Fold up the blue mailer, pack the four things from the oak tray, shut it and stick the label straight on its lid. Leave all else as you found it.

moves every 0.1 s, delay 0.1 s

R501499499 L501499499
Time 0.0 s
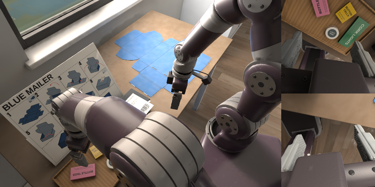C551 R537650368500600500523500597094e558533337 L461644312499600500523500597094e505554270

R501496499 L501496499
R501490499e500491500 L501490499e500491500
R501482498e500482500 L501481498e500482500
R501475498e501477499 L501475498e500477499
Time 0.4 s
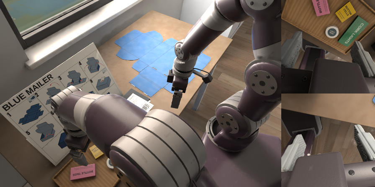C551 R537646368500600500524500597094e558529337 L461640312499600500523500597094e505550270

R500473499e502477497 L500473499e501477499
R500475499e501478498 L500475499e500478500
R501477499e500478501 L501478499e500478500
R501480499e498479503 L501481499e499479501
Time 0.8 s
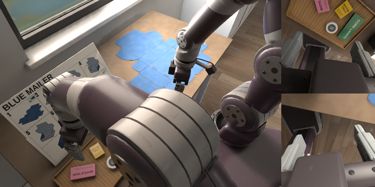C551 R537635368500600500524500597094e559520336 L461629312499600500523500597094e505541270

R501487499e496483505 L501486499e499483501
hold
hold
hold
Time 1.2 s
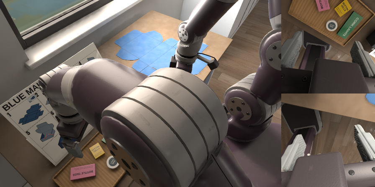C551 R537632368500600500524500597094e558516337 L461626312500600500523500597094e505536270

hold
hold
B500499499
B500495497
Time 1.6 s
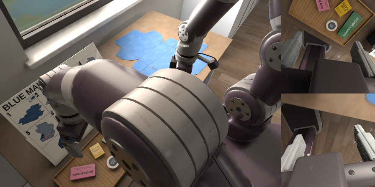C551 R538632368500600500524500597094e558516337 L461626312500600500524500597094e505536270

B500488494
R501499500 B500480490
B500473486
B500466483
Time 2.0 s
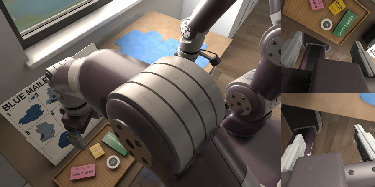C551 R542632375500600500526500596094e562516345 L464626322500600501526500597094e507536279

B500459479
B500453476
B500448473
B500444471
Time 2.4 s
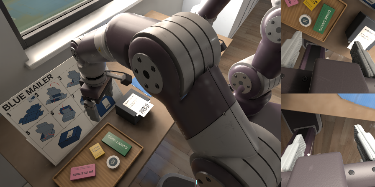C551 R552632393500600500532500595094e569516358 L471626344500600500532500595094e510536296

B499439469
B499434467
B499432465
B499430464
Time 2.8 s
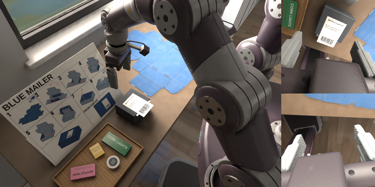C551 R570632420500600500540500591094e583516383 L485626379500600501540500592094e519536325

B499430464
B499428463
B499429463
B499431464
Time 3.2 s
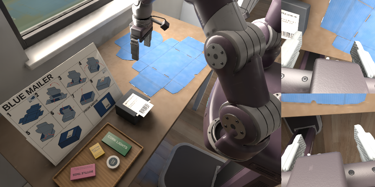C551 R597632452500600500551500586094e608516416 L508626421500600500551500586094e537536368

B499433466
B499435467
B499439468
B499444471
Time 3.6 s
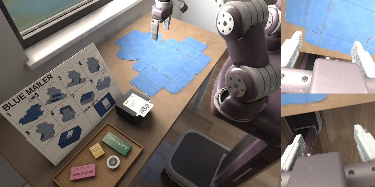C551 R619632472500600499558500581094e624516433 L527626450500600500558500581094e550536390

B500448473
B500454476
B500460479
B500466483
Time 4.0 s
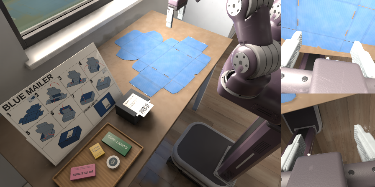C551 R639632489500600499564500577094e642516450 L546626473500600500564500577094e565536413

B500473487
B500481490
B500489494
hold
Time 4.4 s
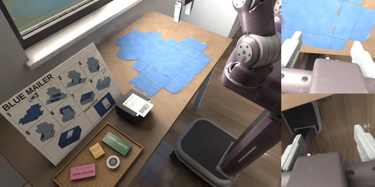C551 R650632496500600499567500574094e652516458 L556626484500600500567500574094e574536425

hold
hold
hold
hold
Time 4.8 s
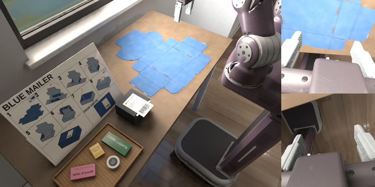C551 R649632496500600500567500574094e653516459 L556626484500600501567500574094e574536426

R492508497500500500489 L496509482500500500490
R482517493500500500476 L490519464500500500477
R475523491 L486525453
R473526491501500500487 L485526451500500500488
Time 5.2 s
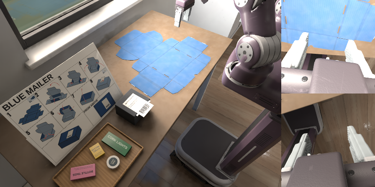C551 R645637495501600499567500574070e651517463 L553632475500600501567500574071e573534423

R473527491 L485527450
R473527491500500501486 L486526450499500500488
R473527491 L486526450
R473527491500499501487 L486527450500500500488
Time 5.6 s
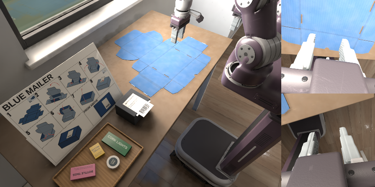C551 R634649492501600499567500574043e642524472 L547644455500600500567500574047e568532417

R472527490 L486527450
R472527490501500501486 L486527450499500501488
R472527491 L486527450
R473527492501500501490 L486527451499500500488
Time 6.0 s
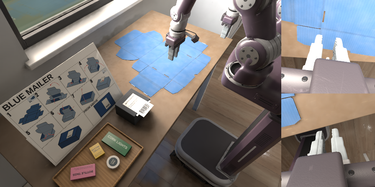C551 R621662488501600499567500574016e627536480 L540657432500600500567500574023e557535412

R473528491 L486528450
R475529492500500501495 L486529451500500500489
R481529493 L488532456
R487529495e489517499 L490535461e463531489
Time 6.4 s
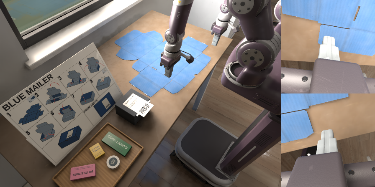C551 R611675485501600500567500574000e615548481 L534670412500600500567500574000e543544405

R493525496 L495535476e469533497
R497520497 L499530491
R500512499 L501519498
R501503500e515506485
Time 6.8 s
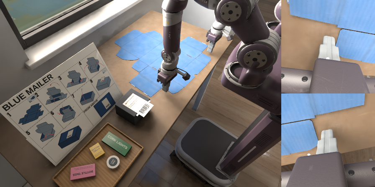C551 R608683485500600499567501574000e611556482 L532682406501600500567499574000e534556405

Re516502483
Re516502483
Re516502483
Re516502483
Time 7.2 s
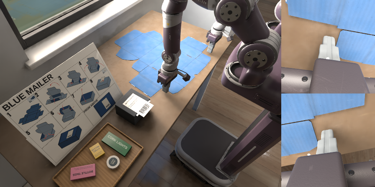C551 R609683484500600499567501574000e611556482 L533682406500600500567500574000e534556405

hold
hold
R497506496 L504506499
R493512493501501500500 L507512499
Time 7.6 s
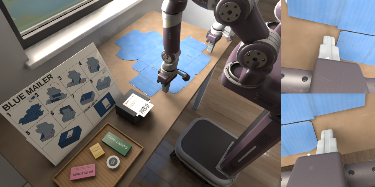C551 R608684484500600499567501574000e611557482 L533683406500600500567500574000e533557405

R494511495 L506511499
R498507498 L503507499
hold
hold
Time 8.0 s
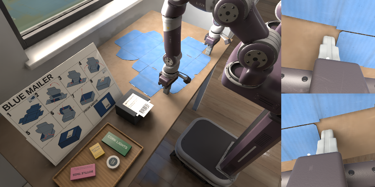C551 R607687483500600500568500574000e608560481 L534686406499600500567500574000e533560407

R499502498 L503501501
R498500497 L504500502
R496500495 L505500504
R495500494 L505500505
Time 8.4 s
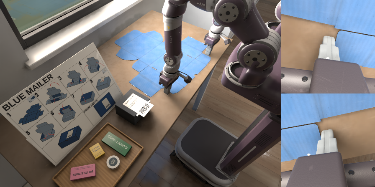C551 R606687482500600500568500574000e608560480 L535686407500600500567500574000e534560408

R497499496
R500498498 L504499502
R503498503 L507499505
R507498507499500501500 L511499509
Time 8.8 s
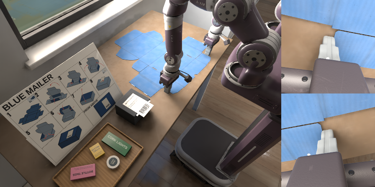C551 R606686482501600501568499574000e608559480 L536686408499600499567501574000e535559409

R509499509 L514499512
R510498509 L513497512
R506492505 L509491508
R502483499 L505483504
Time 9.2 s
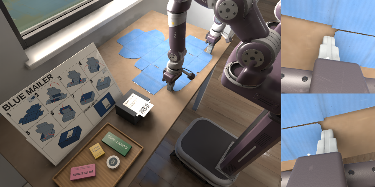C551 R609685486500600500568500574000e612558483 L540685412499600499567501574000e539558413

R498476494 L505477504
R495474491 L507474507
R491474488 L510474511
R490478487 L512478512
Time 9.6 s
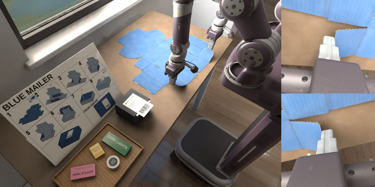C551 R607675483500600500568500574000e613548477 L542675414500600500567500574000e545548413

R496489494e492489499 L506488505500500500500e511490502
R504500503e497500509 L497499496
R514511513 L488510486
R519519518 L483518480
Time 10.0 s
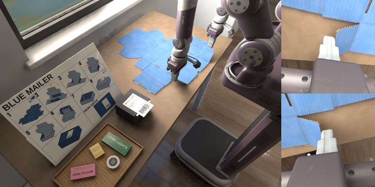C551 R608674484500600500568500574000e613547480 L542674414500600500567500574000e545547411

R514529513 L488528485
R505535505 L496535494
R499525498 L503526501
R496509495e498510492 L505509505e498510506
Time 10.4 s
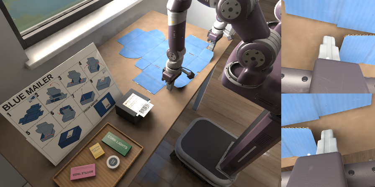C551 R611686487500600499568501574000e612559486 L539686410500600500567500574000e537559412

R495496493 L507496506e505498508
R494489491 L509490507
R490478488 L510479511
R487470484 L513470515
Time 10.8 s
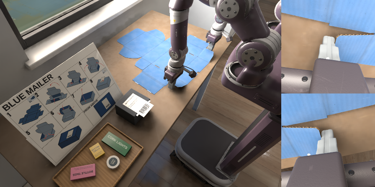C551 R608682484500600500568500574000e612555480 L542681414500600500567501574000e541555414

R483470480 L518469519
R481476477 L520475521
R479484476 L521484523
R479493475 L522493524
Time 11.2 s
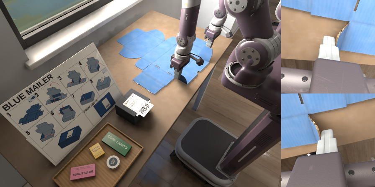C551 R599672475500600500568500574000e608545469 L550671422500600500567500574000e554545418

R478502474 L522502524
R479509475 L521509523
R480516479e466515490 L518517520e511508509
R484522483e468520493 L515522517
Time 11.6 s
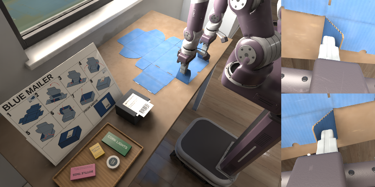C551 R591675466500600500568500574000e598548462 L559675432500600500567500574000e562549426

R488525487e479524494 L510524512
R492522492e494515497 L507522508e501522519
R496513496e493514499 L504513504e497511513
Re496505501 Le498505506
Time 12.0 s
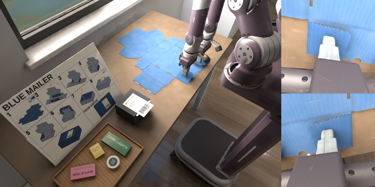C551 R587684462500600500568500574000e592557460 L562684436500600500567500574000e564557432

hold
hold
R504480501 L498480497
R505461506 L494461496
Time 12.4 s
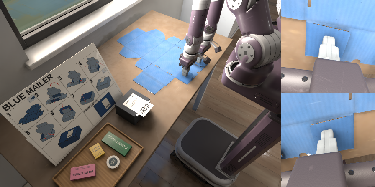C551 R588681462500600500568500574000e593554460 L562681436500600500567500574000e564554431

R498455515 L485455500e500461472
R491462525 L474462506
R481478537 L461479515
R474493548 L450494521
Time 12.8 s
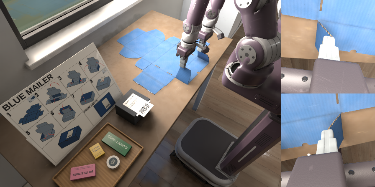C551 R584666472499600500568501574000e601542464 L552666438500600501567500574000e561542421

R477504553 L445504518
R483506556 L443507512
R489507556 L443508507
R491507556 L444508504
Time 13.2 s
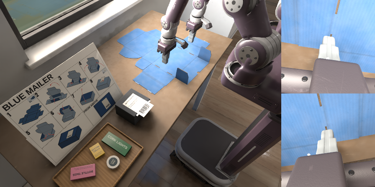C551 R576669495500600499568501574000e602549477 L528669444501600500567500574000e549550420

R491508557 L442508503
R491509557 L443509504
R491514554 L445514504
R491520549 L451520504
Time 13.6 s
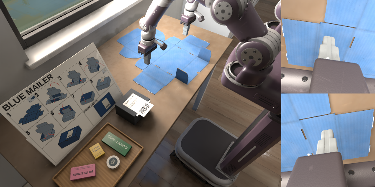C551 R572674518500600499568501574000e603561490 L505673446501600499567500574000e537562418

R494525531 L468526503
R497527513 L487528502
R499522503 L498522500501501501500
R500513500 L501514499
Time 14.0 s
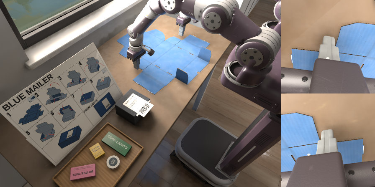C551 R570684527500600499568501574000e602572494 L496683448501600499567500574000e532573418

R500507499 L500508499
R500505499 L500505499
R500503500 L500504499
hold
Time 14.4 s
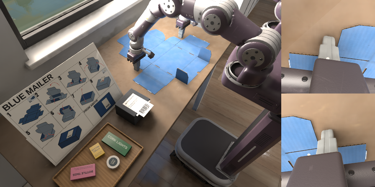C551 R570687527500600500568500574000e601576495 L496686447500600500568500573000e532577418

hold
R500501500
R500503500
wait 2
R498501499 L501502500
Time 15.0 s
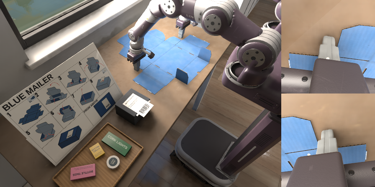C551 R570687527500600500568500573000e601576495 L496686447500600500568500573000e532577418

R497500498 L501501501
R495500497 L503500503
R495500496 L504500504
R496500496 L504500504
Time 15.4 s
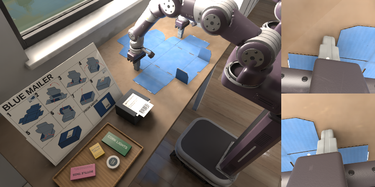C551 R569687526500600500568500574000e600576494 L497686448500600500568500573000e532577419

R495500496 L504500504
R495500497 L504500504
R496500497 L504500503
R497499497
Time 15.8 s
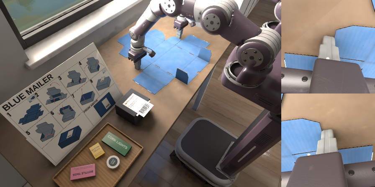C551 R567687525500600500568500574000e599577493 L498686450500600500568500574000e533577420

R498497498 L503497501
R498490498 L503490501
R498482497 L503482502
R496476493 L505476504
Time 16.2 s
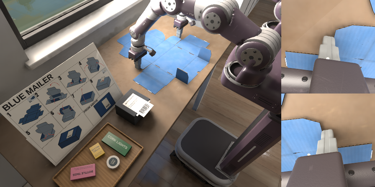C551 R567684525500600500568499574000e600574493 L498682450499600500568501574000e534573420

R494473490 L508473507
R490473487 L511474511
R489477486 L512478513
R494488493 L507488506
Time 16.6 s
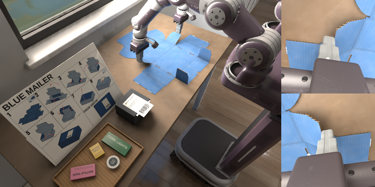C551 R563673521500600500568500574000e599565489 L501672454499600500568501574000e538565421

R503499503 L498499497
R512510514 L488510486
R518518519 L483518480
R514529513 L488529484
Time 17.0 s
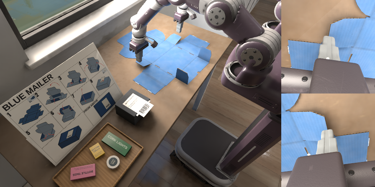C551 R566675525500600500568500574000e600566490 L498674451500600500568500573000e536566419

R505535504 L497534494
R499525498 L503525502
R496509495 L505510505
R495496492 L507497506
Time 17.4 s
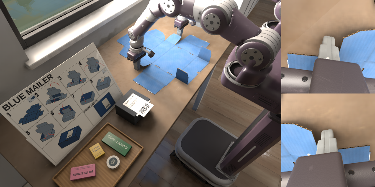C551 R567687526500600499568500574000e600576494 L497686449500600500568500573000e533576419

R494490490 L509489507
R491478488 L510477511
R487469484 L514469515
R482469479 L519469519
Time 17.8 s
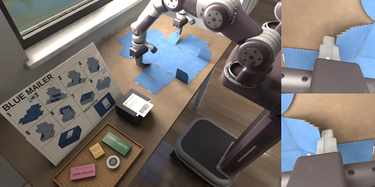C551 R564680522500600500568500574000e599572491 L500679453500600500568500574000e535572420

R480474476 L521475522
R479482475 L522483524
R479492475 L522492524
R479502475 L522501523500500500500
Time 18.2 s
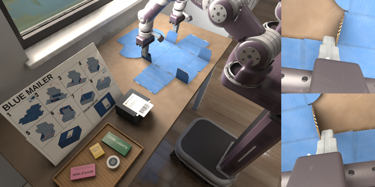C551 R555672512500600500568500574000e595564483 L510670463500600500568500573000e543565426

R479510475 L522509523
R483517478 L520517519
R486522482 L516522516
R490525487 L512525511
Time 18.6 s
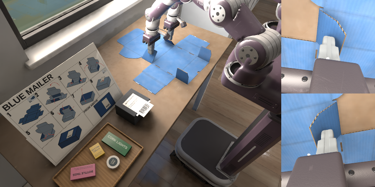C551 R547677504500600500568500574000e590569478 L517675471500600500568501574000e547569430

R494523492 L508524507
R497514496 L504515502
hold
R501500499
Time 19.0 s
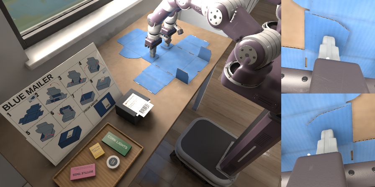C551 R545684501500600500568500574000e587577477 L520683474500600500568500574000e548577433

hold
R501497499 L501497499
R503480501500499500500 L499481497
R506461503500498500510 L497463495500500500510
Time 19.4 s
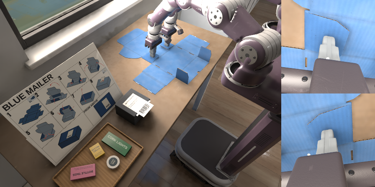C551 R545682501500600500567500574000e588574477 L519681474500600500568500573000e548575433

R512455499500493500509 L497456494500505500507
R518461492500487500524 L498461495500512500506
R524476482500478500500 L500475498500521500500
R529490474500470499519 L501487500500530500511
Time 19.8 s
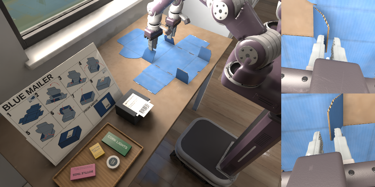C551 R552667498499600500553500585026e593558474 L518665472499600501579500561016e549563430

R532498469500465499500 L503495501499534499500
R532500467500464499515 L504497502500534500512
R532502466500465499500 L506500504500534500500
R533505465500465499513 L508501506500535500519
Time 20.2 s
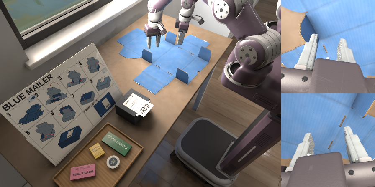C551 R563667486499600500511500599059e596551470 L520665473500600500598500522040e550562430

R532509465499465499500 L512504510500535500500
R532512465499464499513 L516508514500535500520
R532512465500465500500 L518512517500534500500
R532512467500466500509 L519513519501534500515
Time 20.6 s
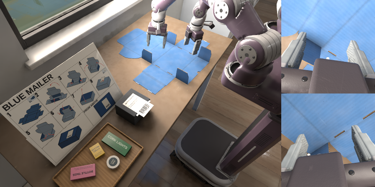C551 R577672470500600500454500589085e597547462 L526668479500600499594500465079e554567434

R531516473500469499500 L520518519501531500500
R528520482500475499500e500516495 L519523518501526500500e506515507
R524520499499486500500 L515527516501516500500e507528512
R522517513e517518513 L511528512e503519507
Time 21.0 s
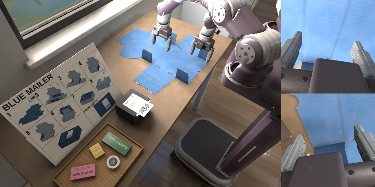C551 R589679463500600500426500567094e597553460 L533677487500600500574500433094e557576439

R519511518 L507523506500500500500
R515502516e518504513 L503513502e500510502
R511499512500500500500 L501509499
R508498508e513501506 L500506499e499505500
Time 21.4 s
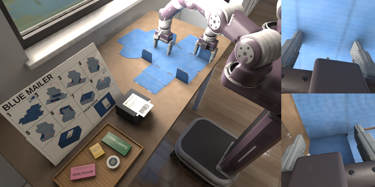C551 R595682470500600500425500567094e602556465 L535684489500600500574500433094e558582441

R504499504e507501503
Re504501501
hold
hold
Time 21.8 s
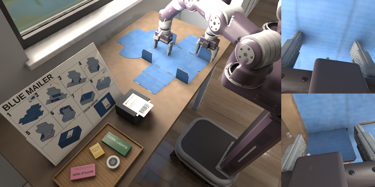C551 R597682471500600500425500566094e605556466 L535685489500600500574501433093e558583441

hold
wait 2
R500498500
hold
hold
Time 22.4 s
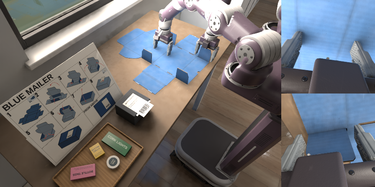C551 R597682471500600500425500566094e605556466 L535685489500600500574501433093e558583441

hold
R501499497500500500486 L500504498
R501499496500500500472e504501495 L500506498e499504500
Re504500495
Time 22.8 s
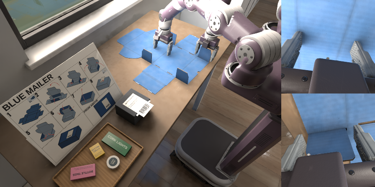C551 R597682471500600500425500567073e606555466 L535685489500600501574501433093e558583441

R500500498
hold
hold
R499499499498500496504e493500503
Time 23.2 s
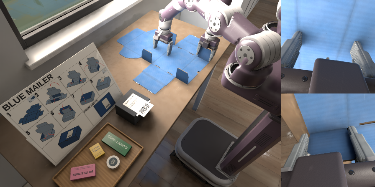C551 R597682470500600500426500567073e606555465 L535685489500600500574501433093e558583441

R499497499495500492500
R498496500490500489500
R497494501486500487500
R497494502485500485500
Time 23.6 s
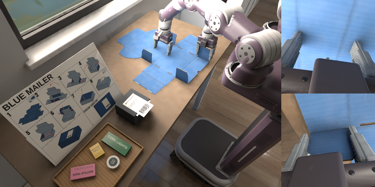C551 R596680471514598489427517566073e602557469 L535685489500600501574501433093e558583441

R497494503486499485500
R497495503487499487500
R497496502489500488500
R498497501492500491500
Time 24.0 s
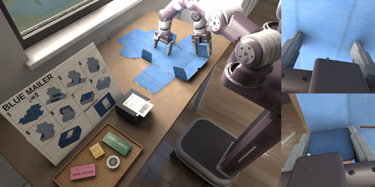C551 R595678472532591472432542560073e599562474 L535685489500600501574501433093e558583441

R499498501495500495500
R500500500
R501501499501500501521 L501506498
R503502497507500507500
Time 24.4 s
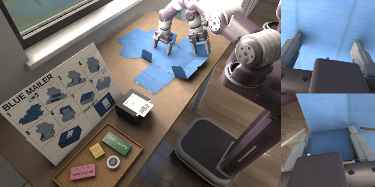C551 R594677472538586466436551557073e597565476 L535685489500600501574501433094e558583441

R504504496512500513500
R504505496515500517500
R503505495516500517500
R497501489514500515500
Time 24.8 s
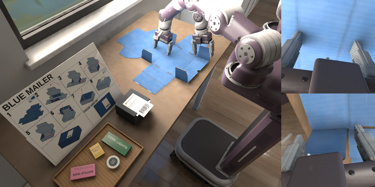C551 R596680471520596482428527564094e602557470 L535685489500600500574501433093e558583441

R489497481513500512500
R483497475510500510500
R480500472506500509500
R479505472
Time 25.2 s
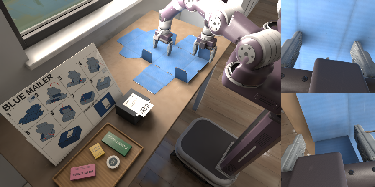C551 R592679464505600498426505567094e601554460 L535685489500600501574501433093e558584441

R479510474500500502500
R482514480
R488514488
R494509495
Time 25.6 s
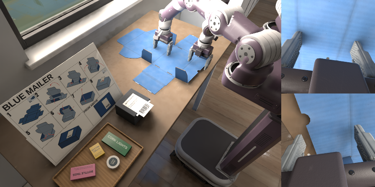C551 R583684453500600500425500567094e596559450 L535685489500600501574501433093e558583441

R498503498
hold
hold
R496500504
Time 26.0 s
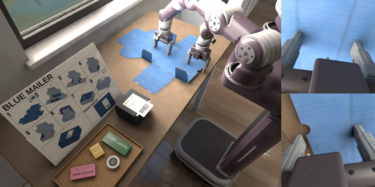C551 R582685453500600500425500567094e595560450 L535685489500600501574501433093e558583441

R493501507
R494500506
R497497503
R497493502 L501507498
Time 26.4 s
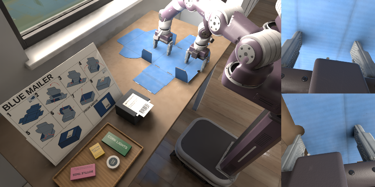C551 R580686454501600500425501567094e595560451 L535685489500600501574501433093e558583441

R497490502
R496487503
R495486504
R493485505
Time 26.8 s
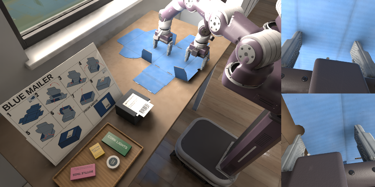C551 R579681455501600500425501567094e597556451 L535685489500600500574501433093e558584441

R493485505501500501496
R493484505
R493484505500500501485
R492486506
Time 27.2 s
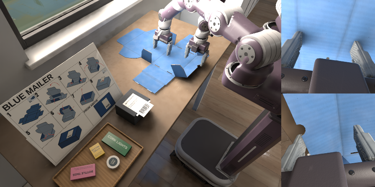C551 R578676456501600500425501567079e599551452 L534685490500600500574500433093e558584441

R491488506500500500481
R491492506
R490497508501500501479
R492502506
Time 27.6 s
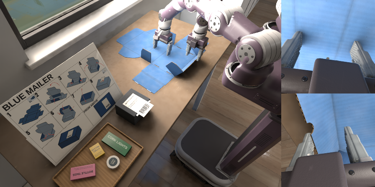C551 R576671458502600499425502566060e599549453 L535685490500600501574501433093e558584441

R495506504501500502479
R499505501
R502502499501500501482
R502500498
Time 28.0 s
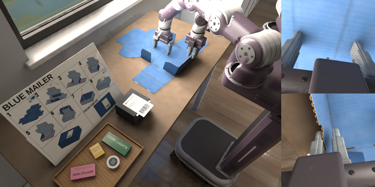C551 R574673460500600500425500566006e599550453 L535685489500600501574501433093e558584441

hold
hold
L500504496
L493492491
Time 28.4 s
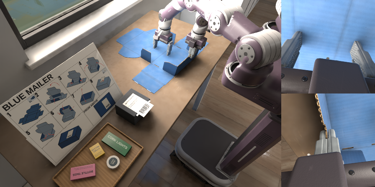C551 R574673460498600502425498566003e599550453 L535685489500600501574501433093e558583441

L484480484
L472480476
L464491468
R501501499 L461501463
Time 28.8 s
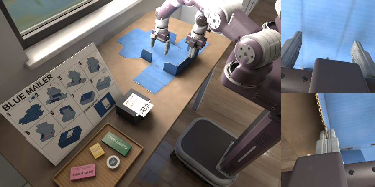C551 R574672460499600501425499566003e599550452 L526679482500600500574500433094e551575436

R501503499 L464505463
R501504499 L471506468
R501506499 L478504476
R501506499499500499500 L489503486
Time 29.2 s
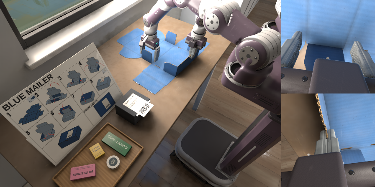C551 R574672460499600501425499566002e599550453 L512681468500600500574500433094e542575430

hold
L500500499
hold
hold
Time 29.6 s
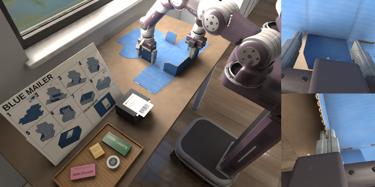C551 R574673460500600501425499566002e599550453 L510682466500600500574500433094e541575429

hold
L501499502500500500486
R501505499 L502499503500500500472
hold
L502500501
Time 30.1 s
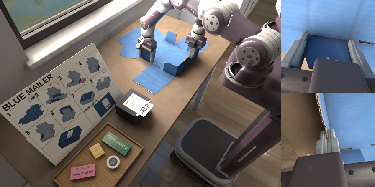C551 R574673460500600501425499566002e599550453 L510682466499600500574501433073e542575429

hold
hold
L502499501503499502504
L502498500507499506500
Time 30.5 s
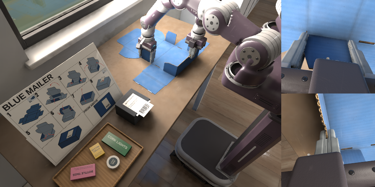C551 R574673460500600501425499566002e599550453 L510682466498600500574501433073e542575430

L502495499510500510500
L502494498511500512500
L501495497509500511500
L502495498507500508500
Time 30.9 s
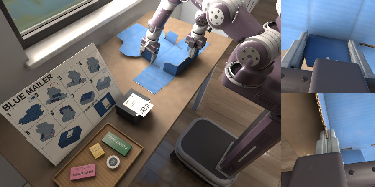C551 R574673460500600501425499567003e599550453 L511680466483597515573523435073e544567429

L501496500506501507500
L503496500506501506500
L505496500507501506500
L505497498507501507500
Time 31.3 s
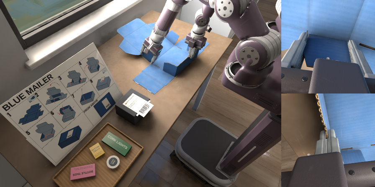C551 R574673460500600501425499567003e599550453 L511679466472593524569537438073e550566423

L505497498507500506510
L505498497505500504508
hold
hold
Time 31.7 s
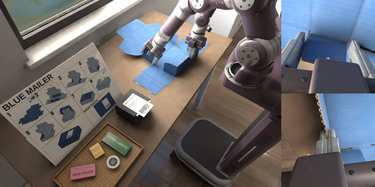C551 R574673459500600500425500566003e599550453 L512678465466589531566546441082e557571415

L501500499499500499500
L504497497497500497500
L507493495494500494500
L509490493492500492504
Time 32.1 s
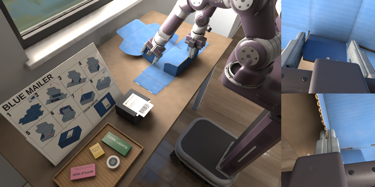C551 R574673459500600500425500566003e599550453 L513677465470591527568540439082e554566419

L509490492493500492500
L508490492494500494500
L509490490494500494507
L513489487493500493500
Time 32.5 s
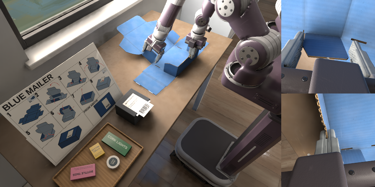C551 R574673459500600500424500565002e599550453 L516673462478596519571529436094e549558425

L516488486491500490500
L518487485490500488500
L518487486489500487500
L517490486489500488500
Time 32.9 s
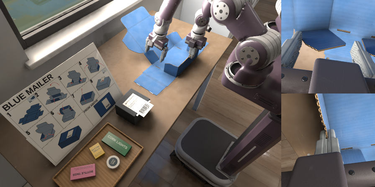C551 R574673459500600500424500565003e599550453 L521668457492599508574511434094e549552425

L517493486490500489500
L512497489493500492500
hold
L502503497
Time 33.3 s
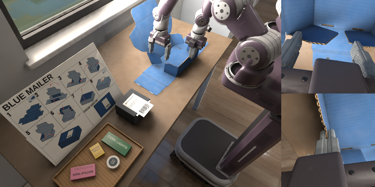C551 R574673459500600500424500565003e599550453 L526664453503600497574496433094e549550424

hold
L502503497
L506501495498499498500
L510498493497498497491
L512499491
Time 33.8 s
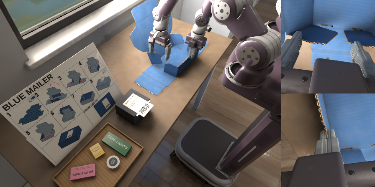C551 R574673459500600500424500565003e599550453 L527664452504600497575495434094e549549424

L512501489498499498488
L512504489
L511505490499500499490
L509506493
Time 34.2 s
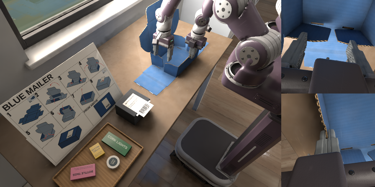C551 R574673459500600500424500565003e599550453 L532664448506600495576492435066e550548423

L506506496500500501500
R501504500 L505507497501500502500
L503508497503500503500
L502508498503500503500
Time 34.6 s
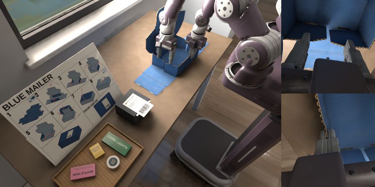C551 R574673459500600500424500565003e599550453 L535666446503600497576495435065e551547423

L500507500
L500506500500500500500
hold
L500506500
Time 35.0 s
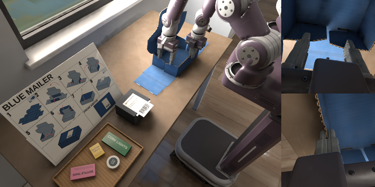C551 R574673459500600500424500565003e599550453 L535667446500600500576499435065e552547423

hold
R501502500500502500523
R502487501
R504469504500503500512 L501506500
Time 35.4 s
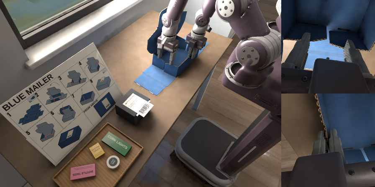C551 R575671459500600500425500566025e600549453 L535667446501600499576499435065e552547423

R508464516500511500500
R514474528500520499494
R519487540500528499500
R522496546500533500495
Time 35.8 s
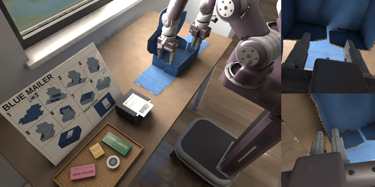C551 R578660467500600500439500579015e606541455 L535667446501600499576499435065e552547423

R523501548500534500500
R523503548501534499500
R522507550501534499500
R522511552501533499497
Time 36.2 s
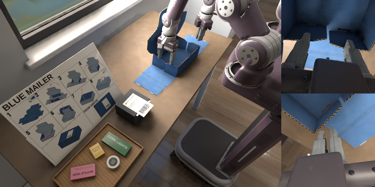C551 R589662490500600499489501599010e613542471 L535667446501600499576499435065e552547423

R522514552501532499500
R521516552501532500500
R520516552502532500500
R520517551502532499495
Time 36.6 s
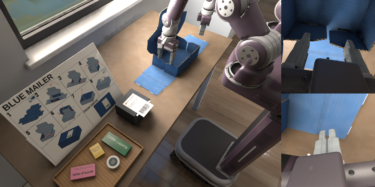C551 R597668511500600499534501594005e618550486 L535667446501600499576499435065e552547423

R519521547501530499500
R516526540501527500500
R510529526502517500500
R504529512502507500500
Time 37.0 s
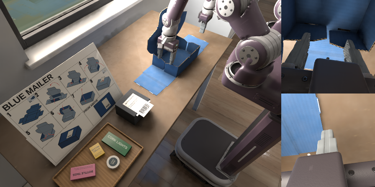C551 R604679527500600499565501576000e621561497 L535667446500600499576499435065e552547423

R501522503
R500514500
R500509499
R499506499
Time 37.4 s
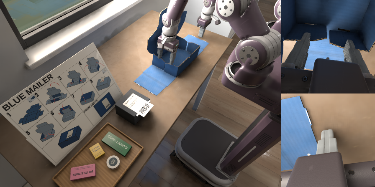C551 R604686528500600499566500575000e621567499 L535667446501600499576499435065e552547423

hold
hold
hold
R499499499
R497499498
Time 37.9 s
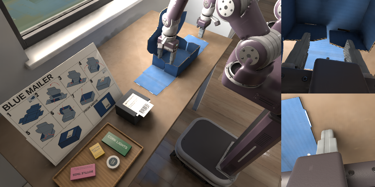C551 R604687528500600500566500575000e620568499 L535667446501600499576499435065e552547423

R494498497
R493498496
R493499496
R494500496
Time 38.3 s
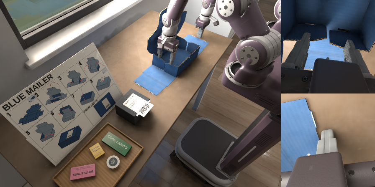C551 R602687527500600500566500575000e619568498 L535667446501600499576499435065e552547423

R494499496
R494499496
R495498497
R497496498
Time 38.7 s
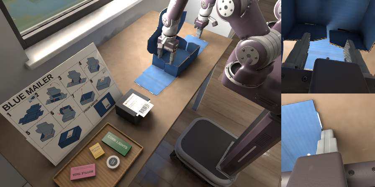C551 R600687526500600500566500575000e617568497 L535667446501600499576499435065e552547423

R498493497
R498491496
R497488496
R496486495499501500500
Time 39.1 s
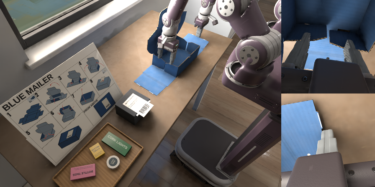C551 R599684526500600501566499575000e617566497 L535667447500600499576499435065e552547423

R495482494
R494481492499500500500
R492480489
R491481487
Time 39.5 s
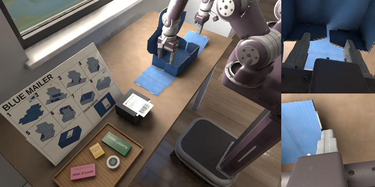C551 R597675524500600500566499575000e617559493 L535667446500600499576499435065e552547423

R489483486
R488486485
R488489485
R490492488
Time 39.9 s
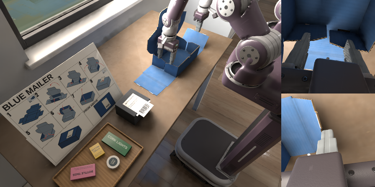C551 R593669519501600500566499575000e616553488 L535667446501600499576499435065e552547423

R502498502
R514504516
R521513524
R521522524
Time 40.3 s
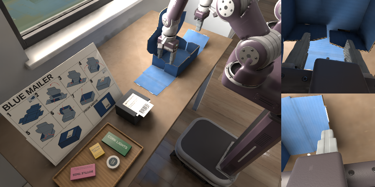C551 R596670522500600500566500575000e617554490 L535667446501600500576499435065e552547423

R515535516
R507542507
R502530501
hold
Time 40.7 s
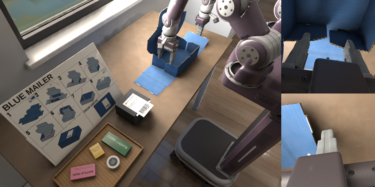C551 R601685528500600499566501575000e619565498 L535667446501600499576499435065e552547423

hold
R500499499
hold
hold
R493499494
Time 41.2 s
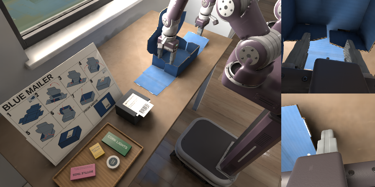C551 R601686528500600500566500575000e619568498 L535667446501600499576499435065e552547423

R487497489500499500500
R488491490
R494483493
R495477490
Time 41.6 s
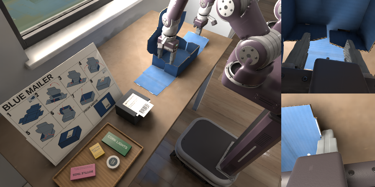C551 R597683525500600500566500575000e617564496 L535667446500600499576499435065e552547423

R493474487500500500512
R492475485499500501500
R492476484497500503536
R492478483495500504500
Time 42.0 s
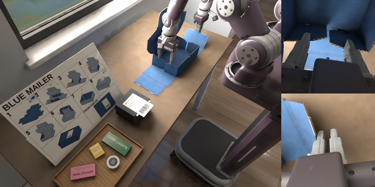C551 R595674521500600500566500575011e616557492 L535667446500600499576499435065e552547423

R492479483494500504524
R490479482492500506500
R488480481491499507520
R487483479490499508500
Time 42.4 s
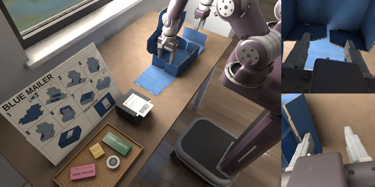C551 R591665514493599492565511575060e618550488 L535667446500600500576500435066e552546423

R487487477489500509504
R485493474488500510500
R483499471488500510500
R482508470488500510500
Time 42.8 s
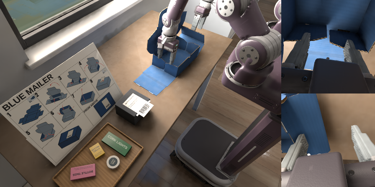C551 R585660504479595476562532571084e620548486 L535667446501600499576499435065e552547423

R483515471489499510500
R488517476491499508500
R493514482494500505497
R494509483498499500500
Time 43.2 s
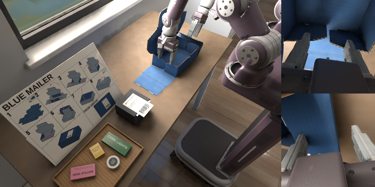C551 R578665493468587462557549566084e618555488 L535667446501600499576499435065e552547423

R494505480502498495486
R492503478506498490500
R491502479510499487490
R493506485512499486500
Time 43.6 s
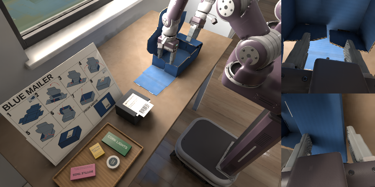C551 R576667486477591466560541569059e611553481 L535667446501600499576499435065e552547423

R496510491513499485496
R499515496513499485500
R500518499512500487497
R501520502510500489500
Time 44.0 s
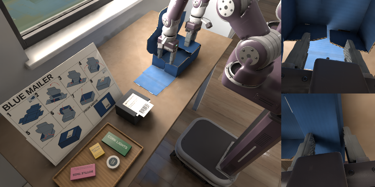C551 R574670483494598481564518574054e604553475 L535667446500600500576500435065e552547423

R501521503509500490495
R502521502507500492500
R502519502505500496497
R503515502
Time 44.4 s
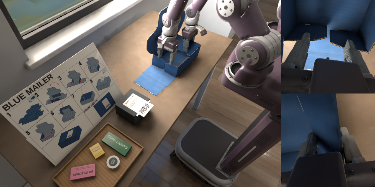C551 R575680484510599494566498575044e595561472 L535667446500600500576500435065e552546423

R504511503501500499490
R505505505
R505502506501500500490
R505500506500500500480
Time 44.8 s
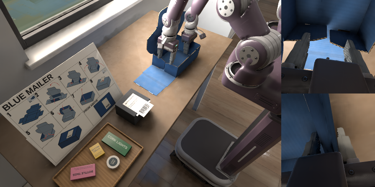C551 R576684485510599495565497576030e595563474 L535667446500600500576500435065e552546423

R505499505500500500479
R504500503500501499500
R503499501500501498500
R503499500499501497500
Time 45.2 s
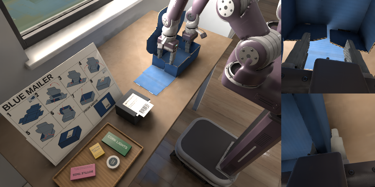C551 R577684486510599494565498576014e596563475 L535667446500600500576500435065e552546423

R504499499497500496500
R506499498495500493500
R507499496493501490509
R508502495491501488500
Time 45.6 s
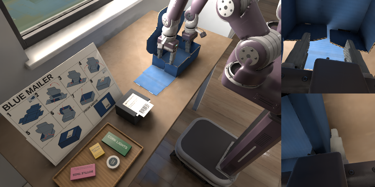C551 R577684486513599491565498576013e595564475 L535667446500600500576500435065e552546423

R508505495491501488500
R506507496493500491500
R506511497494500492500
R505512497
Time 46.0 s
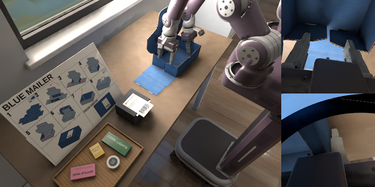C551 R579684485523596482565498576015e594568477 L535667446500600500576500435065e552547424

hold
hold
R504510498498502492510 L497490496499498499497
R503508499500502490500 L493477491499494499482
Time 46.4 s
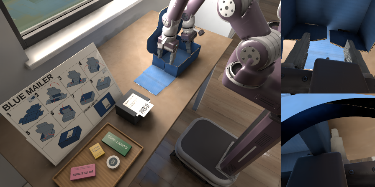C551 R580684485524595483565498576014e593569477 L535666446501600500576499435066e552546423

L486478489500483500500
L483490484500471501485
L479499480500465501500
R502508498496499493491 L476503477500464501490
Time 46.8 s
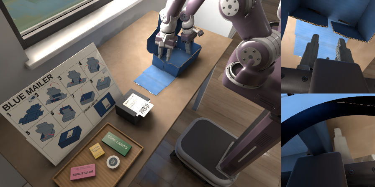C551 R580684485526595485566493575025e593569476 L530660440500600500592500460033e549541416

L473507475500465501500
R502507498 L471511472499464500492
R503505498 L469514471499464500500
R502504498 L468516470499464500493
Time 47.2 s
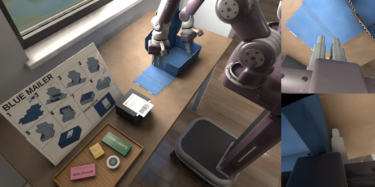C551 R580684485527595485566493575017e593569476 L521662430500600500600500505015e543543411

R502503498 L468517470500465501500
L469518470500465501494
L473521474499466501500
L478526478499470501500
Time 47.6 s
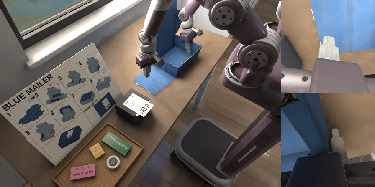C551 R580684485528595484566493575017e593569476 L507669417501600501584499554000e532549403

L487530487499482501500
L494530495
L499523500
L500514500
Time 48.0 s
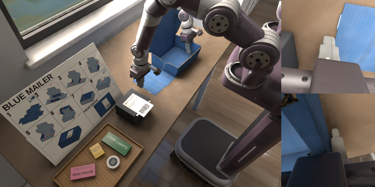C551 R580684485529594484566493575016e593569476 L501681411501600500566500575000e525560400

L500508500
L501506500
hold
hold
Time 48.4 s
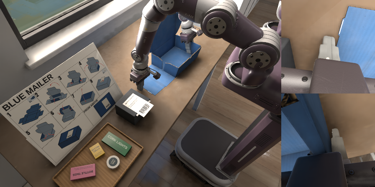C551 R580684485529594484566493575016e593569476 L501686411500600500566500575000e524564401

hold
L500502501
L500503501
L500504501
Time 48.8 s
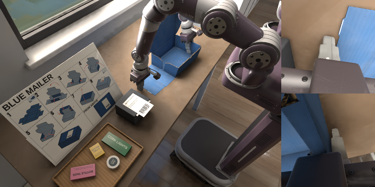C551 R580684485529594484566493575016e593570476 L501686411500600500566500575000e524564401

hold
hold
L501502502
L501500503
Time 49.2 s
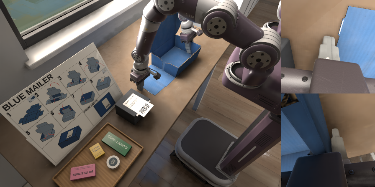C551 R580684485529594484566493575016e592570476 L501686411499600500566500575000e524564401

L502500505
L503500507
L504500507
L503499505
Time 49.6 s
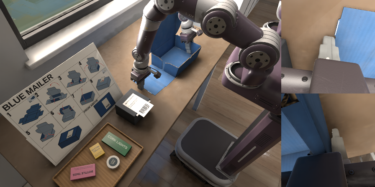C551 R580684485529594484566493575017e593570476 L502686413500600500566501575000e525564402

L502498504
L503496504
L503494504
L504491504
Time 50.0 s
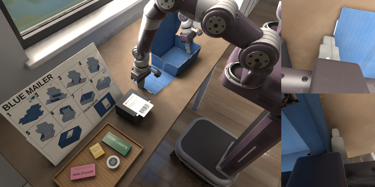C551 R580684485529594483566493575017e593570477 L502685413499600499566501575000e525563403

L504488504
L505486505
L506483506
L508481508
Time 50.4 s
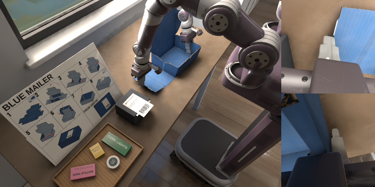C551 R580684485529594483566493575017e593570477 L502679414499600499566501575000e527558403

L510480510
L511481512
L513484513
L513487514
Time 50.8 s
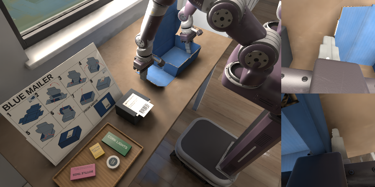C551 R580684485529594483566493575017e593570477 L506671418499600499566501575000e532551404

L513490514
L511493512
L499499498
L486505483
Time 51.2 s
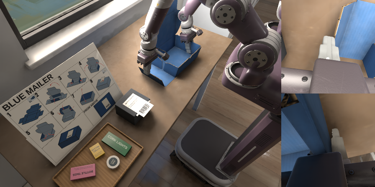C551 R580684485529594483566493575017e592570476 L509667421499600499566501575000e535548406

L479513475
L480522476
L487535484
L494543493
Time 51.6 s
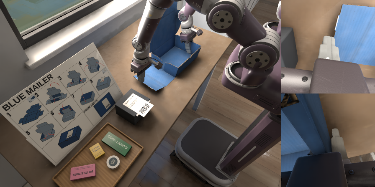C551 R580684485529594483566493575017e593570476 L501677412500600500566500575000e527557400

L499530498
L500511499
hold
hold
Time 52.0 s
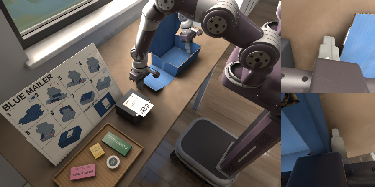C551 R580684485529594483566493575017e593570476 L500685412500600500566500575000e524563401

L506499507
L510498512
L509491510
L506484505
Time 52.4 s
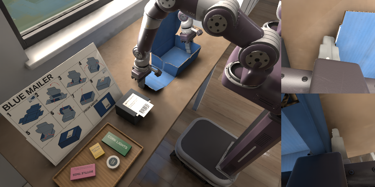C551 R580684485529594483566493575017e593570476 L503683415500600500566501575000e526562403

L509478506
L512475508500500499512
L513474509502500498500
L514476510503500497525
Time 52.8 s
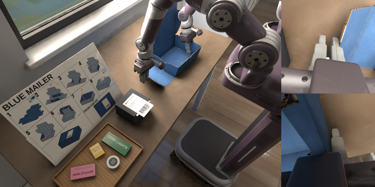C551 R580684485529594483566493575017e593570476 L507673418500600501566499575011e531553404

L514478510504500496500
L515479510505500495524
L516480512507500493500
L517481514508500492519
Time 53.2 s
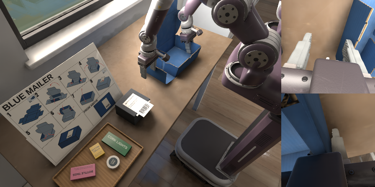C551 R580684485529594483566493575017e593570476 L512665422505600507566491575060e534547403

L518483515510500491500
L520487516511500490505
L523493518511500490500
L526500520511501490500
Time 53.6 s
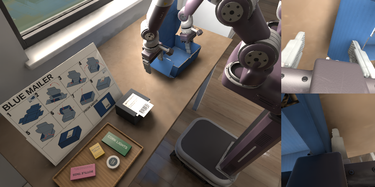C551 R580684485529594483566493575017e593570476 L521659429520595522563470572084e537543401

L527508521511501490500
L525514520511500491500
L521516515509500492500
L517514510506500494497
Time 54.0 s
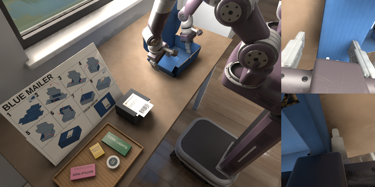C551 R580684485529594484566493575017e593570476 L531663437531588536558452566084e534549404

L517510507500501498500
L518505508494502501487
L520502510489502505500
L519502511486502508490
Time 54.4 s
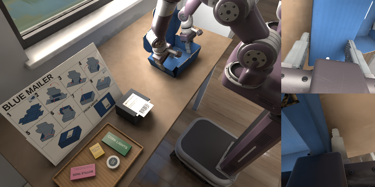C551 R580684485529594483566493575017e593570476 L538666441531590530559457568069e538549410

L513506509485502510500
L507511505484501511495
L502515501484501511500
L500517500485501510497
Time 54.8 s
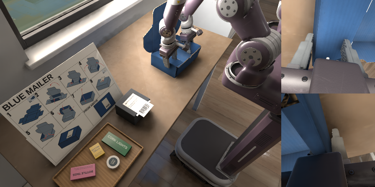C551 R580684485529594484565493575017e592570476 L542670444518598508565482574054e547549421

L498519499487500509500
L497521498489500508496
L497521498492500506500
L498519498495500504496
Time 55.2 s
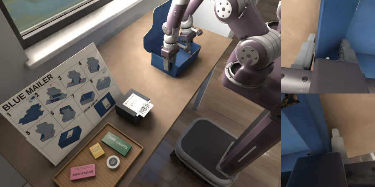C551 R580684485529594484565493575017e592570476 L541678443507599493566501575047e551556428

L498515496
L497510495499500501491
L495506493
L495503492499500500490
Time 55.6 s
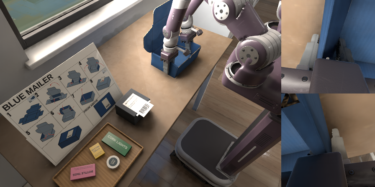C551 R580684485529594484565493575017e592570476 L540683442506599491566503575035e549560429

L495501493500500500480
L497499494500500500480
L498499496499500499500
L500499496498500499500
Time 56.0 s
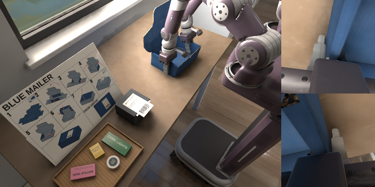C551 R579684485529594483566493575017e592570476 L539683441507599492566501575013e548560428

L501499495497500498500
L502499495495500497500
L504499493493500494500
L505500492491500491500
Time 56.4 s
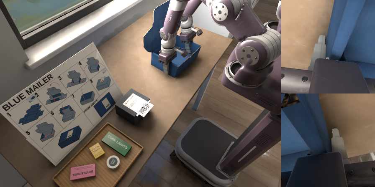C551 R579684485529594483565493575017e592570476 L539683440510599489566502575013e547561428

L506502491489500489509
L506505491489500490500
L505508492491500492500
L504512493493500493500
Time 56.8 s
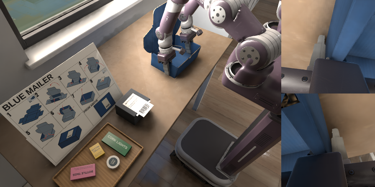C551 R579684485530594484565493575017e592570476 L541683438520596480566502575014e546565429

L504513494
hold
hold
hold
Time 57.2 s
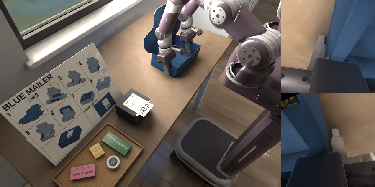C551 R579684485530594484565493575017e592570476 L541684438520596479566503575015e545566429

hold
hold
L503510495494500494510
L503510496492499496500
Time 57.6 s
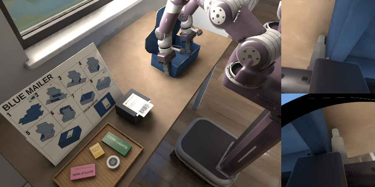C551 R579684485530594484565493575017e592570476 L541684438520596479566503575016e546566429

L502509498491499498500
hold
hold
L503509499493501495491
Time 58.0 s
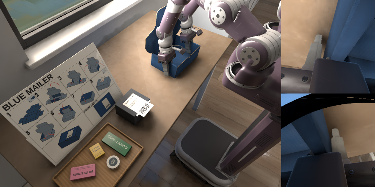C551 R579684485530594484565493576017e592570476 L540684438518596477565506576024e547566430

hold
hold
R504504499498501497511 L503508499494501495511
R504502499 L503506499
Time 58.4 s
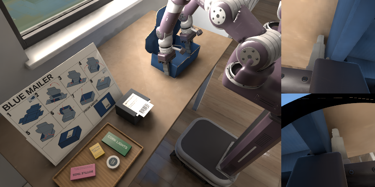C551 R579684485530594484565493575017e592570476 L540684438518595476565507576017e547566430

R504500499 L503504499
R503497499 L503501499
R503492499 L503495499
R502479500 L502481499
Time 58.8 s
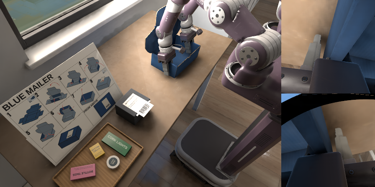C551 R580683485531593483566492575028e592570476 L541683438519595475565507576028e547566430

R501465500500500501506 L501466499498501498506
R501460498503499506500 L502458498504501502500
R501461497506499512506 L503458497511501507512
R502465496508499517500 L503462496515501510500
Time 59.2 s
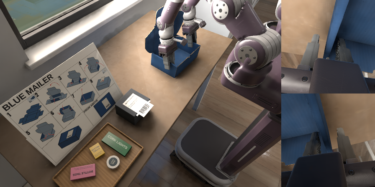C551 R580667485523596487565495575040e599553473 L541667438515597480566505575040e551550425

R502470497508500517500 L503467496515501510500
R502481498505500511500 L502480498510500506500
L501493499
hold
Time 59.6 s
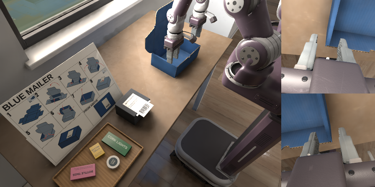C551 R581659484506600495566500576040e607542468 L542658437506600495566500575040e556538418

hold
hold
hold
R502499498 L502499499
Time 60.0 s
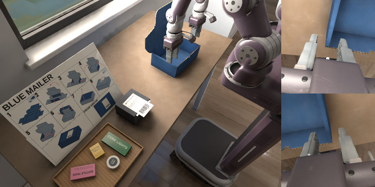C551 R580659484507600494566500575040e607542468 L542658437506600494566500575040e556538418

R502500498 L502499499
hold
hold
hold
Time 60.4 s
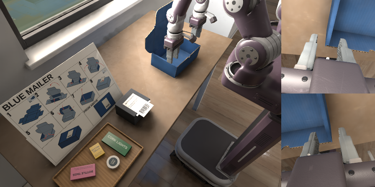C551 R581659483507600494566500575040e607542468 L542658437506600494566500575040e556538418

R504514496497500492491
R507530493495500484489
R507538494494500481500
R506537496495501483500
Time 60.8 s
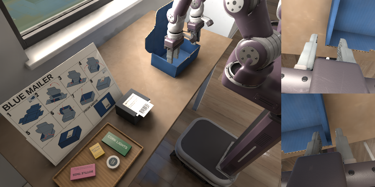C551 R582667482522597489565494576029e601549470 L542658437506600494566500575040e556538418

R506532497496501486500
R505524497497501490500
R503516498
R501511499500500499500
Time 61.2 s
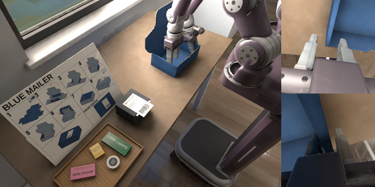C551 R584680481539590483564486575029e592566473 L542658437506600494566500575040e556538418

R501508500
R500507500
R501507500
R501508499
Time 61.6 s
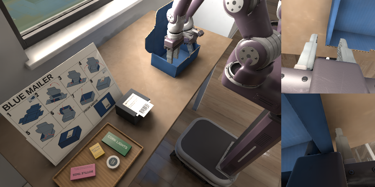C551 R584682481539591484564486575029e591569474 L542658437506600494566500575040e556538418

R502508499
hold
R503506499497500497500
hold
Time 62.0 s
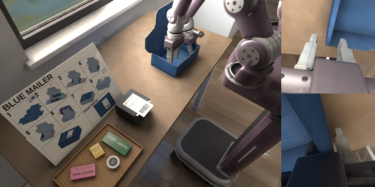C551 R584683481537592486565486575029e591570474 L542658437506600494566500575040e556538418

R504502498
R504498498
R504492498
R503487499
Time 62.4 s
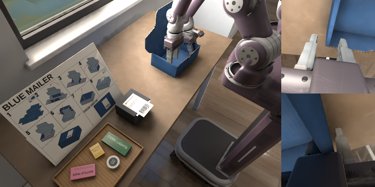C551 R584682481538591484565486575029e592569474 L542658437506600494566500575040e556538418

R502489499
hold
hold
R501499499
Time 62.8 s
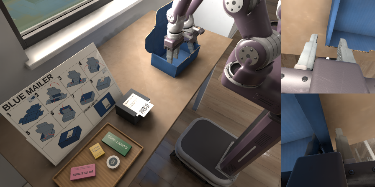C551 R584679481539590483564486575029e592567474 L542658437506600494566500575040e556538418

R500495499501500502503 L499498496500499500504
R498478500503499510500 L492491481500493500500
R497459502506498519507 L483484465500485501505
R503450505508500524500 L476481453501479501500
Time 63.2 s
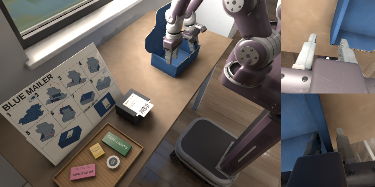C551 R583674481530594486565490576037e594562473 L539656432507600495560500580049e555536415

R514455509508502523503 L473483447500477501505
R532474518509506518500 L471487445500475502500
R547494527509510512500 L471492445499474502505
R554504530509513508500 L471497445499473501500
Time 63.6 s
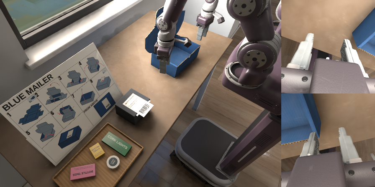C551 R595659488498600500572501570040e617537471 L526649407506600499526499597059e547529394

R555504530510514507500 L470500444499473501505
R548502525509513505500e534499508 L470503443498474502500e489502478
R537500518507510503500e531503499 L471506443498475502503e481508465
R522499512504505502500e520503496 L470509443499476502500
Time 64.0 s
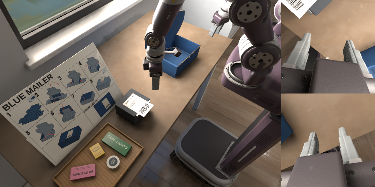C551 R614661498491599513583500556040e630537475 L514651384505600501488500599067e539531378

Re510502497 L469511443499477502500
L470514444498478502500
R502499502 L470514444498480502500
L471514443498481502500
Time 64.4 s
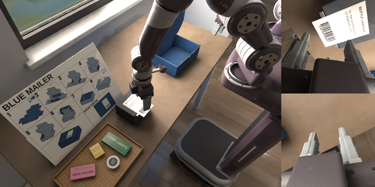C551 R616660499490598515583500555040e632537475 L500656361503600502458500591067e532538363

L471513444498482502500
L471512444498483501500
L471512444499484501500
L470511443499486502500
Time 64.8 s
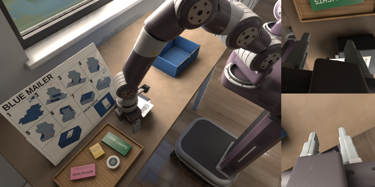C551 R616660499490598515583500555040e632537474 L488662337503600502437500577067e526549349

L471509446498487502500
L476506453498489502500
L482504464498492502500
L490501480
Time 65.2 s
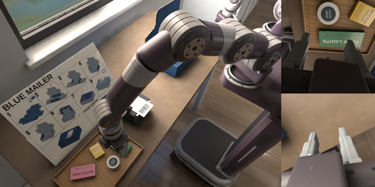C551 R616660499491598515583500555040e632537474 L478665318501600501425500567067e524561338

hold
hold
hold
hold
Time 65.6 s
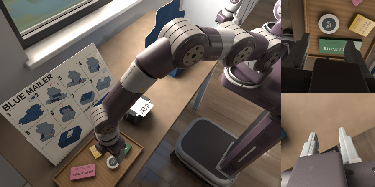C551 R616660499491598515583500555040e632537474 L477665316500600500425500566067e524562338

L501499499
R501499501
R501499503 L500498500
hold
R501500501
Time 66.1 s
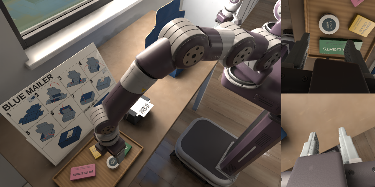C551 R616660500491598515583500555040e632537475 L476665316500600500425500566067e524562338

hold
hold
L499516497
L497533495
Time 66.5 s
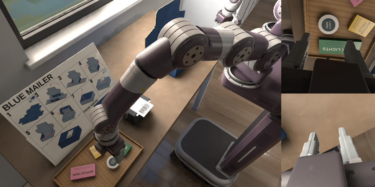C551 R616660500490598515583500555040e632537475 L476667316500600500425500566067e523564337

L498537495
L499531497
L501524499
L501516500
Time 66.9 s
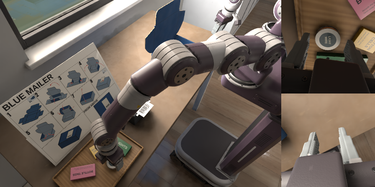C551 R616660500491598515583500555040e632537475 L475681314500600500425500566067e521576336

L501510500
L501506500
hold
hold
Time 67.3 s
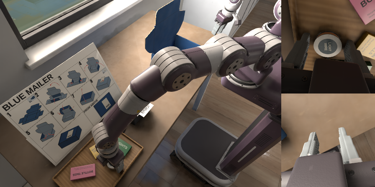C551 R616660500491598515583500555040e632537475 L475684314500600500425500566067e520579335

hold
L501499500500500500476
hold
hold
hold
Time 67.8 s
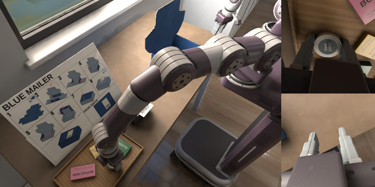C551 R616660500491598515583500555040e632537475 L475684314500600500425500566048e520579335

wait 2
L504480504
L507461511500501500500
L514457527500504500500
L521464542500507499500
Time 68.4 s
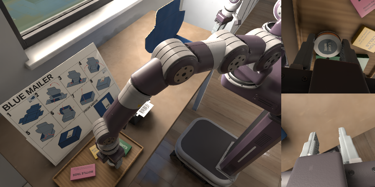C551 R615660500491598515583500555040e632537475 L476677316500600500425500566049e521571337

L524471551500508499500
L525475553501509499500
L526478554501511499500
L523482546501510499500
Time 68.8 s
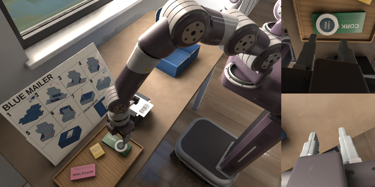C551 R616660500491598515583500555040e632537475 L486664338499600499434500576043e526549352

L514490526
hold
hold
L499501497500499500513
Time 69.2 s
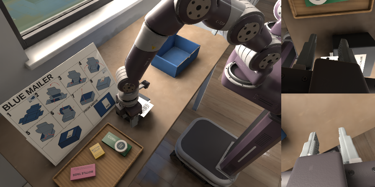C551 R616660500491598515583500555040e632537475 L491660348500600499440501580043e528545356

L493507485500494500500
L486515471500489500514
L483523464501487500500
L483527465500487501500
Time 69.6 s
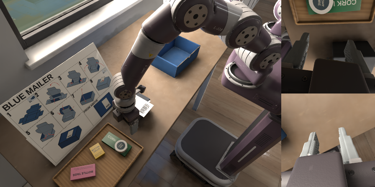C551 R616660500490598514583500555040e632537475 L487664342501600500433501575070e526550352

L488527474500491501500
L494525485
L497520493
L499516496
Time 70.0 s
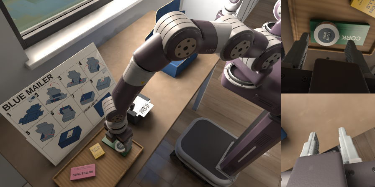C551 R616660500491598515583500555040e632537475 L481676330501600501425500566070e521565344

L500510498
L501506499
hold
hold
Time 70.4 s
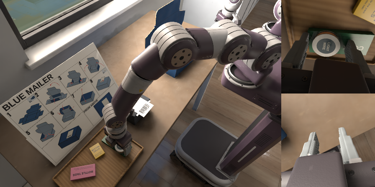C551 R616660500491598515583500555040e632537475 L481681329500600500425500566070e520568343

hold
L501499501500500500473
hold
hold
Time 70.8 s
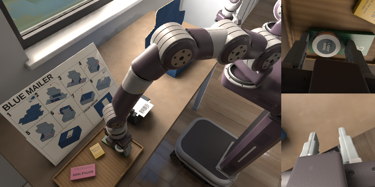C551 R616660500491598515583500555040e632537475 L481681329500600500425500566062e520568343

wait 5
L502499501
hold
hold
hold
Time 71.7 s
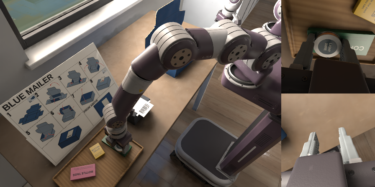C551 R616660500491598515583500555040e632537475 L481681330500600500425500566049e520568343

L502478502
L505458506500501500500
L513452520500504500500
L522461535500507500500
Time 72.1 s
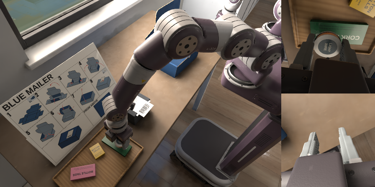C551 R616660500491598515583500555040e632537475 L483668333499600500426500568049e524556347

L528470545500509499500
L530478549500511499500
L532484552501513499500
L533488553501514499500
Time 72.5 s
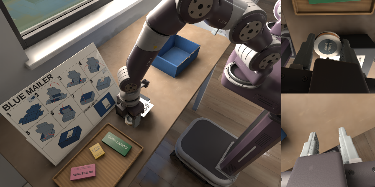C551 R616660500491598515583500555040e632537475 L495659353499600499437500578049e530542359

L534490553501515499500
L534492553501517499500
L533494553501518499500
L533495552501519500500
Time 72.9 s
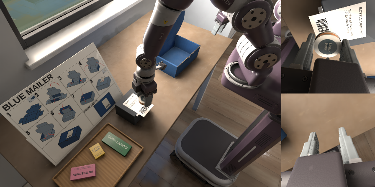C551 R616660500491598515583500555040e632537475 L507656372500600499454501589049e535536370

L532496552501521500500
L533497553501522499500
L533497553501522499500
L533498552501523499500
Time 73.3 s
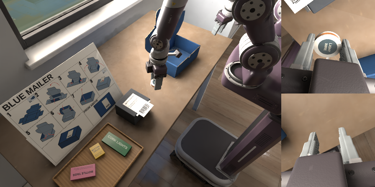C551 R616660500491598515583500555040e632537475 L520655395500600499483501598049e541533385

L533499553501524499500
L532499552501523499500
L532499553501523499500
L533499553502523499500
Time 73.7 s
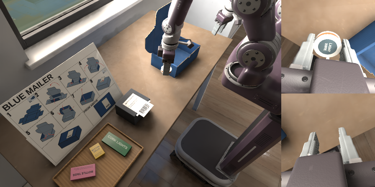C551 R616660500490598515583500555040e632537475 L533655417500600499516501599049e550532401

L532500554502522500500
L532501553501521499500
L532501553501520499500
L532502552501519499500
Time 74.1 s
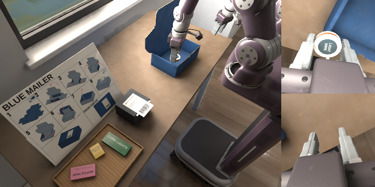C551 R616660500490598515583500555040e632537475 L546655439500600499546501589049e561534414

L532504553501517499500
L530510549501515499500
L519530531502509499500
L508549513502504500500
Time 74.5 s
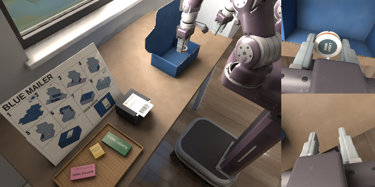C551 R616660501490598514583500555040e632537475 L559661461500600499565501576049e571544429

L502554501
L501547498
L501535498
L501522499
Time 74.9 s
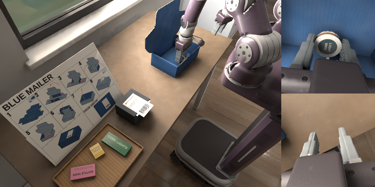C551 R616660500490598514583500555040e632537475 L559681461500600500566500575049e568559437

L500512499
L500506499500500500510
L500503499500500500507
hold
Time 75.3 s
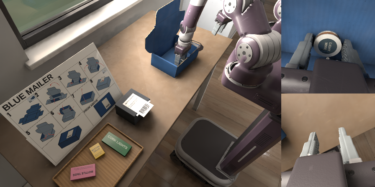C551 R616660500490598514583500555040e632537475 L559685461500600500566500575059e568562438

hold
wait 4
L499499498
hold
L499500498
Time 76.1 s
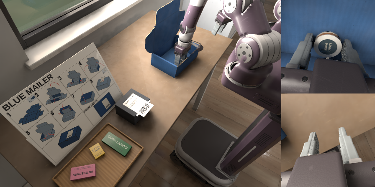C551 R616660500490598514583500555040e632537475 L559685461500600500566500575056e568563438

hold
hold
L500477499
L500455499500500500503
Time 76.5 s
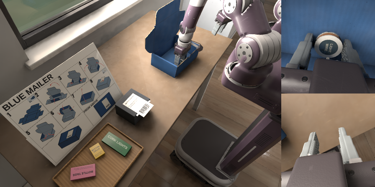C551 R616660500490598514583500555040e632537475 L559682461500600500566500575056e568560437

L499442497500499500500
L495442491500498500504
L483453477500494500500
L471468461500489500500
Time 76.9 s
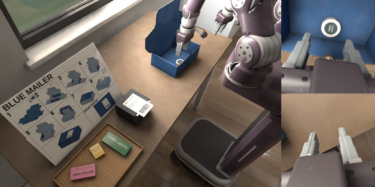C551 R616660500490598514583500555040e632537475 L557661459499600501564500577062e570545429

L463480452500485501500
L461487449500483501504
L460491449500482502500
L460494449500481502500
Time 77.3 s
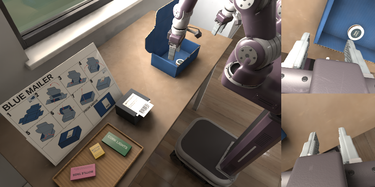C551 R616660500490599514583500555040e632537475 L542654440499600502546499589066e562535415

L460497450500480502500
L460498449500479502504
L461499448499480502500
L460500447499480502500
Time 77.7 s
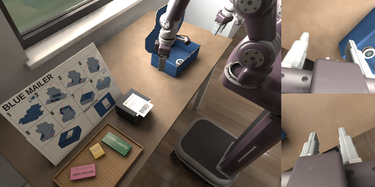C551 R616660500490598514583500555040e632537475 L523653416496600502516498599070e549532399

L461501447499480502500
L462502447499480502500
L463502447499481502500
L463502446499482503500
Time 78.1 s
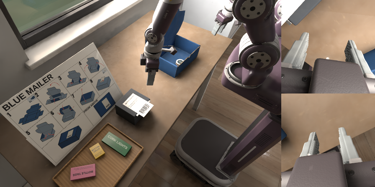C551 R616660500490598514583500555040e632537475 L507654395494600501488498599070e540535385

L464502446498483503500
L465502445498484502500
L465503444498485502500
L467503444498486502500
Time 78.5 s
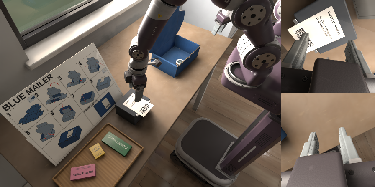C551 R616660500490598515583500555040e632537475 L493655375492600499468499595070e535538375

L467504443498486502500
L467504444498487502500
L467506444498489502500
L466507445498490502500
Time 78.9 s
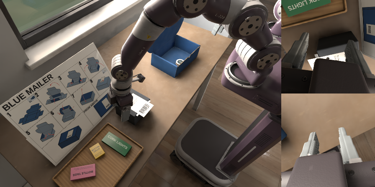C551 R616660500490598515583500555040e632537475 L477657349491599495449499586070e527547359

L465511447498492502500
L464513451498493502500
L468514461498495502500
L475512472
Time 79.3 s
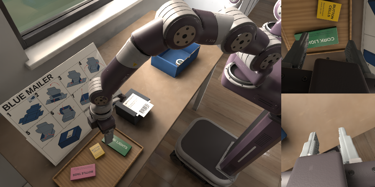C551 R616660500491598515583500555040e632537475 L463663330490599493441500581070e521562349

L487507485499499502500
L496502495
hold
hold
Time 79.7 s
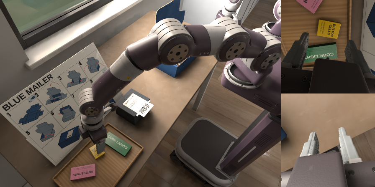C551 R616660500491598515583500555040e632537475 L459665326489599492440500580070e519567347

hold
hold
hold
hold
L502498501
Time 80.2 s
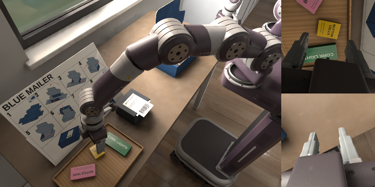C551 R616660500491598515583500555040e632537475 L459665326489599492440500580070e519567347

hold
hold
hold
L500516499
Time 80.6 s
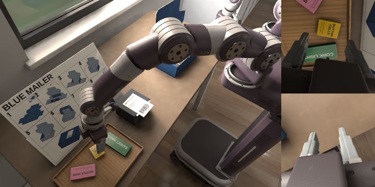C551 R616660500491598515583500555040e632537475 L459665326489599492440500580070e519567347

L500531499500501500500
L500535499
L500529499
L501522500
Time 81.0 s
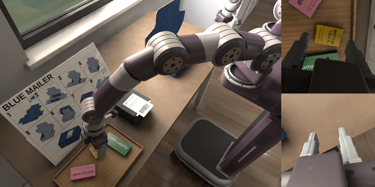C551 R616660500491598515583500555040e632537475 L458677326489599492441500581070e517576346

L502516500
L502510500
L501506500
hold
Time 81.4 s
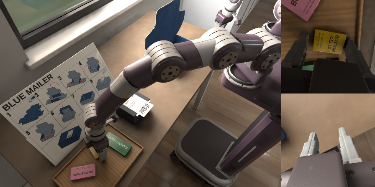C551 R616660500491598515583500555040e632537475 L459683326489599492441500581070e517583346

hold
hold
L501499500500500500478
hold
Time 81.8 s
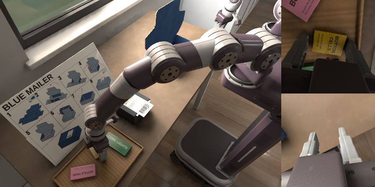C551 R616660500491598515583500555040e632537475 L458684326489599492441500581066e517583346

hold
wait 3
L505480505500501500500
L509462511500502501500
L519457525500503501500
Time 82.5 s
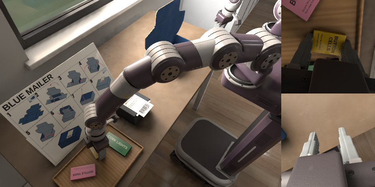C551 R615660500491598515583500555040e632537475 L459679327488599492442500581054e518575347

L529464538500505501500
L534470546499507500500
L535474549500508500500
L534477549501508500500
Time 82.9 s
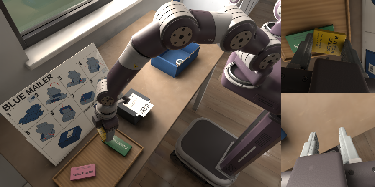C551 R616660500491598515583500555040e632537475 L470665343485599492448500586054e524554357

L534478550501510500500
L534480551501511500500
L534482552501512500500
L534484553502513500500
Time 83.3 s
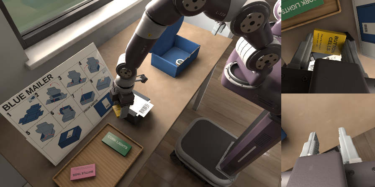C551 R616660500491598515583500555040e632537475 L482658361483598494459499591054e530544366

L533486554503515500500
L533489554503516500500
L532491554502517499500
L532493556502518499500
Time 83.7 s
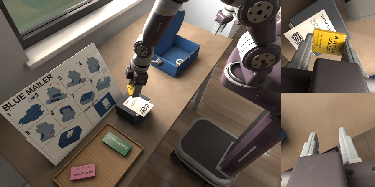C551 R616660500491598515583500555040e632537475 L497652386481598500481496598054e541534381

L532495557502518499500
L532497557501519499500
L531498557501519499500
L531500557500519499500
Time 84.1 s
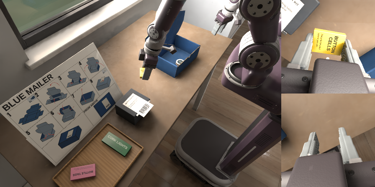C551 R616660500491598515583500555040e632537475 L509650409483598506508496600054e549532393

L531502556500519499500
L531504556499518499500
L530504556499517499500
L531505557499517500500
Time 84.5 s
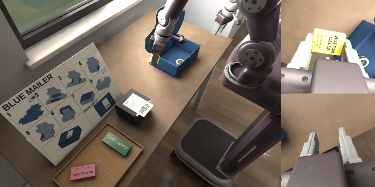C551 R616660500490598515583500555040e632537475 L521651433485599507533498594054e555535407

L531506556499516500500
L531506555499515499500
L531507555500515499500
L532508554500514499500
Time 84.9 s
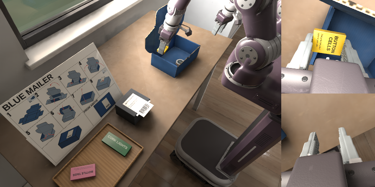C551 R616660500490598515583500555040e632537475 L534654457487599508553500585054e563541420

L530513550500513499500
L521531533500509499500
L510549514
L503554502
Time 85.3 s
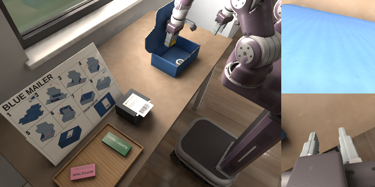C551 R616660501490598514583500555040e632537475 L544663474489599508565501576054e566553432

L501549499
L501535499
L501524498
L500513498
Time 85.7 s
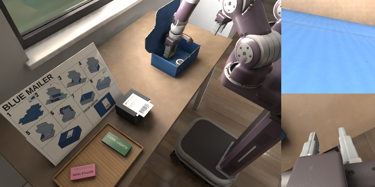C551 R616660500490598514583500555040e632537475 L544681474490599508566501576054e564565436

L500506499501500500510
L500502499501500500507
hold
hold
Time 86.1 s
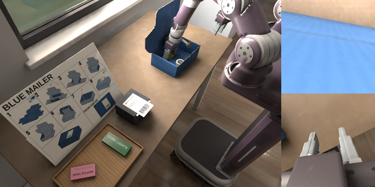C551 R616660500490598514583500555040e632537475 L544684474489599509566500575061e564568437

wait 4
L500500498
hold
hold
L500478498
L499455498
L498440496
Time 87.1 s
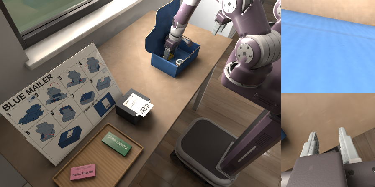C551 R616660501490599514583500555040e632537475 L544679474489599510566500575061e564565436

L495442489
L485454473500497500500
L475470457500495500503
L468482447500492500500
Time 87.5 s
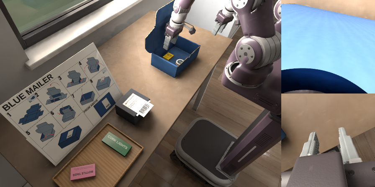C551 R616660500490599514583500555040e632537475 L538657464489599510563499578064e563543423

L465488444501491500500
L464492445501490500500
L463494445501489500500
L463497444500488501500
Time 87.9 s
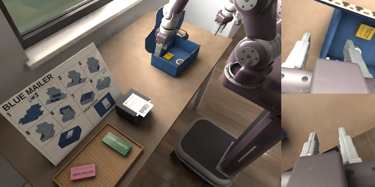C551 R616660500490598514583500555040e632537475 L523653441488599511552497586064e554537409

L464499444500487501500
L464500444500487502500
L463500444500487502500
L463501443500487502500
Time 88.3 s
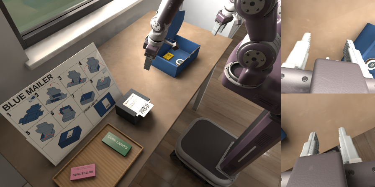C551 R616660500490598514583500555040e632537475 L508654419485598509536497593064e546536396

L464502442499487502500
L466502442499488502500
L466502442499488502500
L467503441499489503500
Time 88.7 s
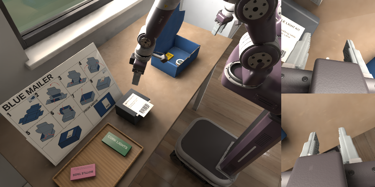C551 R616660500490598514583500555040e632537475 L493655395482598507519497598064e538539383

L467503441498489503500
L468503440499490502500
L469503441499490502500
L470504440499491502500
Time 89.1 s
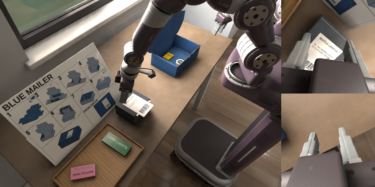C551 R616660500490598515583500555040e632537475 L480657371479598503505498600064e531544369

L470504440499492503500
L471505441499493503500
L470507441498494502500
L468511443498495502500
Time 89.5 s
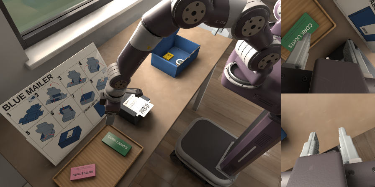C551 R616660500490598515583500555040e632537475 L467659347477597501495498600064e526552356

L466514447
L470514458498498503500
Re500500499 L477512469e489528484
Re501500498 L487506483e493516491
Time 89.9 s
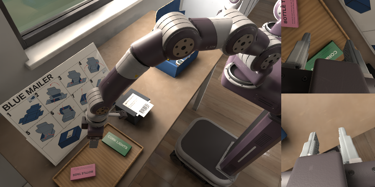C551 R615660500491598515583500555040e632537475 L456665330476597499492499600064e522564348

hold
L500499499
hold
hold
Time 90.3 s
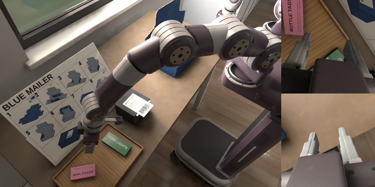C551 R616660500491598515583500555040e632537475 L454666327474597498491500600064e520568345

hold
L501499501
hold
L502498501
hold
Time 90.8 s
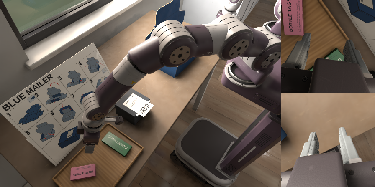C551 R616660500491598515583500555040e632537475 L453666327474597498491500600064e520568346

hold
hold
B501502505
L501498500 B504509518
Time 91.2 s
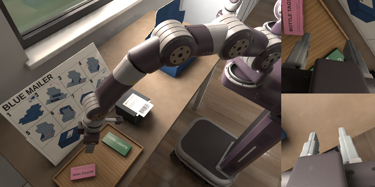C551 R616660500491598515583500555040e632537475 L454666327474597498491500600064e520568346

B508517532
B509520537
B507515530
hold
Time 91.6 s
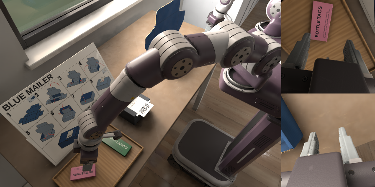C551 R598660494490598514578499563040e617537471 L453667307475597495482500598064e518568331

hold
hold
hold
hold
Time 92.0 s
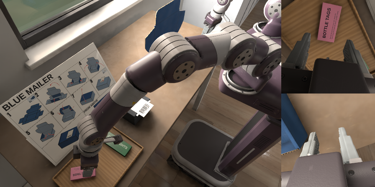C551 R599660495489598513578500563040e617537471 L455665307474597495481500598064e518567331

hold
hold
hold
hold
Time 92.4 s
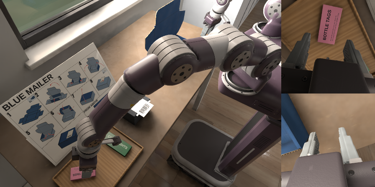C551 R598660494489598514577500563040e617537471 L454666306475597495481500598064e518568331

hold
L491513498
L481527497500501500500
L483532498
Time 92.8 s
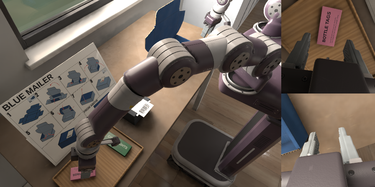C551 R598660494489598514578500563040e617537471 L450671306475597495482500598064e516576331

L490528499
L497521499
L501516500
L501510500
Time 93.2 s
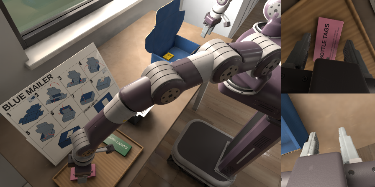C551 R598660494489598514578500563040e617537471 L447682305475597495482500598064e515587330

L501506500
hold
hold
hold
L501500500500500500474
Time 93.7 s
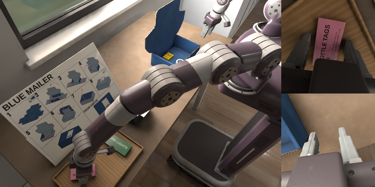C551 R598660494489598514577500563040e617537471 L447683305475597495482500598064e515589330

hold
hold
hold
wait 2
L505481505
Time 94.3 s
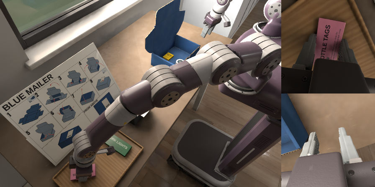C551 R598660494489598514577500563040e617537471 L447683305475597495482500598044e515589330

L510464513
L519460528
L529469542501500499500
L533476549
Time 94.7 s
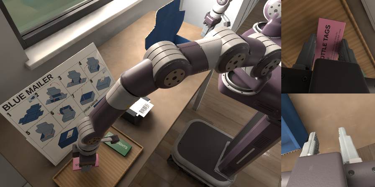C551 R598660494489598514578500563040e617537471 L454670316474596495482500598044e517568336

L534479551501501498500
L534481551
L535482552500503498500
L534484552501504499500
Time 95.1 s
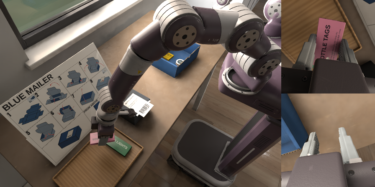C551 R598660494489598514578500563040e617537471 L468663337475597495484501599044e522551348

L534485553501505499500
L534486554502506499500
L533488554502507499500
L533489554502509499500
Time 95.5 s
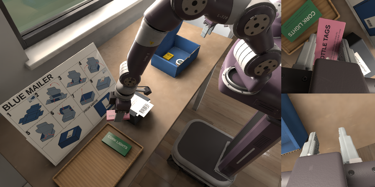C551 R598660494489598514578500563040e617537471 L481658359475597499492499600044e529541360

L533490555502510499500
L533491557502511499500
L532492557502512499500
L532492558502513499500
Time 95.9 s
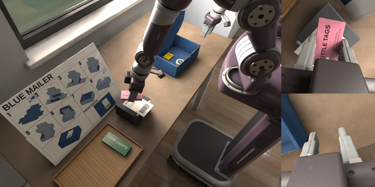C551 R598660494489598513578500563040e617537471 L494654381476597505507497600044e536535372

L532492558502513499500
L532492558502514499500
L533492559502515499500
L534493559501515499500
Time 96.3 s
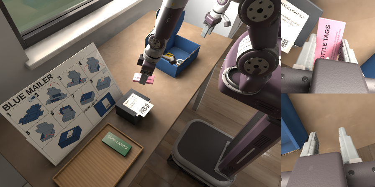C551 R598660495489598513578500563040e617537471 L507652404479597511526495596044e544532385

L535494559501515499500
L536496558501515499500
L538498557502515499500
L539502555502515499500
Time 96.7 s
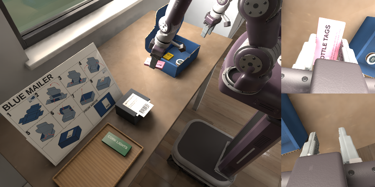C551 R598660495489598513578500563040e617537471 L521651427483597516546494589044e552532397

L540505554502515499500
L540508552501513499500
L539510549501512499500
L531509537500509502500
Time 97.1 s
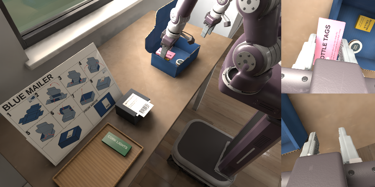C551 R598660495489598513578500563040e617537471 L534654446487597519560493580044e558535406

L522507524498505505500e518511517
L515505516498502507500
L509503510499501505500
hold
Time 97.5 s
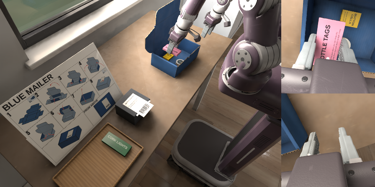C551 R598660495489598513578500563040e617537471 L543657456481597517565499576044e566541414

hold
hold
hold
hold
L501499498
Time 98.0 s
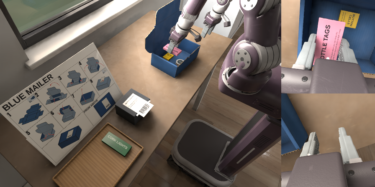C551 R598660495489598513578500563040e617537471 L543657457481597517565500576044e567542414

hold
hold
hold
L498516500
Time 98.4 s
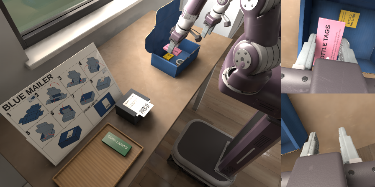C551 R598660495489598513578500563040e617537471 L543657456481597517565500576044e567542414

L497533502
L496541502500499500500
L497540501
L499536500
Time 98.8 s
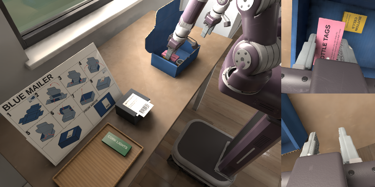C551 R598660495489598513577500563040e617537471 L542672458481597516565500576044e565555419

L501530499
L501520499
L501515499
L500509500
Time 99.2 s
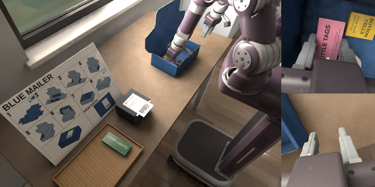C551 R598660495489598513577500563040e617537471 L542683458481597517565500576044e565565419

L500505499500500500510
L500501499500500500507
L500500499
hold
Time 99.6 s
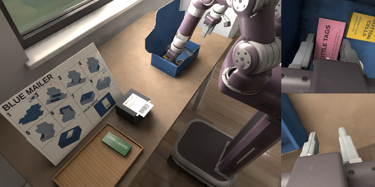C551 R598660495489598513577500563040e617537471 L542684458481597516565500576051e565566420

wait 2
L500490499501501498500
L500480499502501496500
L500475499503501495500
L500476499503501494500
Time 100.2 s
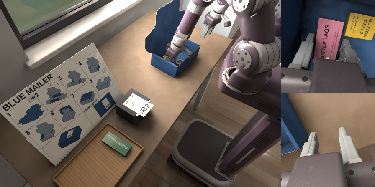C551 R598660495489598513577500563040e617537471 L542680458483597518566497575051e563562420

L500478499502502495503
L500483498500501497500
L500486497499500499500
L500488496498500500500
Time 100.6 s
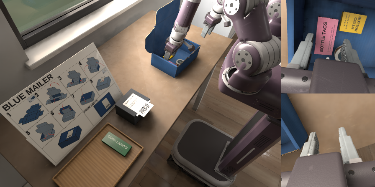C551 R598660495489598513577500563040e617537471 L541671458490597521566491574054e558549423

L501488496498501499500
L502488496498501498500
L501488497498501498500
L500487497498501498500
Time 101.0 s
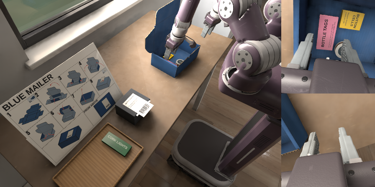C551 R598660495489598513577500563040e617537471 L542666457489598519567493574054e559546423

L500487497498501498500
L500487497498500499504
L494483482494501500500
L486479460490502502506
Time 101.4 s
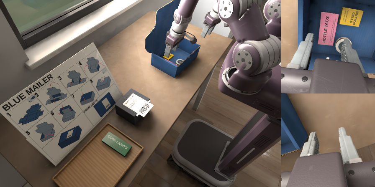C551 R598660495489598513578500563040e617537471 L541660455491598515567495574058e559540419

L478480445489501502500
L473486440491500500503
L471492440494499498500
L471496441496497497500
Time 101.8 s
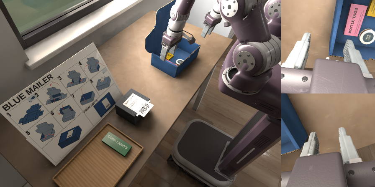C551 R598660494489598513578500563040e617537471 L532653433491600502569505573064e553533407

L471498441497496497500
L471499441498495497503
L471501441498494498500
L471502441498494498500
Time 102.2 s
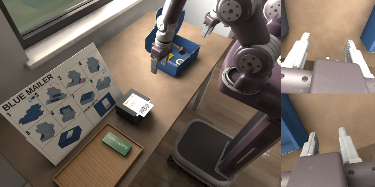C551 R598660494489598513577500563040e617537471 L519653409496600500564503576067e541531392

L472502441497494498500
L472502441497494499500
L473503441498494499500
L475504440499495499500
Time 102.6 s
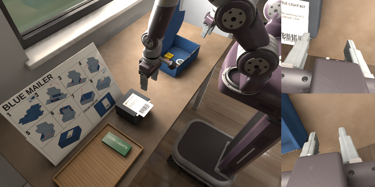C551 R598660494489598513577500563040e617537471 L507654385499600497558503581067e532533377

L475504440500496499500
L476504440500496500500
L476505439500497500500
L477507440500498500500
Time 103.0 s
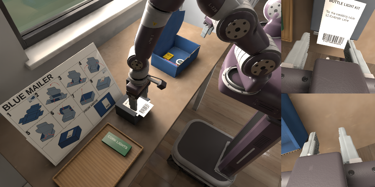C551 R598660494489598513577500563040e617537471 L498656363501600498554501584067e528536363

L475510440500500501500
L474514443500501501500
L475516452500502501500
L479516465500503501500
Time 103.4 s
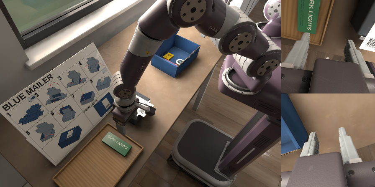C551 R598660494489598514577500563040e617537471 L486661337501600500553499585067e522547344

L486511479499503502500
L495504491
hold
hold
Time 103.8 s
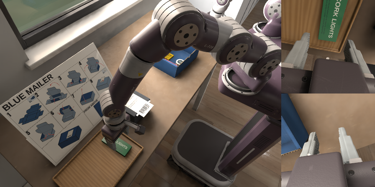C551 R598660494489598514577500563040e617537471 L481665329500600500556500583067e520551341

L501499500500500500500
hold
L499503501
L494513505
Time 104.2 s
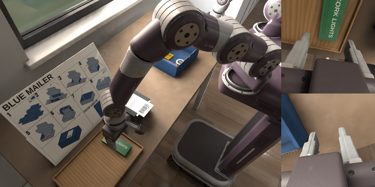C551 R598660494489598514577500563040e617537471 L481665329500600500556500583067e520552341

L490523509
L490527510
L493526507
L497522504
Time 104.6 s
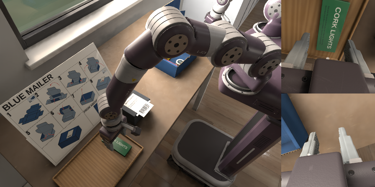C551 R598660494489598514577500563040e617537471 L477673332501600500556500583067e516559342

L500518502
L500513500
L501510500
L501507500
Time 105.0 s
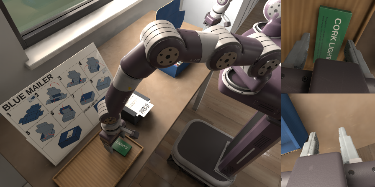C551 R598660494489598514577500563040e617537471 L476682333500600500556500583067e513568343

L501504500
hold
hold
L501499500500500500476
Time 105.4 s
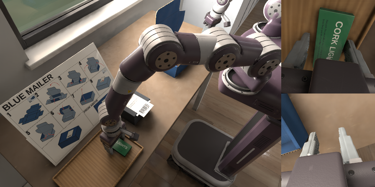C551 R598660494489598514577500563040e617537471 L476684333500600500556500583067e513569342

hold
hold
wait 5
L502499501
L502499502
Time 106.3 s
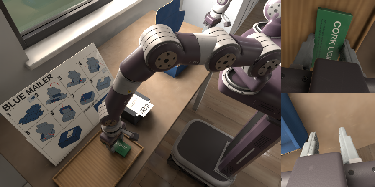C551 R598660494489598514577500563040e617537471 L476684333500600500556500583048e513569342

hold
hold
hold
L503478502500499500500
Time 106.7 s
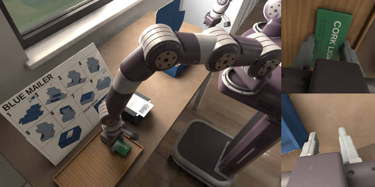C551 R598660494489598514577500563040e617537471 L476684334500600500556500583048e513569343

L505457507500497500500
L511449520500496500500
L519454534500495499500
L524461544500496498500
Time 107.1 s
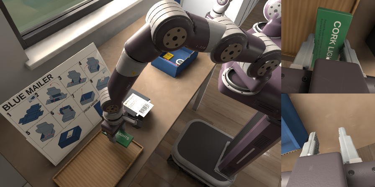C551 R598660494489598514578500563040e617537471 L480667341500600500551501586048e518551349

L527467549500497498500
L528473552
L529476553
L530480554501501498500
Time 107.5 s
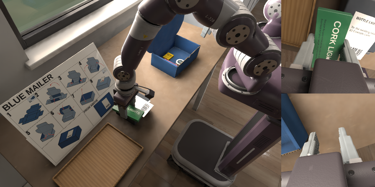C551 R598660494489598514578500563040e617537471 L490656360501600499549501587048e524541359

L530482555501502498500
L531486556501504499500
L531489555500505499500
L531492555500505499500
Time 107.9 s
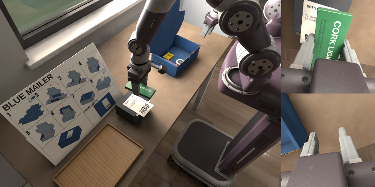C551 R598660494489598514578500563040e617537471 L503649385502600498553500585048e535531377

L531495556501505499500
L531498556501506500500
L532500555501507500500
L533503555501506500500
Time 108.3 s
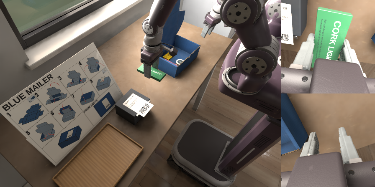C551 R598660495489598514578500563040e617537471 L515649406501600498559501581048e541530388

L533506555501505499500
L533508554501505500500
L533510554501505500500
L534511553501504500500
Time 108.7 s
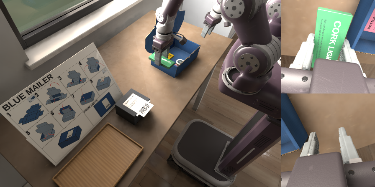C551 R598660495489598513578500563040e617537471 L530652431501600497566502575048e551534407

L534510553502503500500
L534509553
L534508553
L535506553
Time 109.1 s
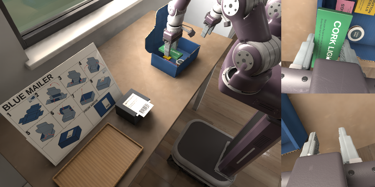C551 R598660495489598513578500563040e617537471 L542656451500600498568501574048e558540417

L536503554502499500500
L536501554502498500500
L533503550502497500500
L523522534
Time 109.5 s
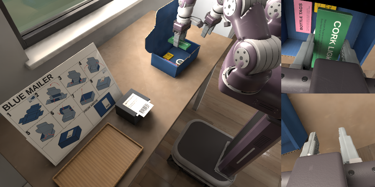C551 R598660495489598513578500563040e617537471 L556657473500600499566501575048e568548427

L511544515
L503553504
L501549500
L501537499
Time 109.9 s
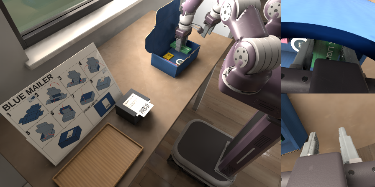C551 R598660495489598513577500563040e617537471 L561677480501600499565500576048e571567437

L501524499
L501513499
L501507498500500501510
L500502499500500500507
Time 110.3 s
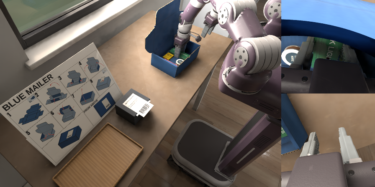C551 R598660495489598513578500563040e617537471 L561685480500600500565500576059e571573438

hold
hold
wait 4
L499500498
hold
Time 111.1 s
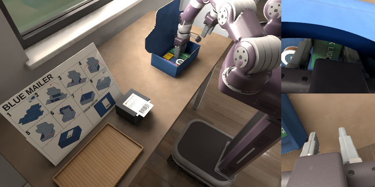C551 R598660495489598513577500563040e617537471 L561685480500600500565500576056e570573438

hold
L500500498
hold
R498496498500500500491 L500497498500499501500
R489482498501498500500e496485497 L500480498e501498501
R478466496501496501491e500476486 L500460499
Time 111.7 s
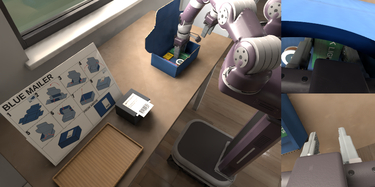C551 R597659495489598513577500563031e616534470 L561684480500600499565500576055e571571437

R471456495501495501500e507473474 L499446497501501500500
R468450494501495502490 L496443493502504500496
R469448494501496501500 L487451482506512501500
R469447496501496501495 L476461471510520502497
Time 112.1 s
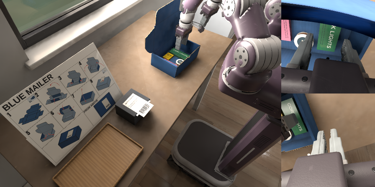C551 R586641494486598514573500568011e620523459 L559663478499600503568498573051e570552429

R469447496501497501500 L469469464511525503500
R469447495501497501495 L466473461510527505497
R467448496501497502500 L464474460508528506500
R466451496501497502500 L465473460506529507500
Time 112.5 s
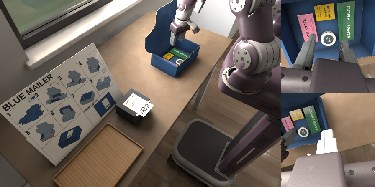C551 R574621493485598516570499571000e624518452 L548652465498598517588493548045e565539418

R462454495501497502500 L466470461503531508500
R459460495501496502500e495499498 L468467464501532508500e488474467
R461474495 L465466471500534507500
R467488496500497501500 L461469481499535505500
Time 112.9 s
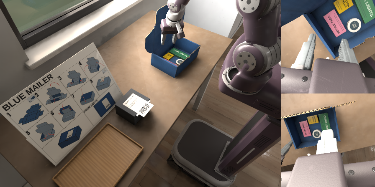C551 R557601491481597517566500575000e621517450 L532638448498597525600502500045e558526399

R480497498 L460477493498536504500
L462484504498535504500
L467488509499532503500
L473491509500526502500
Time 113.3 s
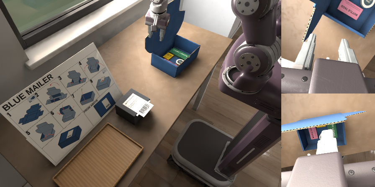C551 R549600491481597516565500576000e618518451 L516629446505597523586507450045e550529397

L485495505500515502500
L495498502
hold
hold
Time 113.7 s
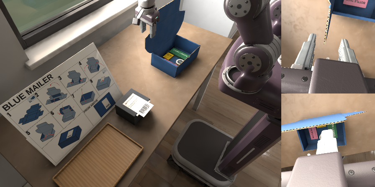C551 R550600491480597516565500576000e618518451 L510628448507597521575508435045e547531399

R501499499
hold
R500499498 L500499500
L501499501
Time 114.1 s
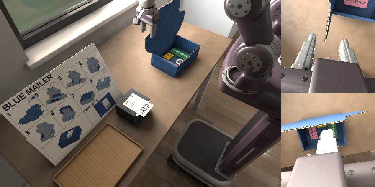C551 R550600490480597516565500576000e618518451 L510628449507597521576509435045e547531399

hold
hold
hold
R491506507
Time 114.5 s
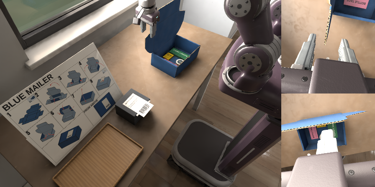C551 R550600490480597516565500576000e618518451 L510628449507597521576509435045e547531399

R483513514
R486517511
R495516504
R504512497
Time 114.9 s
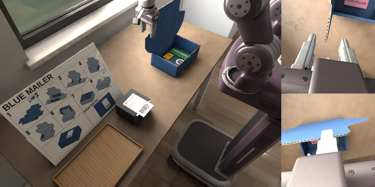C551 R544605494481597516565500576000e612521454 L510628449507597521576509435045e547531399

R509507493
R511505491
R511507490
R512509490
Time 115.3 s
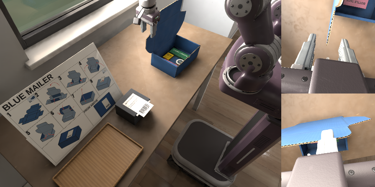C551 R548607491480596517565500576000e614520453 L511627449507597521576509435045e547531399

R515511488
R517515486
R518520485
R517526486
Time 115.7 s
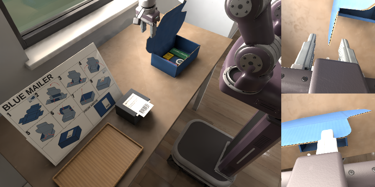C551 R554610486480596517565500576000e619519450 L511627449507597521576509435045e547531399

R514528488
R512528490
R509528492
R506528495
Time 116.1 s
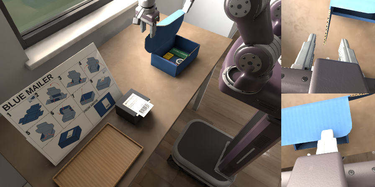C551 R559620482480597516565500576000e619520449 L510628449507597521576509435045e547531399

R503527498
R500524501
R497521503
R496517504
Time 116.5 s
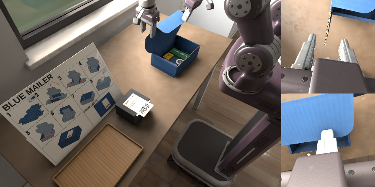C551 R559631482480597516565500576000e614524452 L510628449507597521576509435045e547531399

R496514504
R498509502
hold
R506496495
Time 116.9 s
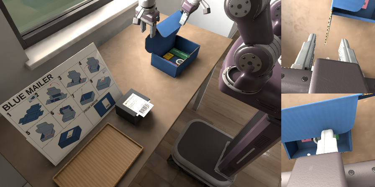C551 R557636483480597516565501576000e610527454 L510628449507597521576509435045e547531399

R512487490
R518477485
R522472485500498500500
R525479498501486499500e525482494 Le500501499
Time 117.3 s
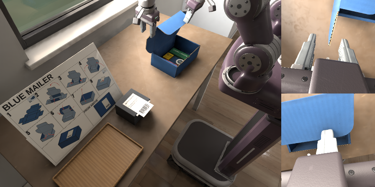C551 R564628478479596517564500577000e619522449 L510628449507597521576509435045e547531399

R528489514502473499500e520488504
R526496525502465498500e514494511
R522498529503463498510e509500514 L501500500
R515498531503463499508e502503518 L502500499
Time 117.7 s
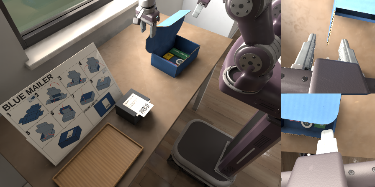C551 R574625487475596509524497597000e625519452 L510628449507597521576509435045e547531399

R508497533503463499525
R499495536504463499500 L501499499500501500500
R491496537504463499527
R485498535503463499500 L501500500
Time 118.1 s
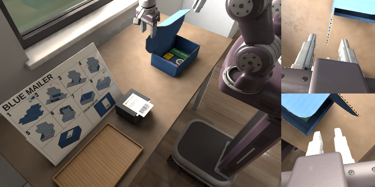C551 R575624499474597500477494597039e624521459 L511628449507597521575509435045e548531399

R484501531503463499500
R484508521504466499500 L502499499501500500500
R484513512504470499500 L502499498
R490510505502481500500
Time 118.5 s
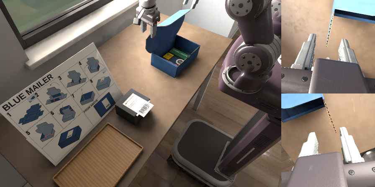C551 R568627511479597491432492573044e616528472 L511628449507597522575509435045e548531399

hold
hold
hold
hold
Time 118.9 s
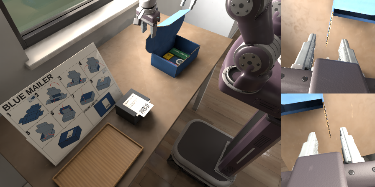C551 R566629512480597489424491565044e613531475 L511628449507597522575509435045e548531398

R501512496502500502496 L504512499502500502495
R502524494504500504484 L507524499503500504483
R503524493 L508524499
R502516494502500501472 L507516499501500502472
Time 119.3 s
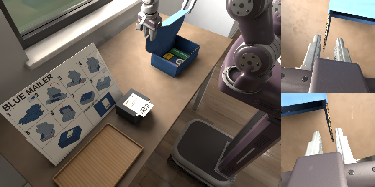C551 R567636510476597493425487564028e613533475 L513635449504597524575513435028e548533400

R502508495 L505508498
R502503496500502500500 L504503497500498500500
R503502495498510500500 L504502497500490498500
R504501493496520500500 L507501496500480496500
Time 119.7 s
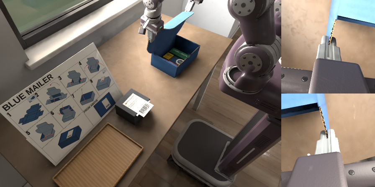C551 R568638509476597494428486568002e613533474 L515637448502597525578514440002e548532400

R505501488494533500500 L512501495500467495500
R506501484493544500500 L517501496500456493500
R503500479493552499500 L521500499499449493500
R500499477493555498500 L522500502499446493500
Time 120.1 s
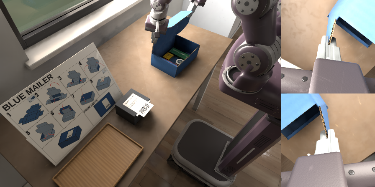C551 R570638504474597501480493598002e615529469 L520637447495597525600507494002e553529399

R497499478494550499500 L521500506500450494500
R495500481496541501500 L519500507501459496500
R496500487497525501500 L513500505501475498500
hold
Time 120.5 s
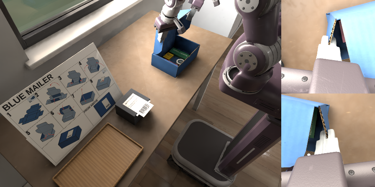C551 R569638496478597511538498593002e613526464 L527637449485597521586502551002e560527402

R501500503499490500500 L498500499499511499500
R503500511501474499520 L491500496499527500520
R504500515502464499500 L486500494499536500500
R505500517502462499500 L484501493499538501500
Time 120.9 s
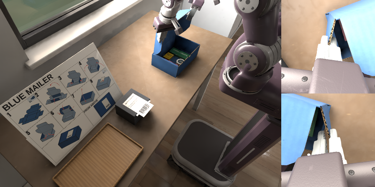C551 R569638500477597504508498600022e614528467 L523637448493597523597502523022e556528401

R513499515501471500500 L487500485499529501500
R522499513500484500500 L491500475500516500500
R527500513497505499500 L491500471500495496500
R524501515493523498500 L488500473499477493500
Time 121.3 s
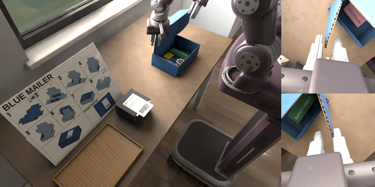C551 R577638507477597497485500599022e618529472 L518637439499597524600500500022e551528396

R510502514489536497500 L488502487498464489500
R497502511487543496500 L488503501498457487500
R490502510486546496500 L488502509498454486500
R490501508487544496500 L491501509498457487500
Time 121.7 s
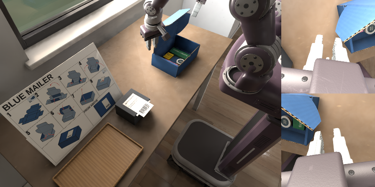C551 R578639512479597492542516589022e616531478 L513639438504597522582484555022e546531396

R494500504492529498500 L495500505499472492500
L499499501500489497500
hold
R501499499500500500500
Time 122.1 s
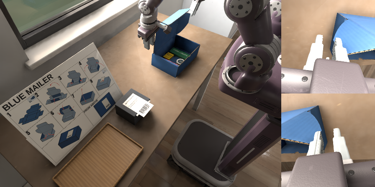C551 R576639513478597491564521574022e615532479 L512639439506597522564479574022e545532397

hold
L500500499
R499499499 L501500499
R496498497500499500500 L503499502
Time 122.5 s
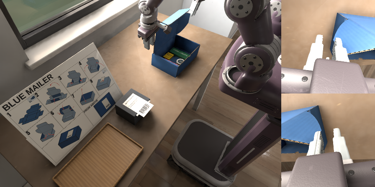C551 R576640513478597491564521574022e615532479 L511639439506597522564479574022e545532397

R493498494 L506499505
R496499488 L511499504
R500500482 L517500502
R501500478 L521500502
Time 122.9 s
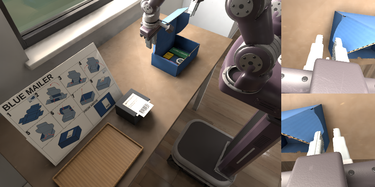C551 R574639509479597491563521575022e614531477 L516639441506597522564479574021e547531398

R498500477 L522499504
R495500477 L521499507
R492499478 L520499511
R490499481 L517499513
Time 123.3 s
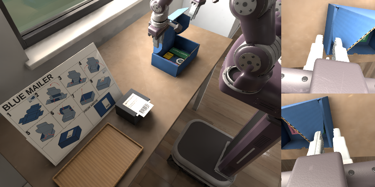C551 R572640500479597491563521575021e613529472 L525639444506597522564479574021e552530399

R489499484500497501514 L514499513500502501514
R491500492503485502500 L506500509501514503500
R494501500506472503535 L499501505502528506526
R496500506508465503500 L493501502503535507500
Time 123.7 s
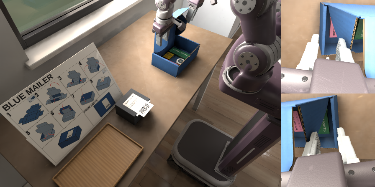C551 R569640497479597491552519583048e612529470 L527639448505597522574481564048e554530402

R497500509508464503500 L489500502503536508500
R496499512508465504500 L487499502503536508500
R494499513508465504500 L486499504502536508500
R491498509508465503500 L489499507502535508500
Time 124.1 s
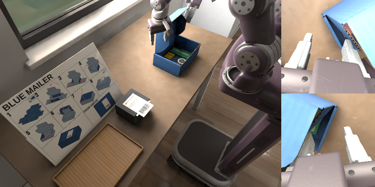C551 R566640502478597490495509599058e611532473 L522639450506597522599491510058e550533402

R490498504508465503500 L494498509502535508500
R489497500508464504500 L498497510503535509500
R490497498509465504500 L500497510503535509500
R491497495509465504500 L502497510503535508500
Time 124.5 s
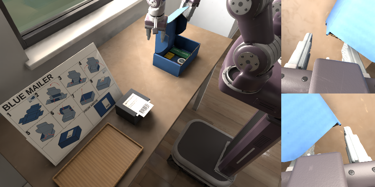C551 R562639503479597490451499587058e609534473 L520638454506597522594502466058e550534404

R491496494508465504500 L504497510503536508500
R491496493508465504500 L505497509503535508500
R493497493507467504500 L506497507502532508497
R500500491505479503500 L508500501502521506500
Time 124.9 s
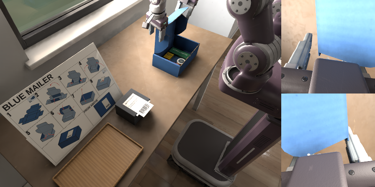C551 R558638501479597491412485546058e608534471 L522637458506597522559514420057e551535406

R508503489503493502495 L511504494502508503495
R513505487502500502500 L514505488502500501500
R515506487502501502495 L514505486502498502496
R517508487502501502500 L515507485503499503500
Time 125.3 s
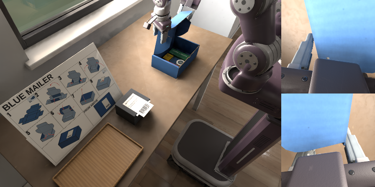C551 R561640497477597493410481539048e609533469 L526639455504597524553518417048e553534405

R518512486502501503500 L516511485503499503500
R518515486502501503500 L518514484503499502500
R518518486502501503500 L517516485503499503500e503501501
R515520487503501503500e503505498 L516519486502499503500e503505502
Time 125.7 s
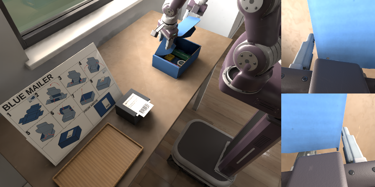C551 R569645492473596496411476540048e613533466 L532644450499596528553524419049e556532402

R513520488503501503500 L513521487502498503500
R511521490502501502500 L511522489502499502500
R509518492502501502500 L508519491501500502500
R507516494 L507517493500500501500
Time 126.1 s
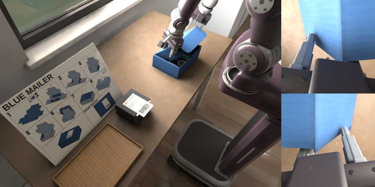C551 R574654487469595500413471540048e616537464 L537653445495595532553530420049e559536401

R504514496 L505515495
R502510498 L503511496
R500505499 L502506498
R500502499e498501501 L501503499e501504499
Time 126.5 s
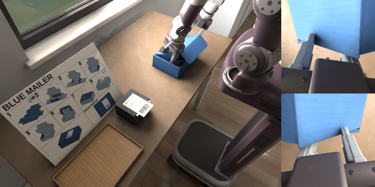C551 R575659486468595501413470540048e617543463 L539658444494594532552531421049e561543398

R500501499500500500500e497500501 L501502499e501503500
R500500499
hold
R500498501 L500499499
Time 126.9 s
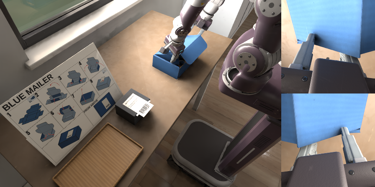C551 R575659486468595501413470540048e617543463 L539658444494594532552531421049e562543398

R503489509e506495501 L493492496
R506478519 L485484492499499499496
R512467524501502498503 L476479488
R516461520501505496507 L470481488499498497483
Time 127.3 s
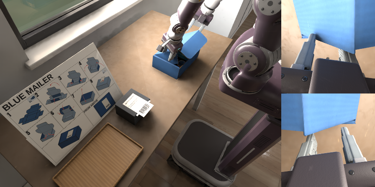C551 R577653491468595501413470540050e619540464 L535654442494595532553530421045e560540397

R513453508503508494500e505479500 L466490501499494491500e472499504
R508450494504510492505 L466502518497490486485
R502449484505511491500 L468509527496488484500
R497454478504512491500 L469511530496488484486
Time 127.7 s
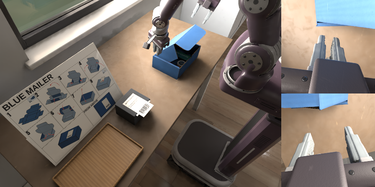C551 R581631492478597510417476550060e625521456 L519652446508596528566516427014e545542401

R486469469502509494500 L474511532497489485500
R476484460500505498500 L483513534498490487500
R471493455499503500500 L501515535499493492500
R469496453498503500500 L518517535
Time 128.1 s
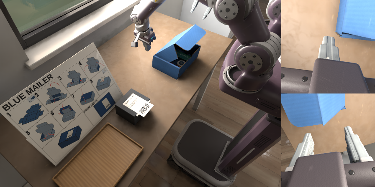C551 R574622480484598514421479557060e626516448 L511657458522594525576500436000e537554408

R469497453498503500500 L528519532
R470497454498503501500 L530520528
R474497459 L527520520
R479498468498501501500 L521518511
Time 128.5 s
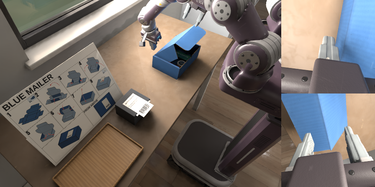C551 R560621460485598514424479561060e619518442 L523667471522594525577499436000e542564418

R488499481499501501500 L512511504
R496499491
R500499497 L502498501
hold
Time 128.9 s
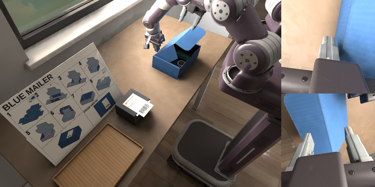C551 R557621455484598514424479562060e617518441 L526670473522594526577499437000e543566419

L501499500
hold
R500505499e501507500 L501499498
R500515498500499500500 L503500496
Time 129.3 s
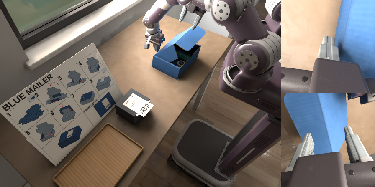C551 R556622456484598513424479562060e617519441 L526670473522594526577500437000e543566419

R501522498 L504500494500499500500
R500524498500498500500 L504499494500498500500
R502529498 L504501495
R505533496
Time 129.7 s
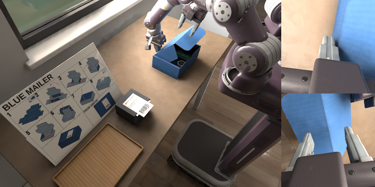C551 R556633455484598513423480560060e611524442 L528670471522594527578500438000e544565418

R506533495
R505528496
R502524499
R499521501
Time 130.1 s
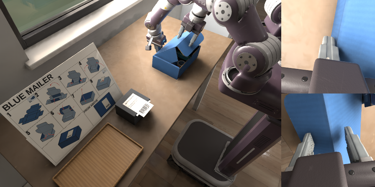C551 R558644454484598513423480561060e606529442 L528670471522594527578500438000e544565418

R497519502
R496516503
R498515502
R501516499
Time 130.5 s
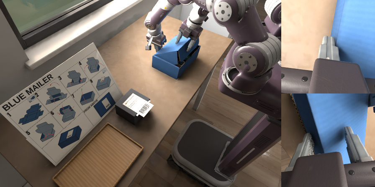C551 R557653455485598512423480561060e600535443 L528670471522594527578500438000e544565418

R504517497
R505515496
R507513495498500498500
R509512494495500493500
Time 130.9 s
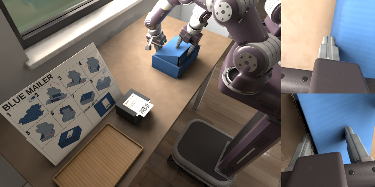C551 R559659453485598512423481561062e598540442 L528670470522594527578500438000e544565418

R511513492492500490514
R512513491492500489500
R509512493493500491520
R506511495495500495500
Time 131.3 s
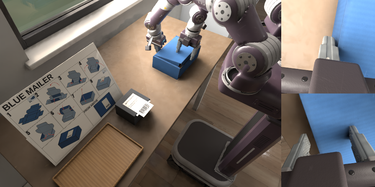C551 R562664450498600502421497562094e589541445 L528670471522594527578499438000e544565418

R503509498497500498500
R502506499499500499500
R501504499
hold
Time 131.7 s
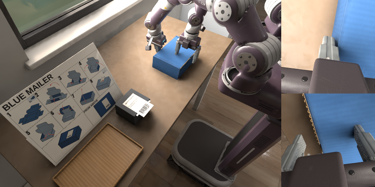C551 R563667450500600500421500562094e587544446 L528670471522594527578500438000e544565418

R501501499
hold
hold
R502486500 L497487500
R503472505499501499472 L494474499500499501540
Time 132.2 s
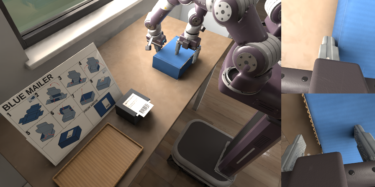C551 R563665450500600500421500562094e588542446 L527669471522594527578499438000e544564418

R507467522500503501500 L489462494497497505540
R513472540501505502466 L486458486494495509540
R516478552501506502500 L484461474491492514540
R517482557501507502500 L483468465488489517540
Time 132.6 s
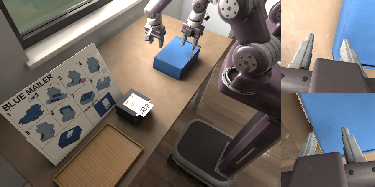C551 R566654461498600500424498566049e595535451 L522655466512597523582504442066e546554415

R517484557502507502500 L485475467489489516514
R517484555503507501500 L488480474491492512500
R514485546503506501500 L493489485494496507500
R510488535503504501497 L497496494497498503500
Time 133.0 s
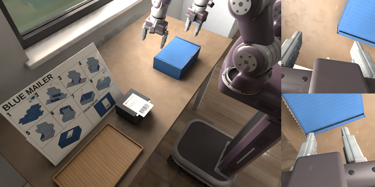C551 R574648486495600502432495573049e606530464 L516645454490599510587514453094e553540409

R506493520
R503496507
hold
hold
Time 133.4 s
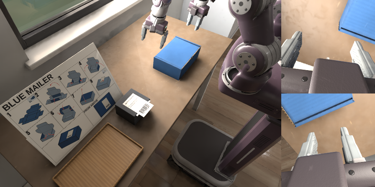C551 R575646491494600504433493574046e608530466 L516645454489599509587514454094e553540409

hold
hold
B498498503
B491493512
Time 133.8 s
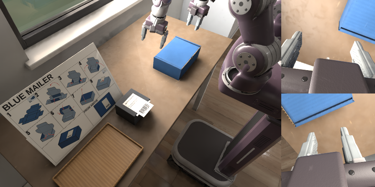C551 R575646491494600504433493574046e608530466 L516645454489599508588514454094e553540409

B481485525
B472477539
B464470550
B458464559
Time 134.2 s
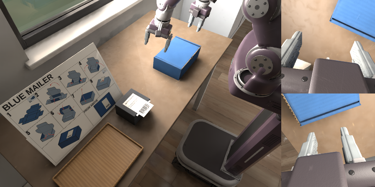C551 R579646486494600504426493566046e615529464 L524645442488599507592514463094e566540401

B453460566
B451457570
B449456572
B451457571
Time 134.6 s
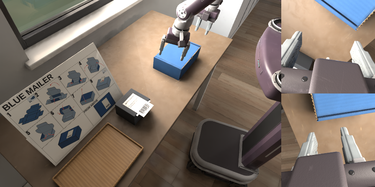C551 R586646478494600502415493553046e623529463 L540645426487599505597514480094e584540394

B455461565
B458464559
B465471548
B473478537
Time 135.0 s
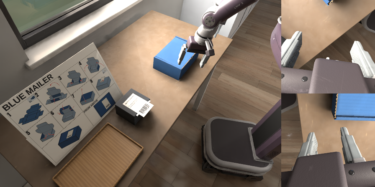C551 R597646472493600501406493535046e637530464 L562645412486599502599514499094e614540389

B483486524
hold
hold
hold
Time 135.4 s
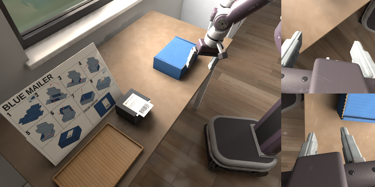C551 R599646471493600501405493531046e639530465 L566645409486599502599514503094e620540388

L497500498500500501500 B500500501
L487500493500500505500
L466502481499501512500
L440505466498502520500
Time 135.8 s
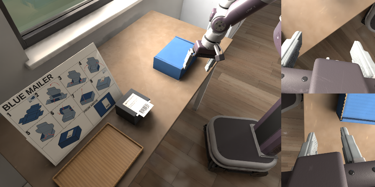C551 R598646471493600501405493531046e639529465 L561645407481598502598519503094e619541388

L420506453498504526500
L411503444499507531500
L412498438501511534500
Re499500500 L424495437502515534500e480539453
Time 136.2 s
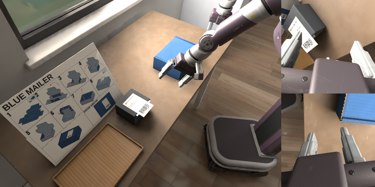C551 R598646471493600501405493531046e639530465 L528647387447584503584553495094e611550379

Re498500500 L443495440503519531500e487544448
Re497500500 L466500446504522526500e493546446
L489505453505523520500
L509511462506523513500
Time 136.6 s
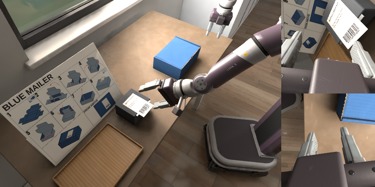C551 R598646471493600501405493531046e639529465 L507647364422558526554582479094e604566358

L522514471506521508500
L527515479505517504500
L522511486503511502500
L513505493502506501500
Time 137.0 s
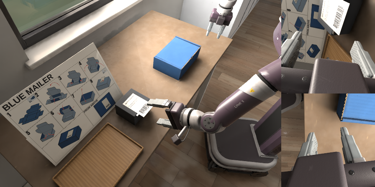C551 R598646470493600501405493531046e639529465 L515653352428548550539588472094e604577341

hold
hold
hold
hold
hold
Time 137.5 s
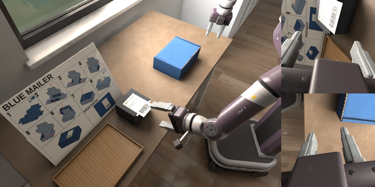C551 R598646470493600501405493531046e639529465 L517654351429547553538588472094e604579338

L502499501
L502499502
hold
L501498501
hold
L501500502500500500460
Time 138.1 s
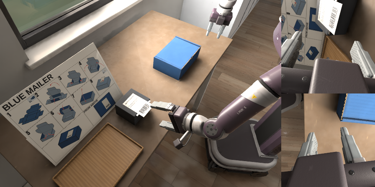C551 R598646470493600501405493531046e639529465 L517654352429547553538588472094e604579338

L496509512500500500460
L490519524500500500460
L485523529500500500476
L483521527
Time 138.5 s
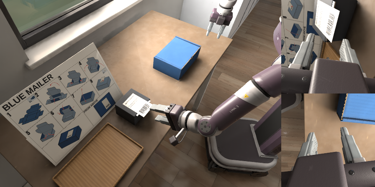C551 R598646471493600501405493531046e639529465 L513661359429547553538588472030e602586343

L485515520
L489509513
L493505507
L497502504
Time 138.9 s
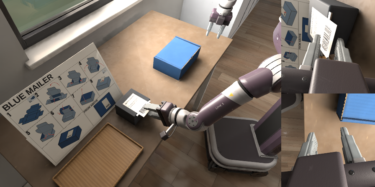C551 R598646471493600501405493531046e639529465 L508666366429547553538588472030e599594347

L499500502
hold
hold
L501498500500500500470
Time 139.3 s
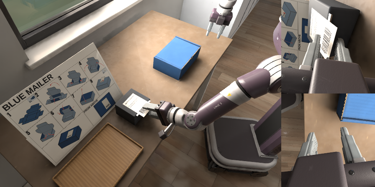C551 R598646471493600501405493531046e639529465 L507667366429547553538588472030e599594347

hold
hold
hold
hold
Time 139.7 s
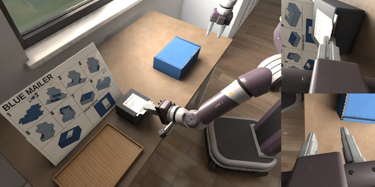C551 R599646471493600501405493531046e639529465 L507664366428545553536589473000e599594347

hold
L503508499
hold
L503507499
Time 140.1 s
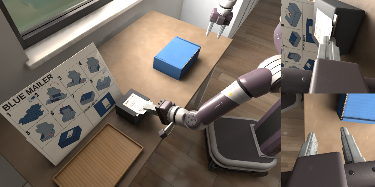C551 R598646471493600501405493531046e639529465 L507664366428544554535590473000e599594347

L502500500
L500490501
L498473503
L495455504
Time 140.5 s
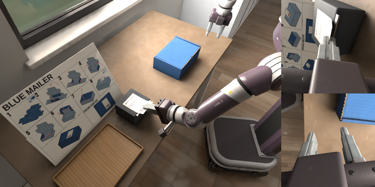C551 R598646470493600501405493531046e639529465 L506662367429547553537588472000e599592347

L496452504
L496456505
L497471504
L499488502
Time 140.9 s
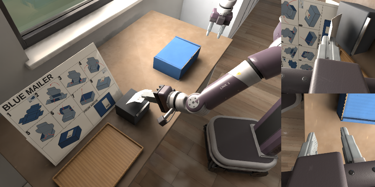C551 R598646471493600501405493531046e639529465 L504643368429547553538588472000e600576349

hold
hold
R488496513500507499500 L512497519499500499500
R474495527500513498500 L523495538498499498500
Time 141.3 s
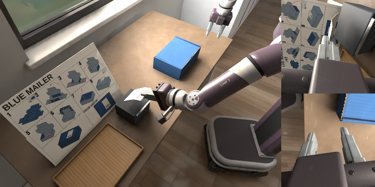C551 R596645472494600501406494534046e638530466 L505643371429547553538588472000e601573351

R465500539499518498500 L530492551498499498500
R462506542499518498500 L531490555498499498500
R456507531500516499500 L533488556498500498500
R453505516501511499500 L533487554499500498500
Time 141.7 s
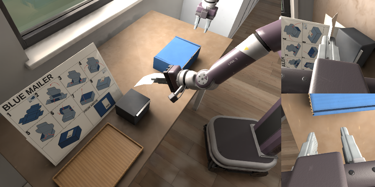C551 R580647487498600501417498555046e628539474 L518639393430551550541586470000e607560364

R458505501501506500500 L532486553500501498500
R467506493501503500500 L532486554499501499500
R482504493 L533487555
L533489555
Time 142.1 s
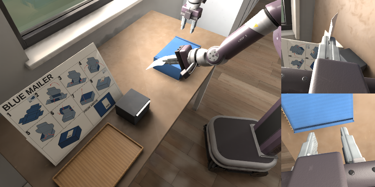C551 R566649487499600502420499560046e621547474 L529634412430552549542585469000e614554374

L533492555500502500500
L532496555
L532502554501502501500
L532508554502502502500
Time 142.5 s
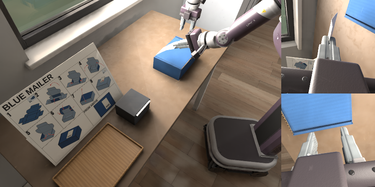C551 R566649487499600502420498560046e620548473 L544632438431552550541586469000e625551389

L531514552502501502500
L529519549502501502500
L524519539502501502500
L519517528502501502500
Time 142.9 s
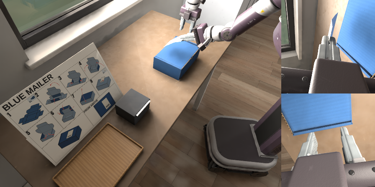C551 R566649487499600502420498560046e620548473 L554639457430549552539587470000e629556398

L510509515
L504502504
L502499499500500500500
hold
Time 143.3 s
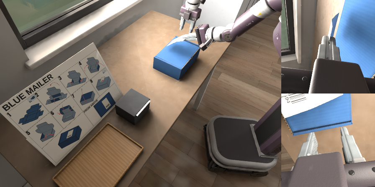C551 R566649487499600502420498560046e620548473 L558642463430547553538588471000e630560404

hold
hold
L500499499
L500499498
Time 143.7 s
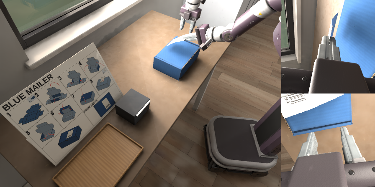C551 R566649487499600502420498560046e620548473 L558642463430547553538588471000e630560404

L500499498
hold
hold
R495502490 L502510496
R488506481500499500500 L503521494
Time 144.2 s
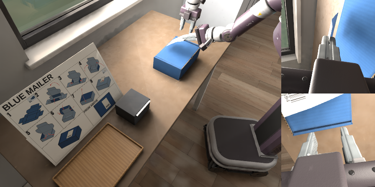C551 R566649487499600502420498560046e620548473 L557642463430547553538588471000e630560404

R483509474 L506525492501500501500
R482510472 L509523491502500502500
R482511471 L511523491502500503500
R483512472 L510522493502500503500
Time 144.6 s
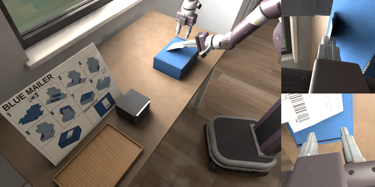C551 R558653476499600502420498560046e614556467 L560653460429545554536589473000e628569405

R483514475 L507520495502500503500
R485517478 L504515497502500503500
R490518485 L503509498
R495517492
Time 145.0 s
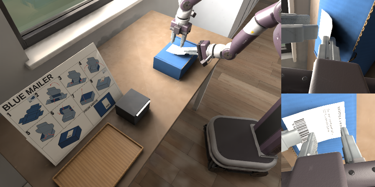C551 R551660467499600502420498560046e609565462 L562661458427541555533591475000e628576406

R499514496
R501511498
R501509499
R501508500 L501498499501500500514
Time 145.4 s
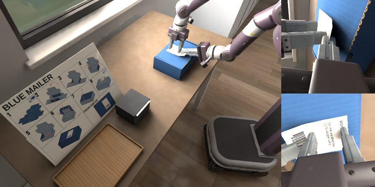C551 R550666465499600502420498560046e608569461 L562662458427541555533591475000e628576406

L500495500
R501505500 L501495499
hold
L501498499
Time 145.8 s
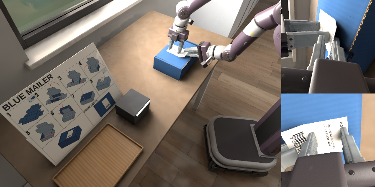C551 R550666465498600502420497560046e608570461 L562660458427541555533591476014e628575406

L506497495
L514495490
L521491484
L526487480
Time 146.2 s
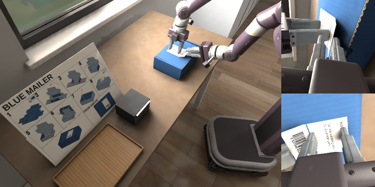C551 R550666465498600502420497560046e608570461 L567659455427541555533591476014e630572404

L527484480
L524484482
L515490488
hold
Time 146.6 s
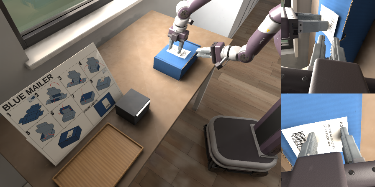C551 R550666465498600502420497560046e608570462 L576654448427541555533591476014e634565401

hold
L500499500
R502504500 L499497498500500500521
R502498500 L491490488
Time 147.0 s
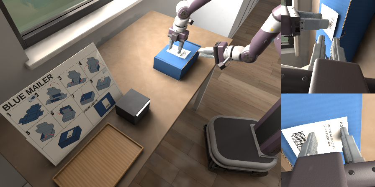C551 R550666465498600502420497560046e608570461 L577653447427541555533591476014e635564401

R503492499 L482482476500500500537
R509490494 L478477469
R515493489 L478475466500500500522
R512501492 L477475466
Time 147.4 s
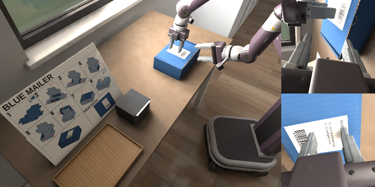C551 R551665465499600502420498560046e609566461 L571647438427541555533591475059e632558393

R505507497 L477476468500499500512
R501510500 L480480474
R501507500 L486486481
R502504500 L493492490
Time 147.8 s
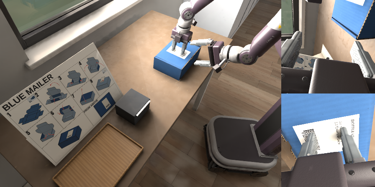C551 R554667463499600502420498560046e609566460 L561637425427541555533591476094e630551383

R502503500
R502497500 L500499500
R503492499
R509490494
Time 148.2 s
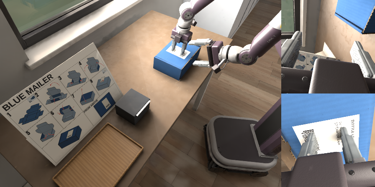C551 R554666463498600502420498560046e610565460 L559635423427541555533591476094e630550381

R515494490
R512501492
R505507497
R501509500
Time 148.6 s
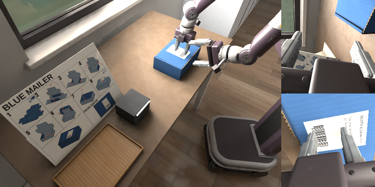C551 R558665460498600502420498560046e611562458 L560635422427541555533591476094e630550381

R500507500
R501504500
hold
hold
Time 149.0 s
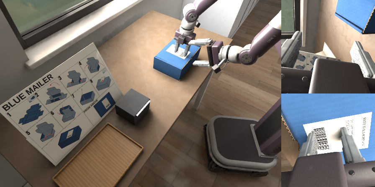C551 R558667460498600502420497560046e611563458 L560635423427541555533591476094e630550381

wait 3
L500499501
hold
L500500501
hold
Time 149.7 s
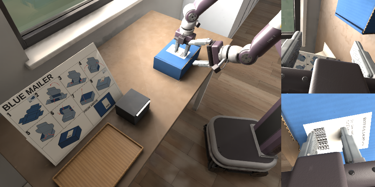C551 R558667460498600502420497560046e611563458 L559635423427541555533591476094e630550381

hold
R504487502500500500503
R507470507500500500516
R512461517
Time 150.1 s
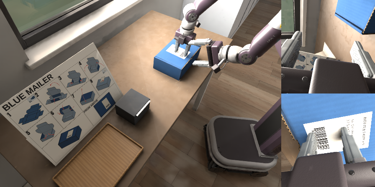C551 R558663460498600502420497560061e613558459 L559636423427541555533591476094e630550381

R521464526500500499513
R525467532
R525469533500500499512
R525471533
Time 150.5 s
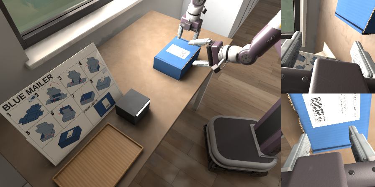C551 R566649471498600502420497560087e621545466 L559635423427541555533591476094e630550381

R524472532500500500507
R520476526
R516482520
R509490511 L501499499
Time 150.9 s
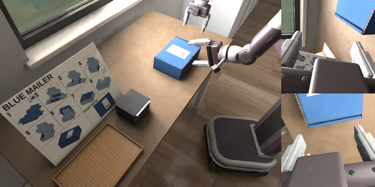C551 R575639483497600501420497560094e629536471 L559635423427541555533591476094e630550381

hold
R501499500
hold
hold
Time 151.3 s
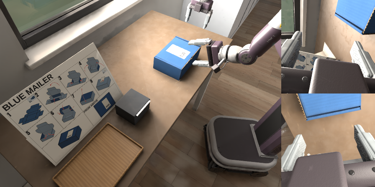C551 R576638485498600501420498560094e630536471 L559635423427541555533591476094e630550381

hold
hold
R501499499
hold
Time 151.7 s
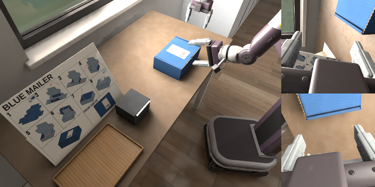C551 R576638485498600501420498560094e630536471 L559635423427541555533591475094e630550381

hold
hold
hold
hold
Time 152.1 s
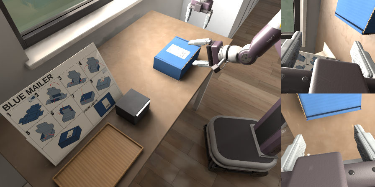C551 R576638485498600502420498560094e630536471 L559635423427541555533591476094e630550381

done
